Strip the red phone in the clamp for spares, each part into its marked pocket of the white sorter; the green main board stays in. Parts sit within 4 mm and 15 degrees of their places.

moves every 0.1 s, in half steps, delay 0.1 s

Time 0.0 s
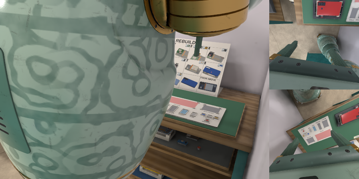C521 R542540451500600499426500568110e572476386 L452538481500600501574501432110e383469465

hold
B501503501
B503510505
R498500501 L498500501 B505520510
B507531514
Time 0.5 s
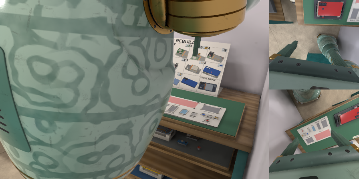C521 R540540454500600500426500567110e571476388 L450537483499600501574501433110e382469466

B510540518
B512546521
B513551524
B513555525
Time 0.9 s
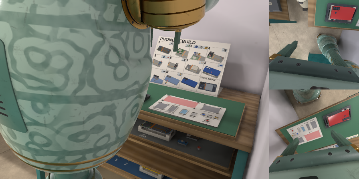C521 R524540473500600499422500563110e560476407 L433538497500600501578501438110e367469475

B513557526
B513556526
B513553525
B512548522
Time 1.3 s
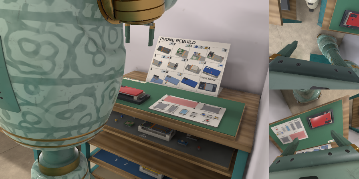C521 R500540497500600499417501556110e542476434 L408538514500600501583501444110e344469487

B511542519
B509534515
R501498497 B506525511
B503514507
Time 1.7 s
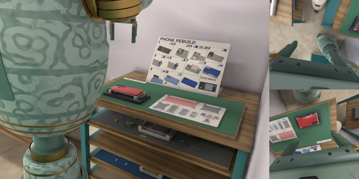C521 R483540514500600499415501552110e527476454 L390538525500600501586501448110e327469495

hold
hold
hold
hold
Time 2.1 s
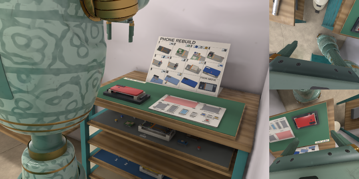C521 R481540515500600499414500551110e524476458 L388537526499600501586501449110e323469496

hold
hold
hold
R501506497500500500460
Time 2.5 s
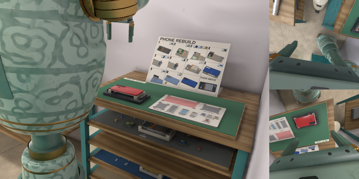C521 R481540515500600499414500551110e524476458 L387538526500600501586501449110e323469496

R499516498500500500460
R498534494500500500460
R498548488500500500460
R495564476500500500460
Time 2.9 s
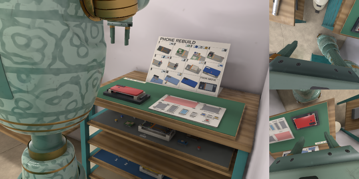C521 R481545514500600499414500551052e524479458 L387538526500600501586501449110e323469496

R492578460500500500485
R488584445
R485582437
R487584441
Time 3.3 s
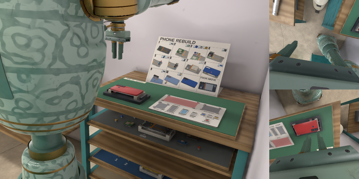C521 R479560507500600499414500551022e528487457 L388538526500600501586501449110e323469496

R488584451
R492584467499498498500
R496580482
R499570492500500500500
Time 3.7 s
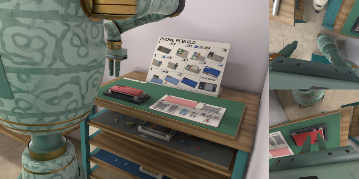C521 R477580496501600499414501550022e531497456 L388538526500600501586501449110e323469496

R501556497
R499538498
R500522500
hold
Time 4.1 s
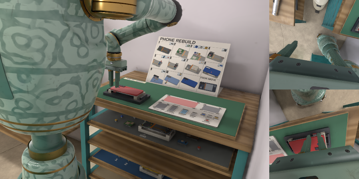C521 R477591496500600499414501551022e529505457 L388538526499600501586501449110e323469496

R499502498
hold
hold
hold
R503502501
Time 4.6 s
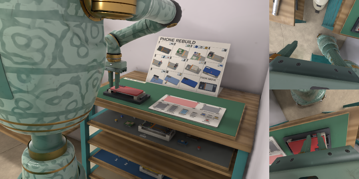C521 R477592496500600499414501551022e529506457 L388538526499600501586501449110e323469496

R503506501
R503512501
R500518500502500499500
R500522500e499522496
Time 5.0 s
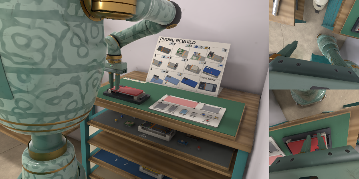C521 R477594496500600499414501551022e528507457 L388538526499600501586501449110e323469496

R500520500
R502514499
R499510498
hold
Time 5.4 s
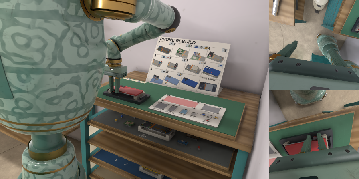C521 R477598496500600500414500551022e528510456 L388538526500600501586501449110e323469496

R500500500
R500498500500500500494
hold
R500500500
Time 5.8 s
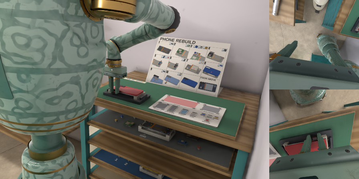C521 R477598496500600500414500551016e528511456 L388538526500600501586501449110e323469496

R500500500500500500494
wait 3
R499500498500500500495
hold
hold
R502500499
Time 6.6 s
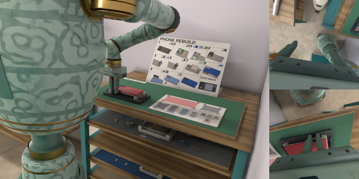C521 R477598496500600500414500551014e528511456 L388538526500600501586501449110e323469496

hold
R499500496
R497500492
R493500488
R489500483
R488500479
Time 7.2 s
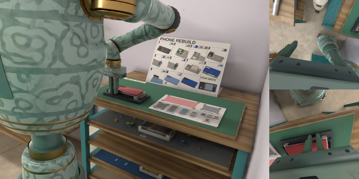C521 R476598495500600500414500551014e528511456 L388538526500600501586501449110e323469496

R489498481
R493496486
R495490491
R498480494
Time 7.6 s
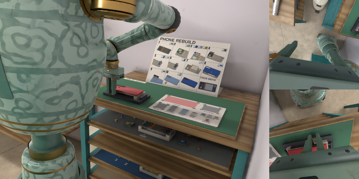C521 R474598491501600500414501551014e528511456 L388538526500600501586501449110e323469496

R503472497
R520474490
R538478482
R562488471
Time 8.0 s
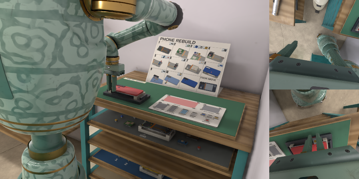C521 R475593490501600500414501551014e531507455 L387538526500600501586501449110e323469496

R580496464
R593500457
R600500452
R603500451
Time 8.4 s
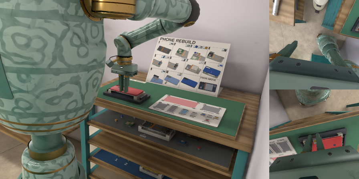C521 R491592482500600500414500551014e543503445 L388538526500600501586501449110e323469496

R605500450
R606500452
R603500451497500499500
R604498453
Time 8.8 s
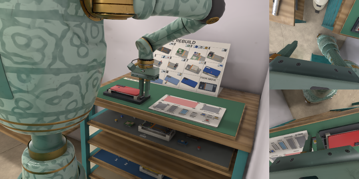C521 R514592472500600500414500551014e556499427 L388538526500600501586501449110e323469496

R606498452
R605500450
R603500451
R598500453e513510419
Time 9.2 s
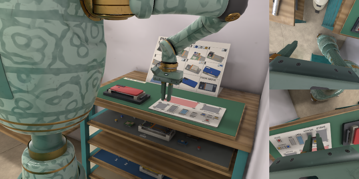C521 R536592462500600500414500551014e563496408 L388538526500600501586501449110e323469496

R595500456e508512424
R578504463
R558510472
R534522483
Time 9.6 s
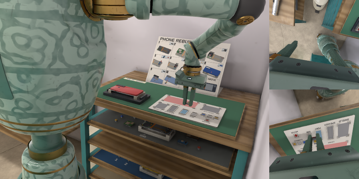C521 R556592453500600500414500551014e565498393 L388538526500600501586501449110e323469496

R516530492
R506528498
R501518502
R498508501
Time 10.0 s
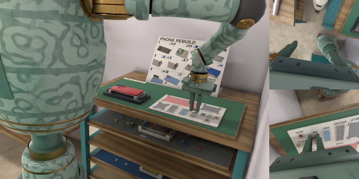C521 R561598451500600499414500551014e565500393 L388538526500600501586501449110e323469496

hold
R499500498
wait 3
R501500502
R500502504
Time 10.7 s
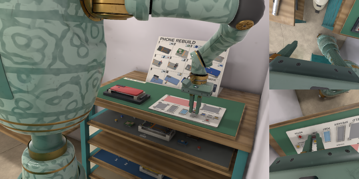C521 R561599451500600500414500551014e565501393 L388538526499600501586501449110e323469496

R498504507499500503500
R498508507
R498512505
R501514502
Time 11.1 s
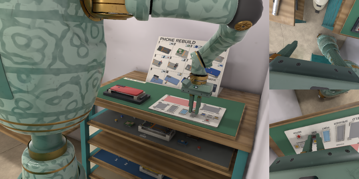C521 R560600452499600499414500551014e565501395 L388538526499600501586501449110e323469496

R500510500
R499506498
hold
R500500500500500500510
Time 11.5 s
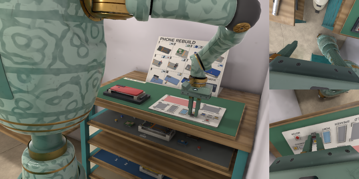C521 R560602453499600499414500551014e565503396 L388538526499600501586501449110e323469496

R500500500500500500505
hold
hold
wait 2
R500494500
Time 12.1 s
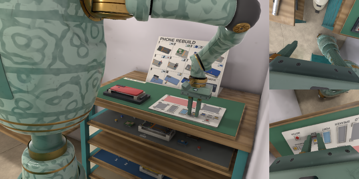C521 R560603453499600499414500551019e565503396 L388538526499600501586501449110e323469496

R498486501500502500500
R489472506500508500500
R480462514500514500540
R469460524500520500540
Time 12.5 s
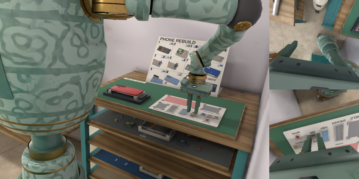C521 R559598454499600499416500554019e565501396 L388538526499600501586501449110e323469496

R456466531500528500540
R446476537500534500526
R441488541500538500500
R439496544500538500500
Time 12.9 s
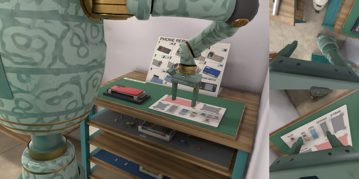C521 R551592459499600499427500569082e565499400 L388538526499600501586501449110e323469496

R439498544500538500500
R439500542500540500500
R439500542502540499500
R439498542502540499500
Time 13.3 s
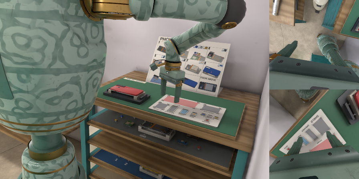C521 R536592470500600499454501589082e562502411 L388538526499600501586501449110e323469496

R441498541503540501500
R441500543503538501500
R441500541500538500500
R439498542500538500500
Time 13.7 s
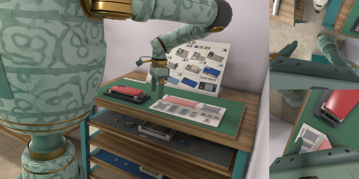C521 R523592479499600500481500598082e558505422 L388538526499600501586501449110e323469496

R439500542500540500500
R441500541502540499500
R439500542502538499500
R441498541502538499500
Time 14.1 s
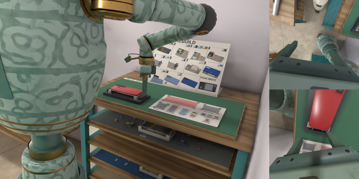C521 R512592487500600499507501600082e552509433 L388538526499600501586501449110e323469496

R441498541500538500500
R442500540500538500500
R446500537502536499500
R456498531502528499500
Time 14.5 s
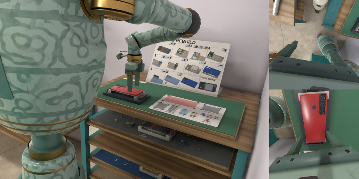C521 R498592497500600499538501592082e543513444 L388538526499600501586501449110e323469496

R468500523500520500500
R481502513500512500500
R491502505
R498504501503502501500
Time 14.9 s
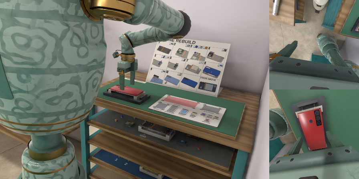C521 R492592501500600499550501586082e536515449 L388538526499600501586501449110e323469496

hold
R500502500
hold
hold
hold
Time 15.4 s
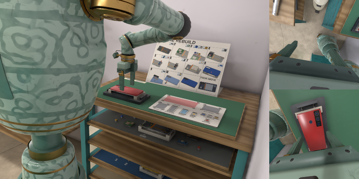C521 R492593502500600500551500586082e536515449 L388538526500600501586501449110e323469496

hold
R500502500
R498508501
R498514501498498501500
R498516501
R498514501500500500500
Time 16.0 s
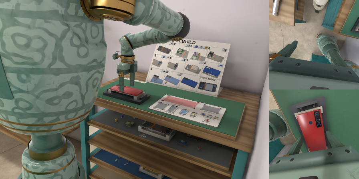C521 R492595502500600499551501586082e535516449 L388538526500600501586501449110e323469496

R500508500
R500504500
hold
R499500498500500500460
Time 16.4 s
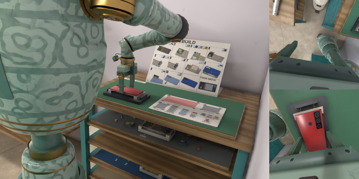C521 R491597502500600499551501586082e535518449 L388538526500600501586501449110e323469496

R499498498500500500460
R502500499500500500460
R502500499500500500490
R502500499500500500490
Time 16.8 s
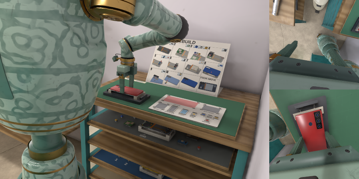C521 R491597502500600499550501586071e535518449 L388538526500600501586501449110e323469496

R500500500500500500490
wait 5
R502498499
R502494499
R502490499
R500484500
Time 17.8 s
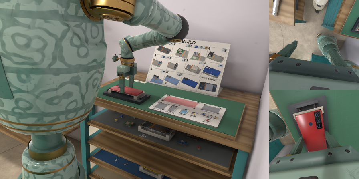C521 R491597502500600499551501586071e535518449 L388538526500600501586501449110e323469496

R500478500
R499478498
R502484499
R506488498
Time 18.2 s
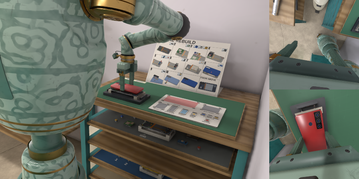C521 R491593502500600499551501586071e535516449 L388538526500600501586501449110e323469496

R519492495
R535494491
R559496487
R579498483
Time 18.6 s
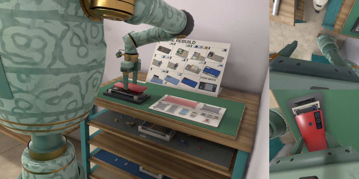C521 R496592501500600499551501586071e538514447 L388538526500600501586501449110e323469496

R595500480
R602500477
R604500476
R604500476500502500500
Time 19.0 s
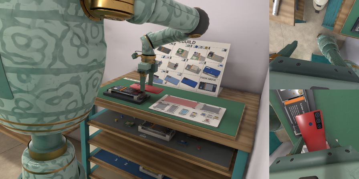C521 R518592497499600499550501586071e548512438 L388538526500600501586501449110e323469496

R607498478
R605498478
R599498478
R592500479
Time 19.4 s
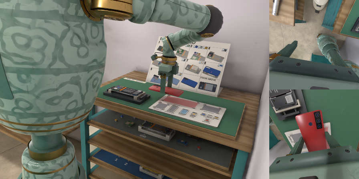C521 R537592493499600500551501586071e555510428 L388538526500600501586501449110e323469496

R575508483
R553516489
R530526493
R514532497
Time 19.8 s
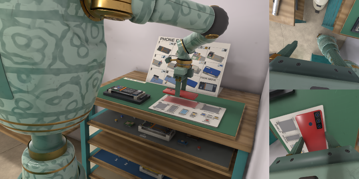C521 R554594489499600500551501586071e557510423 L388538526500600501586501449110e323469496

R504530499
R500518500
R499508498
hold
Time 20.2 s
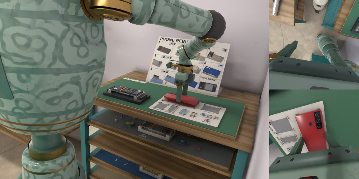C521 R555600489499600500551501586071e556513424 L388538526499600501586501449110e323469496

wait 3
R498502501
R497506499
R497510499500498500500
R497512499
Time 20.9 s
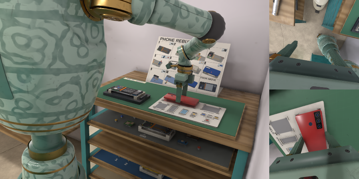C521 R555601489499600500551501586071e556514424 L388538526499600501586501449110e323469496

R497510499
R500508500
hold
R500500500499500498510
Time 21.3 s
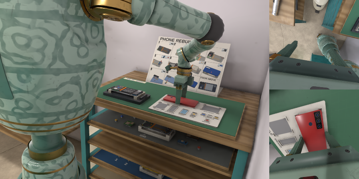C521 R555603489499600500550501586071e555515424 L388538526499600501586501449110e323469496

R499498498499500498508
R499500498500500500500
hold
hold
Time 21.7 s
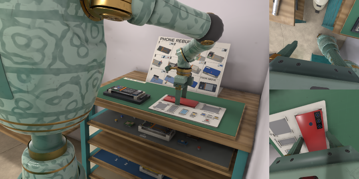C521 R555603489500600499551501586079e555515424 L388538526500600501586501449110e323469496

hold
R500492500
R498484501
R490472502
R476464505500500500491
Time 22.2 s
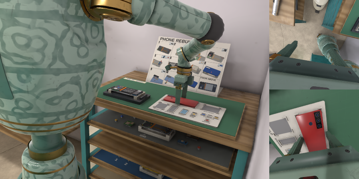C521 R555602489500600499551501586079e555515424 L388538526499600501586501449110e323469496

R455462512
R434468518
R413478524
R399490527
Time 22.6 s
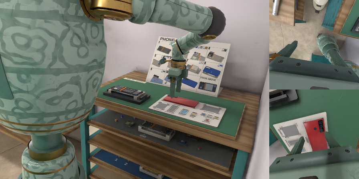C521 R548595491500600500551501586070e556511426 L388538526499600501586501449110e323469496

R393496529
R389498528
R389500528
R391500528
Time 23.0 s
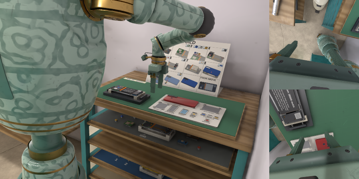C521 R524593497500600499551501586070e550511435 L388538526499600501586501449110e323469496

R391500528
R393498527
R395498526
R403500525
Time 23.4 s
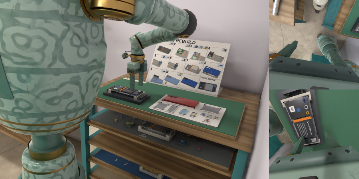C521 R500593503500600499551501586070e539514447 L388538526499600501586501449110e323469496

R420500521
R442498515
R465500509
R484502504
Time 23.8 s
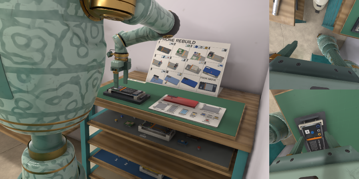C521 R483593508500600499551501586070e527515456 L387538526499600501586501449110e323469496

R496504500
R499504498
hold
hold
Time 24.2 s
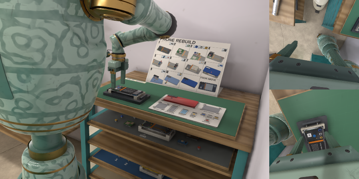C521 R481594508500600499550501586070e525516456 L388538526499600501586501449110e323469496

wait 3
R500502500
R500504500503502501500
R500508500
R499510498
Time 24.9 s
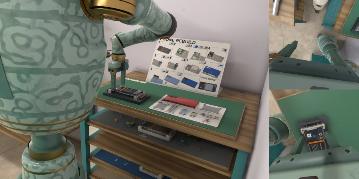C521 R481594508500600500551501586070e526516456 L388538526500600501586501449110e323469496

R499510498
R500506500
hold
hold
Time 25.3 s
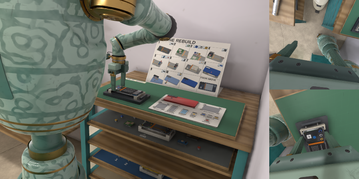C521 R481596508499600500551500586070e525518456 L388538526500600501586501449110e323469496

R499500498500500500460
R499500498500500500460
R499500498500500500460
R499500498500500500490
R499500498500500500490
R499500498500500500490
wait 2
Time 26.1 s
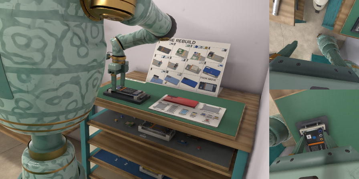C521 R481597508499600500551500586061e525518456 L388538526499600501586501449110e323469496

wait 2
R499498498
R499496498
R499490498
R499484498
R499476498
R501472497
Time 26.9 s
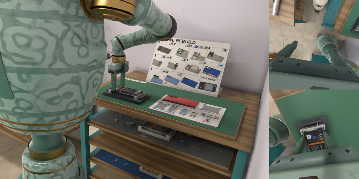C521 R481595508499600500551500586061e526518456 L388538526499600501586501449110e323469496

R505484496
R511490494
R528494483
R545496471
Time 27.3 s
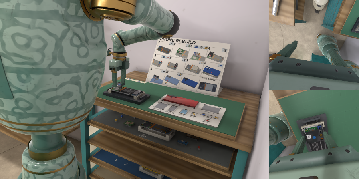C521 R482592507499600500551500586061e528515455 L388538526500600501586501449110e323469496

R565498457
R580500445e570496440
R589500440
R592500438498500501500
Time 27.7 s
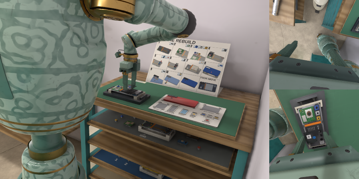C521 R497592497499600501551500586061e540513446 L388538526500600501586501449110e323469496

R592500436
R592500436
R589498440
R584500443
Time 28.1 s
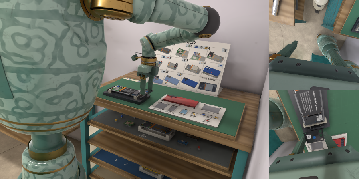C521 R517592484499600500551500586061e553511429 L388538526500600501586501449110e323469496

R568508453
R550516467
R529528481
R514536491
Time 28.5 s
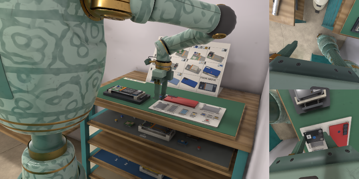C521 R530594475499600500551501586061e560509416 L388538526500600501586501449110e323469496

R505532496
R502520499
hold
R497502499
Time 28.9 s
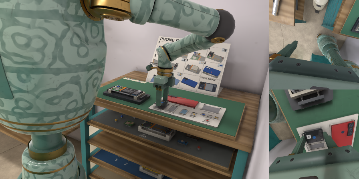C521 R531600474499600500551501586061e559512416 L388538526500600501586501449110e323469496

hold
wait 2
R502502499
R501504497
R501508497
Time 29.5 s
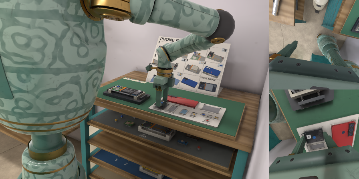C521 R531600474499600500551501586061e559513416 L388538526499600501586501449110e323469496

R499512498
R499512498
R500508500
hold
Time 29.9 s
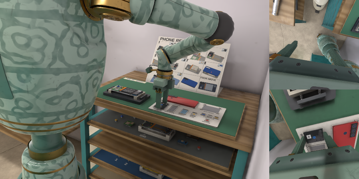C521 R531603474499600500551501586061e559514416 L388538526499600501586501449110e323469496

R500500500500500500510
R499498498500500500507
R499500498
hold
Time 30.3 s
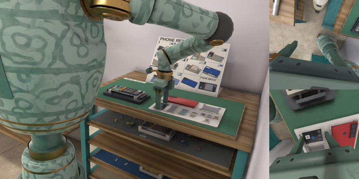C521 R531603474499600500551501586068e559514416 L388538526499600501586501449110e323469496

hold
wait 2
R498492501
R496484501
R486472509
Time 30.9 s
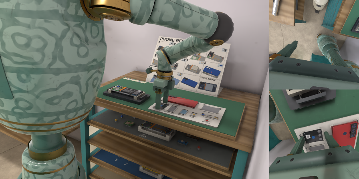C521 R531603474499600500551501586068e559514416 L388538526499600501586501449110e323469496

R471462519500500500497
R449462536
R429470550
R417482558
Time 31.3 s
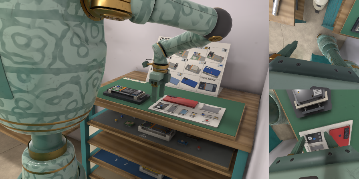C521 R525596478499600500551500586065e558511421 L388538526499600501586501449110e323469496

R410492563
R408496564
R411498560
R429498550
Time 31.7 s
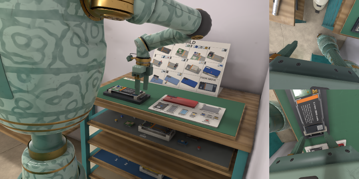C521 R506593492499600499551501586065e547513438 L388538526499600501586501449110e323469496

R447498537
R470500522
R485502510
hold
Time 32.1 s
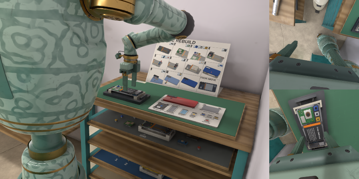C521 R494593500499600499551501586065e538515447 L388538526499600501586501449110e323469496

hold
R500500500
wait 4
R499502498
R500506500499498498500
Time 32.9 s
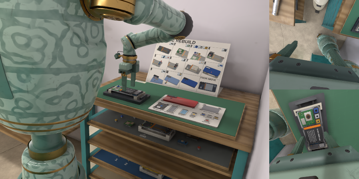C521 R493594501499600500551501586065e538515448 L388538526500600501586501449110e323469496

R500512500
R500514500
R499512498
R499508498
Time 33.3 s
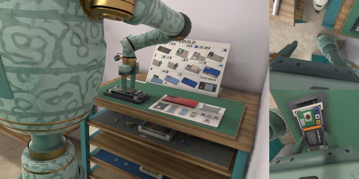C521 R493596501500600499550501586065e537516448 L388538526500600501586501449110e323469496

hold
hold
R500498500500500500493
hold
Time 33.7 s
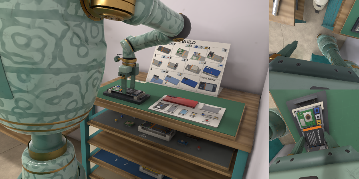C521 R493597501500600499550501586064e536517448 L388538526500600501586501449110e323469496

R500500500500500500493
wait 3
R499498498500500500493
R499494498500500500504
R499490498
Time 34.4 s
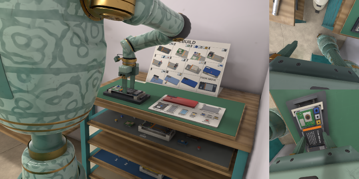C521 R493597501500600499550501586057e536517448 L388538526499600501586501449110e323469496

R499482498
R499482498
R502484499
R512488498
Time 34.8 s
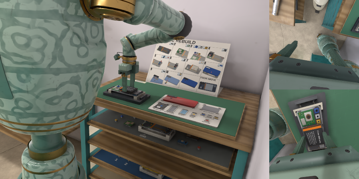C521 R493594500500600499550501586057e537515448 L388538526500600501586501449110e323469496

R523490494
R543494484
R562496477
R581498472
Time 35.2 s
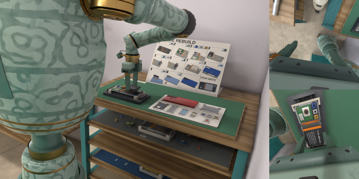C521 R499592499500600500550500586057e541513445 L388538526500600501586501449110e323469496

R596500466
R602500464
R602498464
R602498464
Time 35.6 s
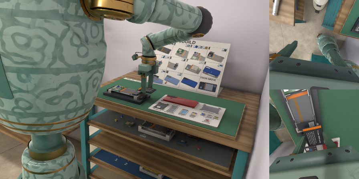C521 R518592493500600500550501586057e551511434 L388538526500600501586501449110e323469496

R603498466
R604500464
R604500464
R602498464
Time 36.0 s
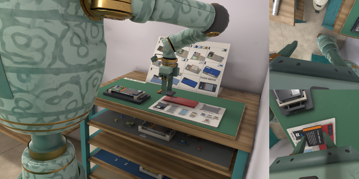C521 R540592485499600500550501586057e558508421 L388538526500600501586501449110e323469496

R603498466
R603498466
R602498464
R596498466
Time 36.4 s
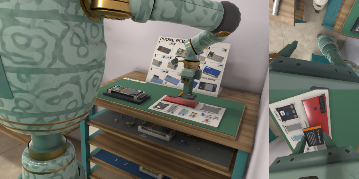C521 R562592478499600500550501586057e561507412 L388538526500600501586501449110e323469496

R587500470
R569506474
R551514481
R528526490
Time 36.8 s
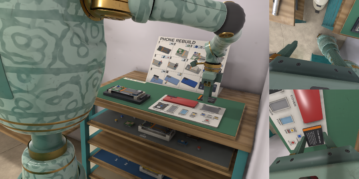C521 R581593472499600500550501586057e562508409 L388538526500600501586501449110e323469496

R511532496
R504528499
R502516499
R500506500
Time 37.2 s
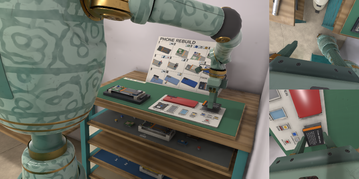C521 R585599470499600500551501586057e561511411 L388538526499600501586501449110e323469496

hold
R498500501
R497500499500498500500
hold
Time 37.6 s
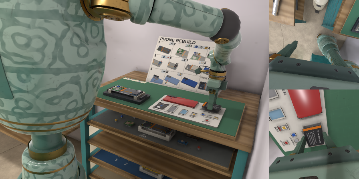C521 R585600471499600500550500586057e561512411 L388538526499600501586501449110e323469496

hold
R500498500
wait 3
R501500502
R500504504
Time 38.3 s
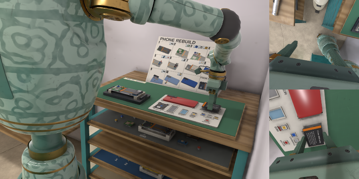C521 R585600471499600500550500587057e561512411 L388538526499600501586501449110e323469496

R498510505
R499512503
R500510500
R500506500
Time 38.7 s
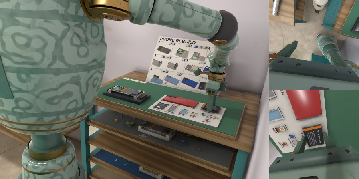C521 R585602471499600500550501587057e560513412 L388538526499600501586501449110e323469496

hold
R500500500502500499510
R500500500500500500507
R499500498
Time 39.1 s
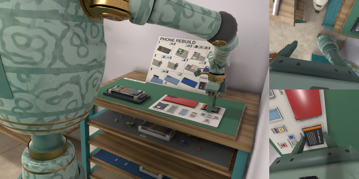C521 R585603472500600500550500587067e560514413 L388538526499600501586501449110e323469496

hold
hold
hold
R500494500
R498486501
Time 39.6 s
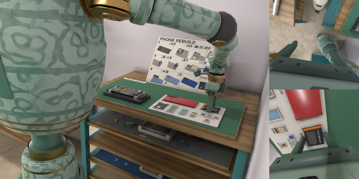C521 R585603471499600500550501587064e560514413 L388538526499600501586501449110e323469496

R486474503
R472466506500500500504
R455464512
R437466519
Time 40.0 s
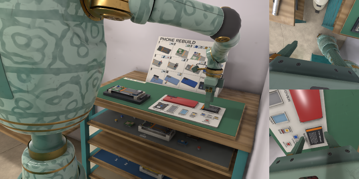C521 R581597472500600500550500587068e561511411 L388538526499600501586501449110e323469496

R417474524
R403486527500502500500
R398494529
R398498529
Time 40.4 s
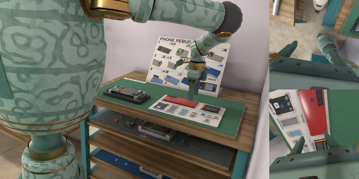C521 R563593478500600500550500586068e561507411 L388538526499600501586501449110e323469496

R396500530
R396500530
R396500530501500502500
R397500527
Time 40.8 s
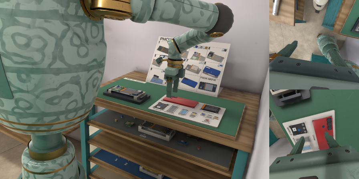C521 R540593484500600500550500586068e559508419 L388538526499600501586501449110e323469496

R398500529
R400500529
R403498527
R413498524
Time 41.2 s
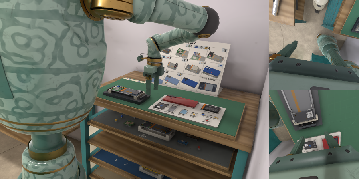C521 R519593490500600500551500586068e553511430 L388538526499600501586501449110e323469496

R430500519
R450500514
R471500509
R488502502
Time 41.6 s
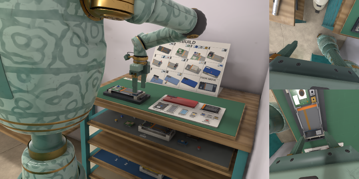C521 R505593494500600500550500586068e546513439 L388538526499600501586501449110e323469496

R497504499
R500504500
hold
R500500500
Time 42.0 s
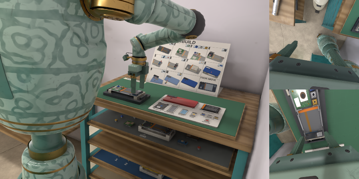C521 R504594494500600500550500586068e545513440 L388538526499600501586501449110e323469496

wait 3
R500502500
R500504500
R499508498
R499510498
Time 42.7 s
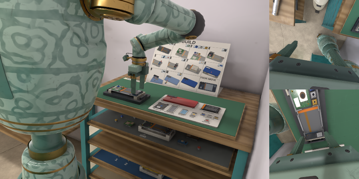C521 R504594494500600500550500586068e545514440 L388538526500600501586501449110e323469496

R500510500
R500506500
R499504498
hold
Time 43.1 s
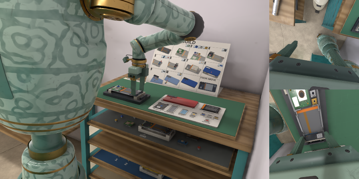C521 R504596494500600500550500586068e545515440 L388538526500600501586501449110e323469496

R499500498500502500494
hold
R500498500500500500494
hold
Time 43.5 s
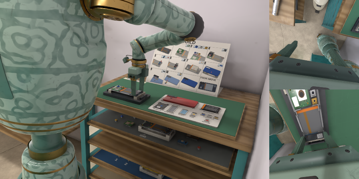C521 R504597494500600500551500586062e545515440 L388538526500600501586501449110e323469496

R499498498500500500494
R499500498
hold
hold
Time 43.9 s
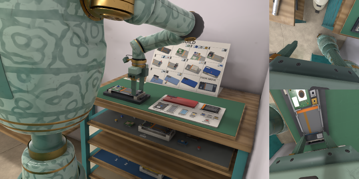C521 R504596494500600500551500586060e545515440 L388538526500600501586501449110e323469496

R500498500
R500496500
R501490497
R503486497
R515486488
R532488477
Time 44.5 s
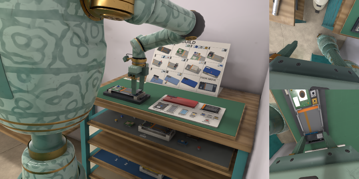C521 R504595494500600500551500586060e545514440 L388538526500600501586501449110e323469496

R553494463
R571498450
R584500439
R591500434498498501500
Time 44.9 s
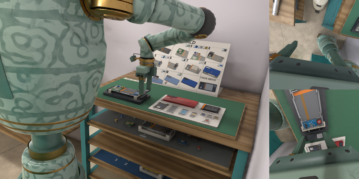C521 R515593487499600500551500586060e553511431 L388538526500600501586501449110e323469496

R589500435
R584500439500500500500
R571502450
R552508462
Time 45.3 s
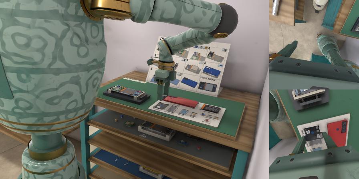C521 R534593473499600500550501586060e561508413 L388538526500600501586501449110e323469496

R532520477
R515528490
R505526496
R499518498
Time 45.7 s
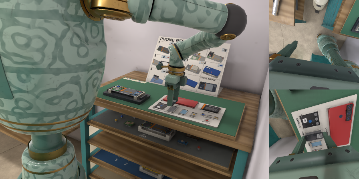C521 R542597468499600500551501586060e562509407 L388538526500600501586501449110e323469496

R500510500
R500502500
hold
hold
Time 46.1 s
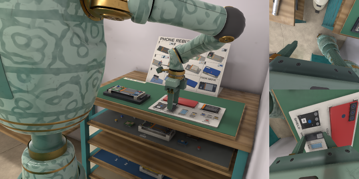C521 R542600468499600500551501586060e562510407 L388538526499600501586501449110e323469496

hold
R501502497
R500504496
R500508496
R500510496501498502500
R499508498
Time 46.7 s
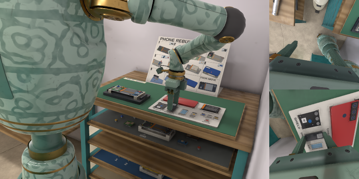C521 R542601467499600500551501586060e562511407 L388538526499600501586501449110e323469496

R500506500502500499500
hold
R499500498500500500510
R499500498500500500505
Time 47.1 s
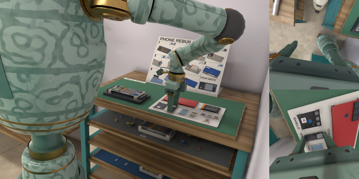C521 R542602467499600501550500587060e562512406 L388538526499600501586501449110e323469496

R500500500
hold
hold
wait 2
R500494500
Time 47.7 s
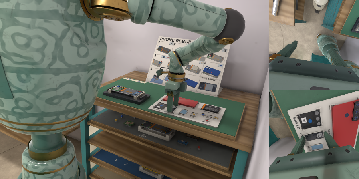C521 R542602467499600501550500587065e562512406 L388538526499600501586501449110e323469496

R498486501500502500500
R493472505500508500500
R486464509500516500494
R480464514500524500500
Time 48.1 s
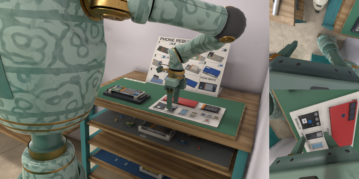C521 R541598468499600501554500584065e562510406 L388538526499600501586501449110e323469496

R475472518500530500494
R470484522500534500500
R468492523500538500494
R467498521498540501500
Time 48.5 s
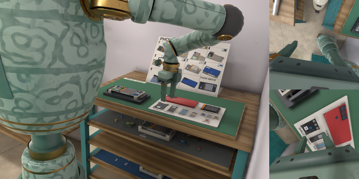C521 R536593472499600501572500570047e562509409 L388538526499600501586501449110e323469496

R468500523500538500494
R466500523500538500500
R466500523500538500494
R467498521500540500500
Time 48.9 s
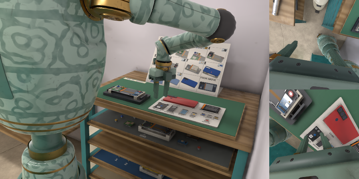C521 R529593476499600500587501549041e559512415 L388538526499600501586501449110e323469496

R467500521500538500494
R466500523500538500500
R468500523500538500500
R468498523500540500500
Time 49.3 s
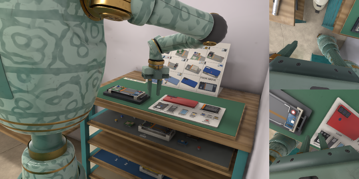C521 R521593482499600500598501518029e556515421 L388538526499600501586501449110e323469496

R467500521500538500500
R466500523500538500500
R468500523500538500500
R467498521500540500500
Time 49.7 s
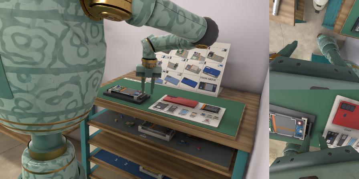C521 R514593487499600500599501489029e553519427 L388538526499600501586501449110e323469496

R468498523500538500500
R467500521500536500500
R469500520500534500500
R476500515499530498500
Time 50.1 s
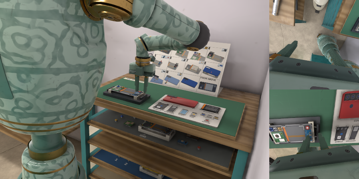C521 R507593491499600499592501462029e548522432 L388538526499600501586501449110e323469496

R483498513500522500500
R489500506500512500500
R494500502
R498502501502502499500
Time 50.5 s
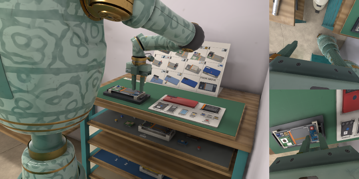C521 R504593494499600499586500449029e545523436 L388538526499600501586501449110e323469496

hold
R501500497500500500500
hold
R500500500
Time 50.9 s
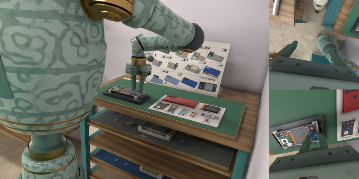C521 R504594494499600500586500449029e545524436 L388538526499600501586501449110e323469496

hold
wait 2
R500502500
R499506503
R499510503
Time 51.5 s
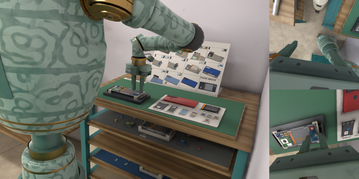C521 R504594494499600500586500449029e545524436 L388538526500600501586501449110e323469496

R498514501502500499500
R500512500
R500506500
R500502500
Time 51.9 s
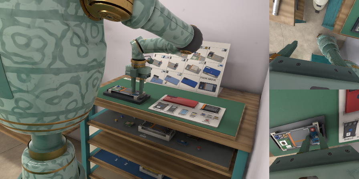C521 R504597494500600500586500449029e544525436 L388538526500600501586501449110e323469496

hold
R499500498500498500494
hold
R499500498501500502494
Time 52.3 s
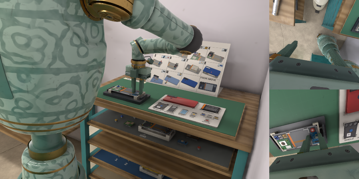C521 R504597494500600500586500449024e544525436 L388538526500600501586501449110e323469496

hold
R498500501
hold
R498500501500500500494
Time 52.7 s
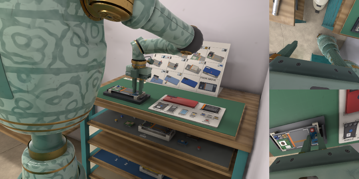C521 R504597494499600500586501449022e544526435 L388538526499600501586501449110e323469496

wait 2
R498498501
R498494501
R498488501
R499482498
R508482493
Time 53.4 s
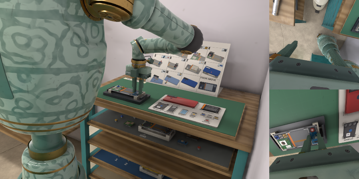C521 R504596494499600500586501449021e544525436 L388538526499600501586501449110e323469496

R522486485
R540492475
R555494465
R570496453
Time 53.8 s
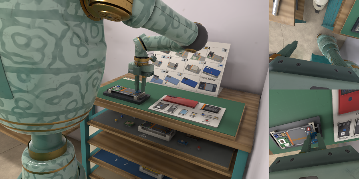C521 R509593491499600501586501449021e548523432 L388538526500600501586501449110e323469496

R582498446
R587500442498500501500
R589500441
R589500440
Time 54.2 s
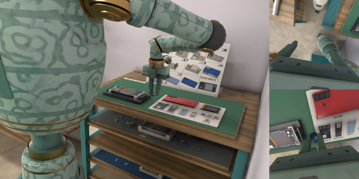C521 R525593481499600501586501449021e557520417 L388538526500600501586501449110e323469496

R587500442
R582500446
R576500451
R558506461
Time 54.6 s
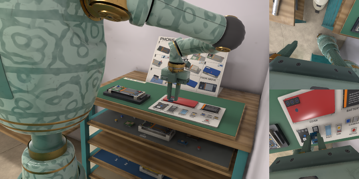C521 R544593468499600500586501450021e562516401 L388538526500600501586501449110e323469496

R541514472
R522524483
R510530492
R504526499
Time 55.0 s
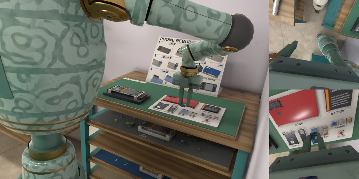C521 R553596462499600500586501449021e562515395 L388538526500600501586501449110e323469496

R502516499
R500508500
hold
hold
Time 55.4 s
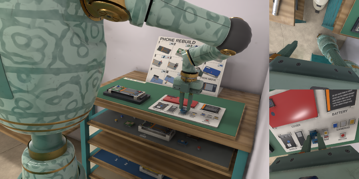C521 R554600462499600500586501449021e562517395 L388538526499600501586501449110e323469496

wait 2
R500500500500498500500
R501502502
R501506502
R500508500
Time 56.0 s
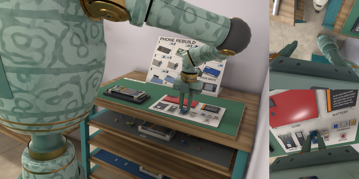C521 R554601462499600500587501450021e562517396 L388538526499600501586501449110e323469496

R500508500
hold
R498502501502498499500
R497500499502498499510
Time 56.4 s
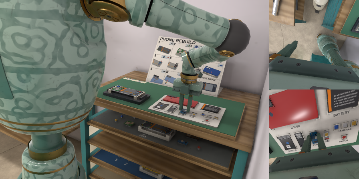C521 R554602463499600500587501450021e562518396 L388538526499600501586501449110e323469496

R499500498500500500505
hold
hold
hold
hold
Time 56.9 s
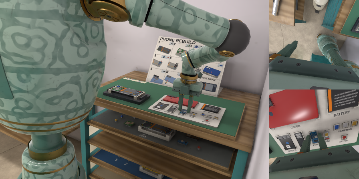C521 R554602462499600500587501451026e562518396 L388538526499600501586501449110e323469496

R498494501
R497486503500498500500
R492472507500492500500
R483464513502486499494
R473464520502478499500
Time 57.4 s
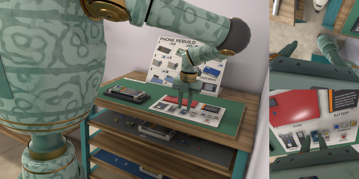C521 R553599463499600500588501453026e562517396 L388538526499600501586501449110e323469496

R465470528500470500500
R459480534503464501497
R456490536503462501500
R453498534503460501500
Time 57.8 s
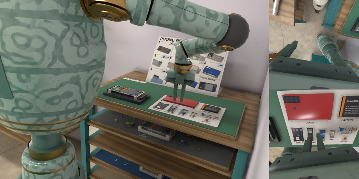C521 R546593469499600502596501472017e562515401 L388538526499600501586501449110e323469496

R454498536502460499500
R454498536502462499500
R456500536503462501500
R456500536503462501500
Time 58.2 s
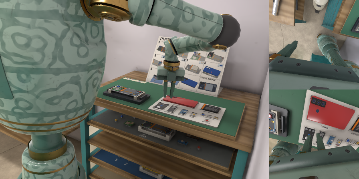C521 R536593476498600503600502502017e560516410 L388538526499600501586501449110e323469496

R456498536503462501500
R454498536503462501500
R454500536503462501500
R454500536502460499500
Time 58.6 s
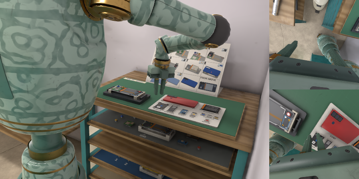C521 R526593484497600504595502530017e557516419 L388538526499600501586501449110e323469496

R456498536502460499500
R455498534503462501500
R455500534503462501500
R457500533503464501500
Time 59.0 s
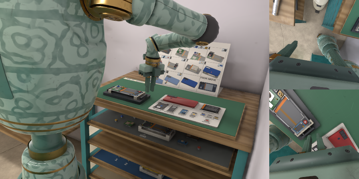C521 R517593492495600504582502557017e552516429 L388538526499600501586501449110e323469496

R459498532503466501500
R467498525503472501500
R475498518502478499500
R485500510502488499500
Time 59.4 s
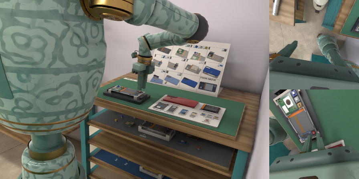C521 R508593499494600504566501575017e547516437 L388538526499600501586501449110e323469496

R495502504502496499500
R498502501500498500500
R500502500
hold
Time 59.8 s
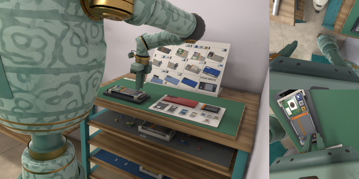C521 R506593500494600504561500579017e545516439 L388538526499600501586501449110e323469496

hold
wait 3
R499502498
R499506498
R499510498
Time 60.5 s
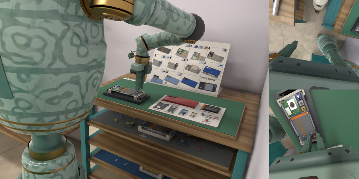C521 R506594500494600504561500579017e545517439 L388538526500600501586501449110e323469496

R499514498
R499512498
R500508500
hold
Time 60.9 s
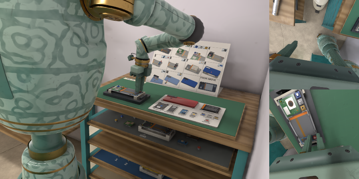C521 R506596500494600504561500579017e545518439 L388538526500600501586501449110e323469496

hold
R499500498500500500495
hold
R499500498500500500497
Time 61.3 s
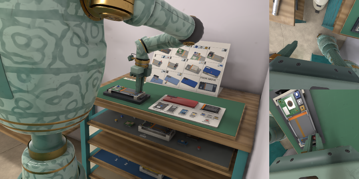C521 R506597500494600504561500579013e545518439 L388538526499600501586501449110e323469496

hold
R499500498499500503497
hold
R499500498500500500500
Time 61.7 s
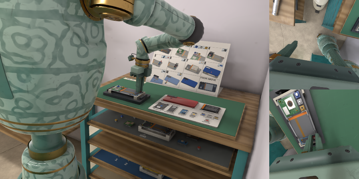C521 R506597500493600504561501579011e545518439 L388538526499600501586501449110e323469496

R499500498
hold
hold
R499496498
R499492498
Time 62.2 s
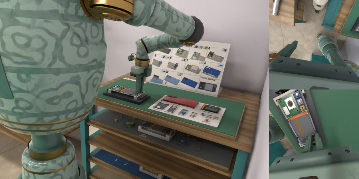C521 R506597500494600504561500579011e545518439 L388538526499600501586501449110e323469496

R499486498
R503482497
R513480489
R526484478
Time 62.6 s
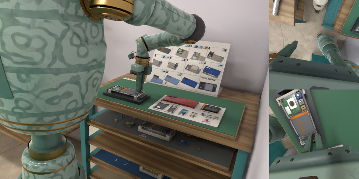C521 R507594499494600504561501579011e546517438 L388538526500600501586501449110e323469496

R544490463
R559496451
R571498439
R578500433
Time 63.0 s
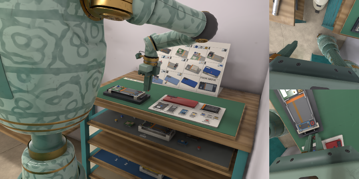C521 R517592491493600505561500579011e552514430 L388538526500600501586501449110e323469496

R581500430
R581500430
R581498430
R581498430
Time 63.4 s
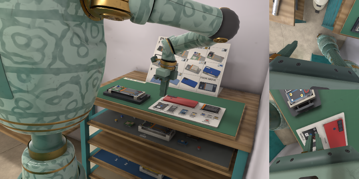C521 R532592478493600505561500579011e561511412 L388538526500600501586501449110e323469496

R581500430
R581500430
R581500430
R581500430
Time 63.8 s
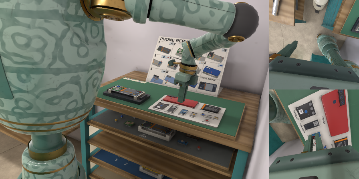C521 R552592461493600505561500579011e564508395 L388538526500600501586501449110e323469496

R576500434
R568500441
R553506453499500498500
R539516466
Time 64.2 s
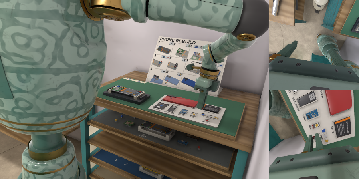C521 R566592449493600505561500579011e564506381 L388538526500600501586501449110e323469496

R523526481
R509532490
R503528497
R500518500
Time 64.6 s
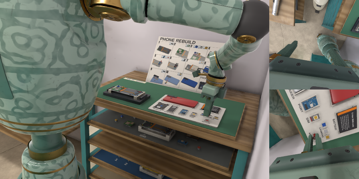C521 R571597444494600505561500579011e563507380 L388538526500600501586501449110e323469496

R500508500
hold
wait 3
R500500500500498500500
R500504500
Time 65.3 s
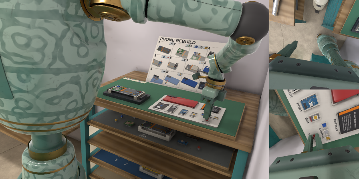C521 R571600444494600505561500579011e563508380 L388538526499600501586501449110e323469496

R498508501
R498510501
R500508500
R499506498
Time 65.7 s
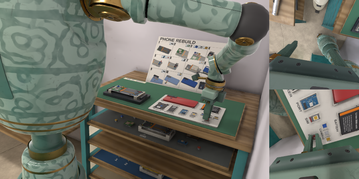C521 R571601445494600505560500580011e563509381 L388538526499600501586501449110e323469496

hold
R500500500498500501506
hold
hold
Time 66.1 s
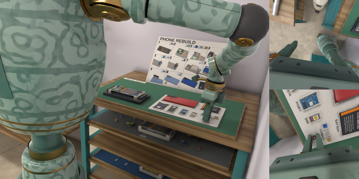C521 R571602444494600504560501580017e563509382 L388538526499600501586501449110e323469496

R499500498
hold
hold
hold
R498494501
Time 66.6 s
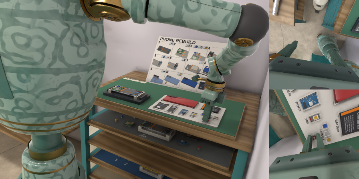C521 R571602444493600504560501580017e563509382 L388538526499600501586501449110e323469496

R496486501e502488499
R487472511
R472462523499498498497
R452462537
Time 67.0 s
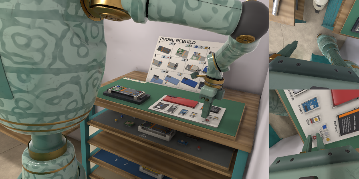C521 R569598446494600504560501580017e564507382 L388538526499600501586501449110e323469496

R436468551500498500500
R423478563500498500500
R414488568499496498500
R411496569
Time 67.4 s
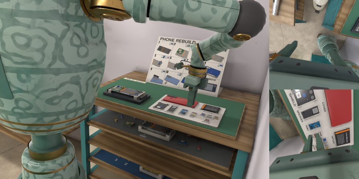C521 R555592457495600503559501581014e564507388 L388538526499600501586501449110e323469496

R409498570500498500500
R410500567500496500500
R410500567499496498500e480510591
R412500569499498498500
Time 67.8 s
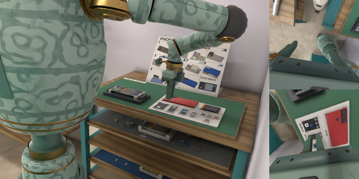C521 R536592472496600502556501583014e562510405 L388538526499600501586501449110e323469496

R411498569500498500500
R411498569500496500500
R412500569499496498500
R412500567
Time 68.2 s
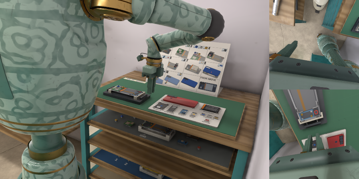C521 R517592487497600501555501584014e555512425 L388538526499600501586501449110e323469496

R412498567502498499500
R412498567502496499500
R412498567499496498500
R415498565499496498500
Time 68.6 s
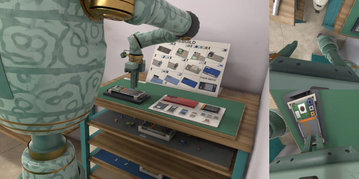C521 R500592500498600501553501585014e542515443 L388538526499600501586501449110e323469496

R420498561
R435500550502498499500
R454500536502498499500
R473500520
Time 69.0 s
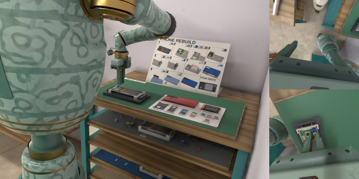C521 R482592513499600500551501586014e525516457 L387538526499600501586501449110e323469496

R488502509
R497504503
R500506500
hold
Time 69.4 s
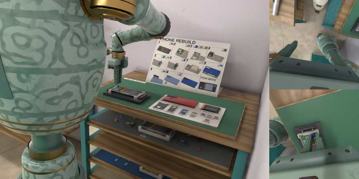C521 R479593515499600500551500586014e520517459 L388538526499600501586501449110e323469496

hold
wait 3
R500502500
R502504499499500498500
R501508497
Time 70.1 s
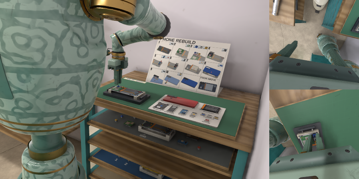C521 R479594515499600500551500586014e520517459 L388538526500600501586501449110e323469496

R501512497
R500512500
R500506500
R499502498
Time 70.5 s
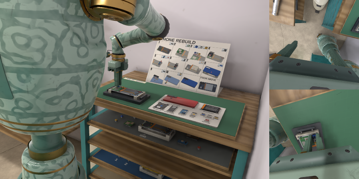C521 R480596515500600500551500586014e519518459 L388538526500600501586501449110e323469496

R499500498500498500496
hold
R500500500500500500497
hold
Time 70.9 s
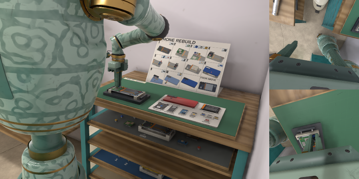C521 R480596515500600500550500586010e519518459 L388538526500600501586501449110e323469496

hold
hold
R500496500
R499492498
R501484497
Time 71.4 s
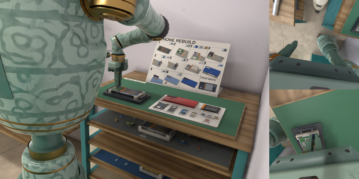C521 R480596515500600500551500586008e519518459 L388538526499600501586501449110e323469496

R507480495
R520480486
R538484475
R561490463
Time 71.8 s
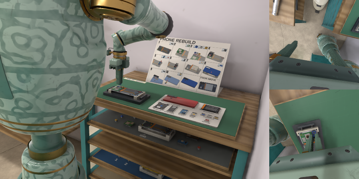C521 R483592513500600500551500586008e522516458 L387538526500600501586501449110e323469496

R577496450
R588500444
R593500440
R596500437e573494426
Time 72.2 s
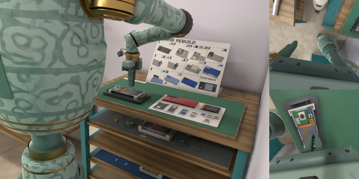C521 R497591504500600500551500586008e537513448 L388538526500600501586501449110e323469496

R596500437
R596500437
R597498439
R596500437
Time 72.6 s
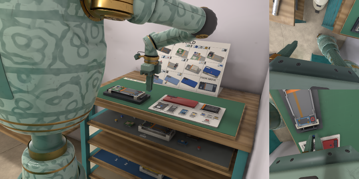C521 R520591489499600501551500586008e552511432 L388538526500600501586501449110e323469496

R596500437
R597500439
R597498439
R596498437
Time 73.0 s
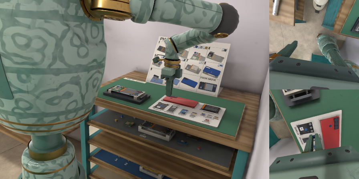C521 R541591476499600501551500586008e561508414 L388538526500600501586501449110e323469496

R596500437
R592500438500498500500
R585500443
R570506453
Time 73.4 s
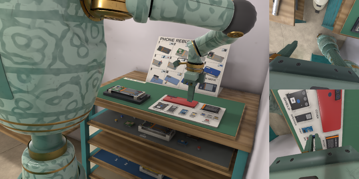C521 R561591463499600501550500587008e564506399 L388538526500600501586501449110e323469496

R553512465
R533524479
R515532490
R505530496
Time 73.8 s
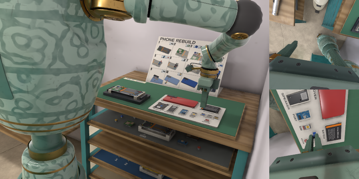C521 R571595457499600501550500587008e564506392 L388538526500600501586501449110e323469496

R500520500499500498500
R498510501
hold
hold
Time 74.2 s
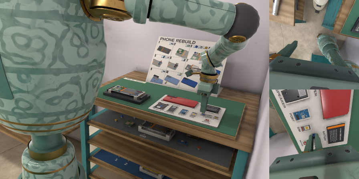C521 R572599457500600500550500587008e564509394 L388538526499600501586501449110e323469496

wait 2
R500502500
R500504500
R500510500498500501500
R502512499
R499512498
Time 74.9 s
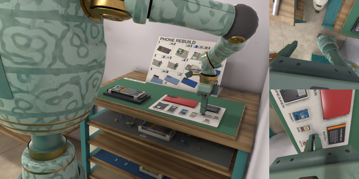C521 R572601457499600500550501587008e564509395 L388538526499600501586501449110e323469496

R499508498
hold
R500500500500500500507
hold
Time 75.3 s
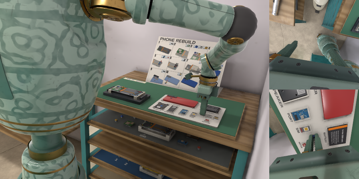C521 R572602457499600500550501587010e564510395 L388538526500600501586501449110e323469496

hold
hold
R500494500
R496486501
R486472507
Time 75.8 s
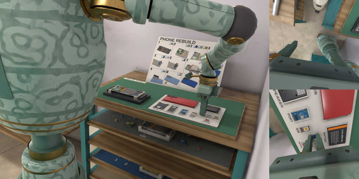C521 R572602457499600500550501587015e564510395 L388538526499600501586501449110e323469496

R470462517
R450462533
R431468545
R418480554
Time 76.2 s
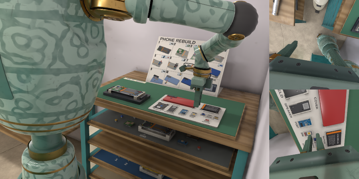C521 R564594462500600500550501587015e564507396 L388538526499600501586501449110e323469496

R409490559
R404496563
R403498561
R403500561503502501500
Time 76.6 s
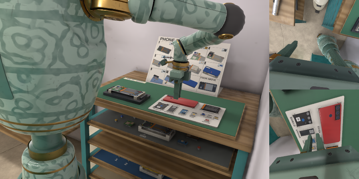C521 R544592475500600499550501587015e562508409 L388538526499600501586501449110e323469496

R405500561
R403500561
R405500561
R405498561
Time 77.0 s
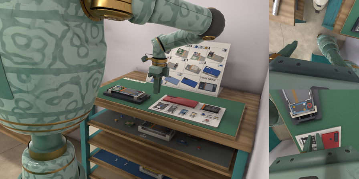C521 R526592486499600500551500586015e556512425 L388538526499600501586501449110e323469496

R405498561
R405498561500500500500
R405500561
R408500557
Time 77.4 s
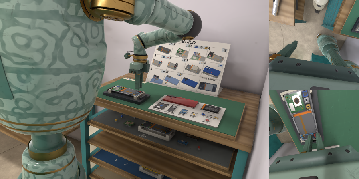C521 R503592501499600499551501586015e543514442 L388538526499600501586501449110e323469496

R413498553
R429498543
R448500532
R469502520
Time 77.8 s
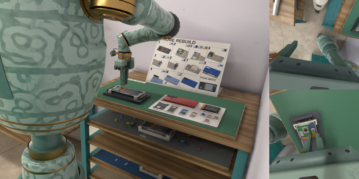C521 R486592512499600499551501586015e528516455 L387538526499600501586501449110e323469496

R486502509
R496502501
R500504500
hold
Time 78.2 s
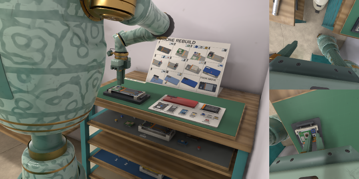C521 R483593513499600499551501586015e523517457 L388538526499600501586501449110e323469496

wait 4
R497502499
R497504499
R497508499
R500510500
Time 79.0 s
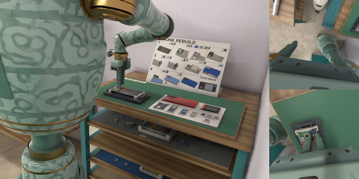C521 R483594514499600499551501586015e523517457 L388538526500600501586501449110e323469496

R500510500
R499506498
hold
hold
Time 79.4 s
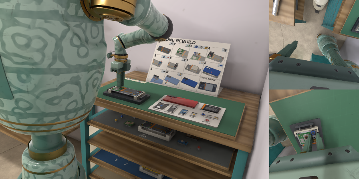C521 R483596514499600499551501586015e522519457 L388538526500600501586501449110e323469496

R500500500502502499496
hold
R499500498500500500497
hold
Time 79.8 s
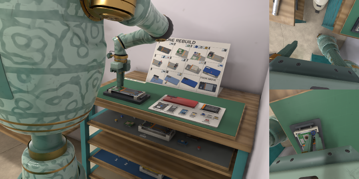C521 R483596514499600500551500586011e523519457 L388538526500600501586501449110e323469496

R501500497500500500497
hold
hold
R499496498
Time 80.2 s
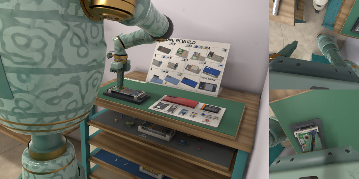C521 R483596514499600500551500586007e523519457 L388538526500600501586501449110e323469496

R501492497
R503484497
R507480495
R519480489
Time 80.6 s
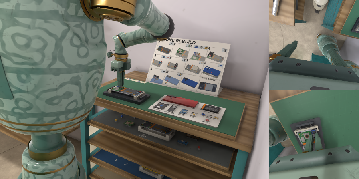C521 R483594513500600500551500586007e524518457 L388538526500600501586501449110e323469496

R535484479
R555492465
R571496455
R582498446
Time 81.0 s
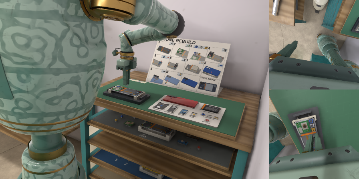C521 R492592508500600500551500586007e532515453 L388538526500600501586501449110e323469496

R587500442
R589500441
R592500443
R591500441
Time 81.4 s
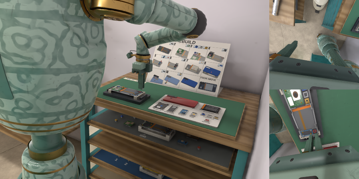C521 R511591496499600501551500586007e546512439 L388538526500600501586501449110e323469496

R589500441498498501500
R591498441
R592498443
R590500443
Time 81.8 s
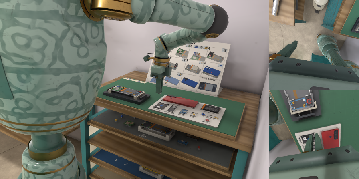C521 R531591483499600500550500586007e557510423 L388538526500600501586501449110e323469496

R589500441
R591500441
R591500441
R589498441
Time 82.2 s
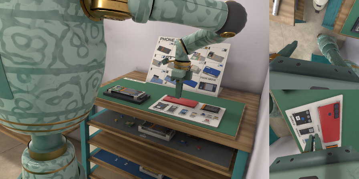C521 R550591471499600500550500586007e563507407 L388538526500600501586501449110e323469496

R589498441
R585500443
R577502450
R562506460
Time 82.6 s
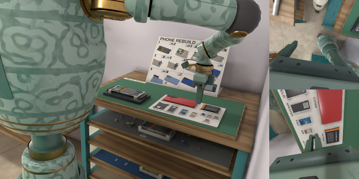C521 R569592459499600500550500586007e564505395 L388538526500600501586501449110e323469496

R543514471
R523526483
R512534493
R504528499
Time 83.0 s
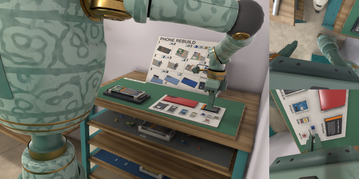C521 R577595454499600500550500586007e564506391 L388538526500600501586501449110e323469496

R500518500
hold
hold
R500500500
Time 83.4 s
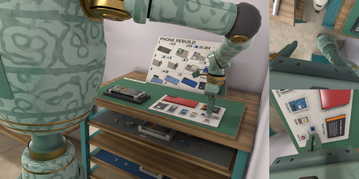C521 R577599454499600500550500586007e564508392 L388538526500600501586501449110e323469496

hold
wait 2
R500500500
R500504500500502500500
R498510501
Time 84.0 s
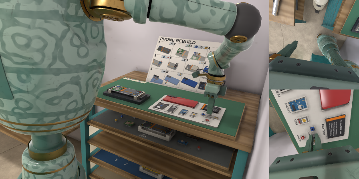C521 R577600454499600500550500586007e564508392 L388538526499600501586501449110e323469496

R498512501
R500510500
R500506500
hold
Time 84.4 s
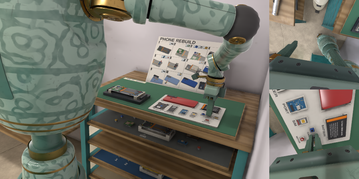C521 R577602454499600500551500586007e564510393 L388538526499600501586501449110e323469496

R499500498500500500507
hold
hold
R500500500
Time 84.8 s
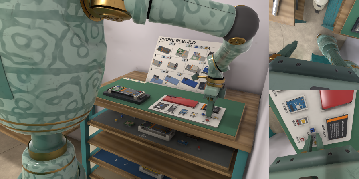C521 R577602454499600500551501586014e564510393 L388538526499600501586501449110e323469496

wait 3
R500494500
R498486501
R488474507500504500500
R474466516500506500500
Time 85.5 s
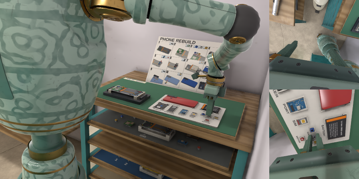C521 R577600454499600500551500586014e564509393 L388538526499600501586501449110e323469496

R457464529500510500500
R441468537500514500500
R426478549500516500500
R414488555500518500500
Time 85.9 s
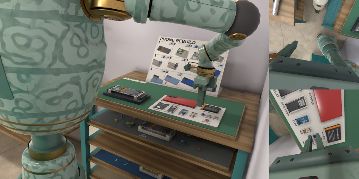C521 R567593461499600500559500581014e564507394 L388538526499600501586501449110e323469496

R409494559500520500500
R408498557500520500500
R408500557500518500500
R410500557500518500500e480510572
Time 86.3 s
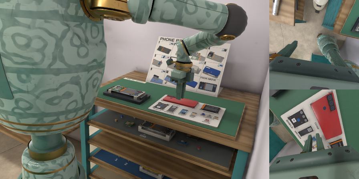C521 R547592473500600500570500572014e563509406 L388538526499600501586501449110e323469496

R411500559500520500500
R411498559500520500500
R410500557501520502500
R408498557503520501500
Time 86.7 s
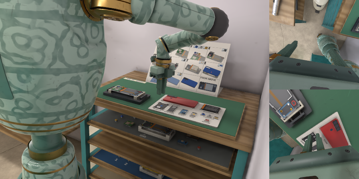C521 R530593484500600499578501562014e557512422 L388538526499600501586501449110e323469496

R410500557502520499500
R410500557500520500500
R410500557500518500500
R410498557502518499500
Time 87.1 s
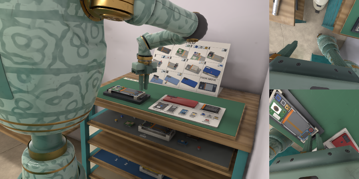C521 R509593498500600499588501548014e547515438 L388538526499600501586501449110e323469496

R415498553502518499500
R424498547501516502500
R439498537501514502500
R457500527500510500500
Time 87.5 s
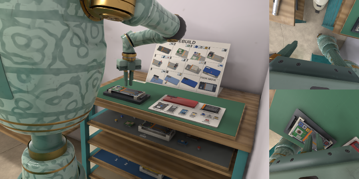C521 R491592509499600499593501537014e533518451 L388538526499600501586501449110e323469496

R474502516
R489504506502502499500
R498504501
R500504500
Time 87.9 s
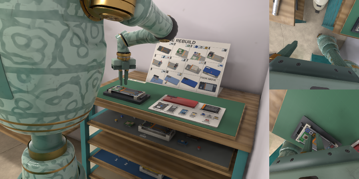C521 R486593512500600500594500533014e526519455 L388538526499600501586501449110e323469496

hold
hold
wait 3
R499502498
R500504500501500502500
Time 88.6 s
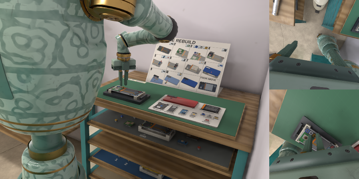C521 R486594512500600500594500533014e526519455 L388538526500600501586501449110e323469496

R500508500
R499510498
R499508498
R500506500
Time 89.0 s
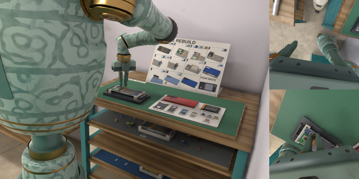C521 R486595512499600500594501533014e526520454 L388538526499600501586501449110e323469496

hold
hold
R500498500500500500496
hold
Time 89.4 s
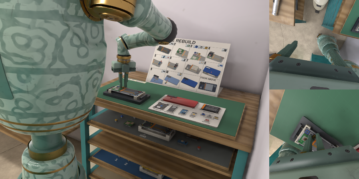C521 R486596512499600500594501533014e526521454 L388538526500600501586501449110e323469496

R500500500500500500497
hold
R499500498
hold
R499500498500500500497
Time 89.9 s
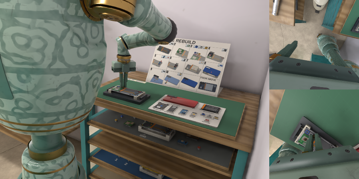C521 R486596512499600500594501533008e526521454 L388538526499600501586501449110e323469496

hold
hold
R499496498
R501492497
R503486497
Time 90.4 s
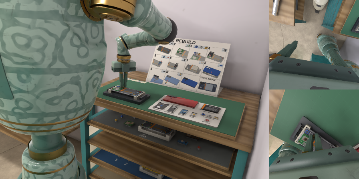C521 R486596512499600500594501533008e526521454 L388538526499600501586501449110e323469496

R507482495
R519480487
R536484476
R559490463
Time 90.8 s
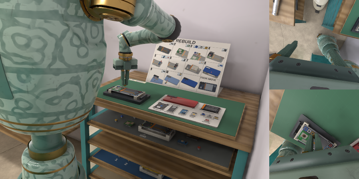C521 R489592510499600500594501533008e529519453 L387538526500600501586501449110e323469496

R574496453
R584498445
R589500441
R593500440
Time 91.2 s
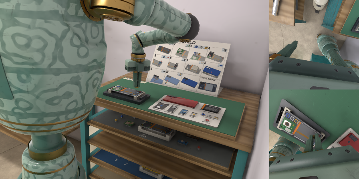C521 R506591500499600500594501533008e542516443 L388538526500600501586501449110e323469496

R593500440
R592498443
R594498442
R593500440
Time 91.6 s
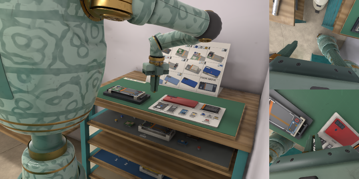C521 R525591487499600501594501533008e554514427 L388538526500600501586501449110e323469496

R590500439
R591500441
R593500440
R593500440
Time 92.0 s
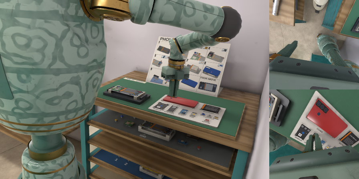C521 R545591475499600501594501533008e561511411 L388538526500600501586501449110e323469496

R591498441499500498500
R591498441
R591498441
R586500445
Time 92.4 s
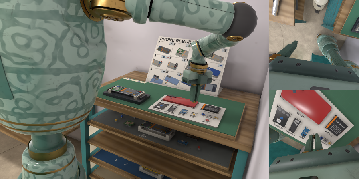C521 R565591462499600500594501533008e564508397 L388538526500600501586501449110e323469496

R579502449
R563506457
R546514468
R527526481
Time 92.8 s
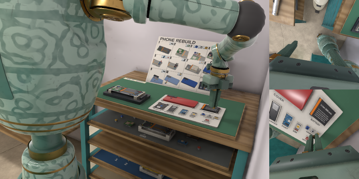C521 R581592452499600501594501533008e564507389 L388538526500600501586501449110e323469496

R512534493
R504528499
R500518500
hold
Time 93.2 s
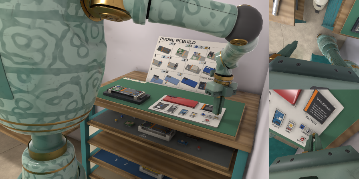C521 R583598451499600500594501533008e564510390 L388538526499600501586501449110e323469496

hold
hold
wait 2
R500502500500498500500
R500506500
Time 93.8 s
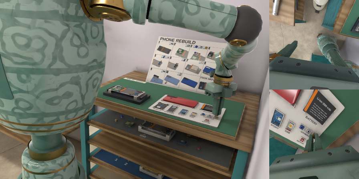C521 R583599451499600500594501533008e564510390 L388538526499600501586501449110e323469496

R500510500500498500500
R500512500
R499510498
R500506500
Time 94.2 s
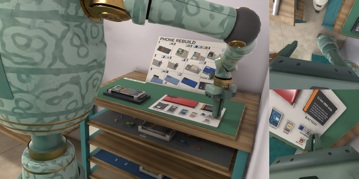C521 R583602451499600500594501535008e564511391 L388538526499600501586501449110e323469496

R500502500
R498500501500500500507
hold
R500500500
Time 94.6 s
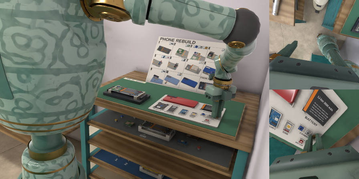C521 R583602451499600500594501535015e563512391 L388538526499600501586501449110e323469496

hold
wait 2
R499492498
R499484498
R500472500
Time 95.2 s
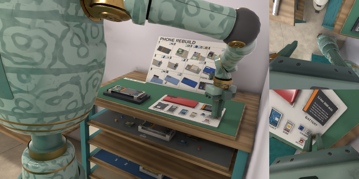C521 R583601451499600500594501535015e564511391 L388538526499600501586501449110e323469496

R498458501500500500540
R494442507500500500540
R488432515500500500540
R477424530500500500540
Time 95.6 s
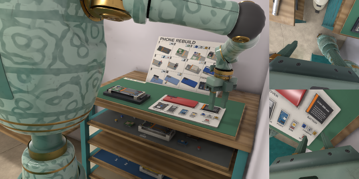C521 R583591452499600501594500535057e564508388 L388538526499600501586501449110e323469496

R465424543498500501540
R453430558499500503524
R445440565
R448454562500500500500
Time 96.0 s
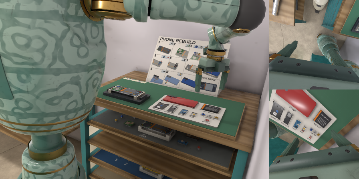C521 R575576462499600500594501535110e565502391 L388538526499600501586501449110e323469496

R457468550
R470482535
R482492521
R493498509
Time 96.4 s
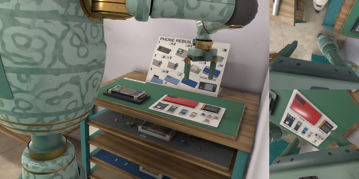C521 R566570471500600500594501535110e564500400 L388538526499600501586501449110e323469496

hold
hold
hold
hold
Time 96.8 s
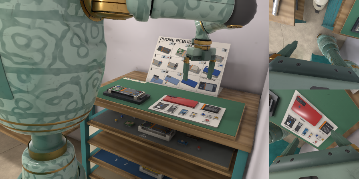C521 R566570472499600500594501535110e564500401 L388538526499600501586501449110e323469496

hold
hold
hold
hold
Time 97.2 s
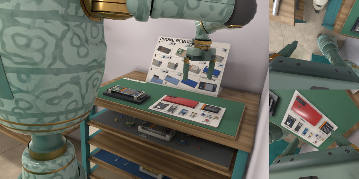C521 R566570472499600500594501535110e564500401 L388538526499600501586501449110e323469496

done
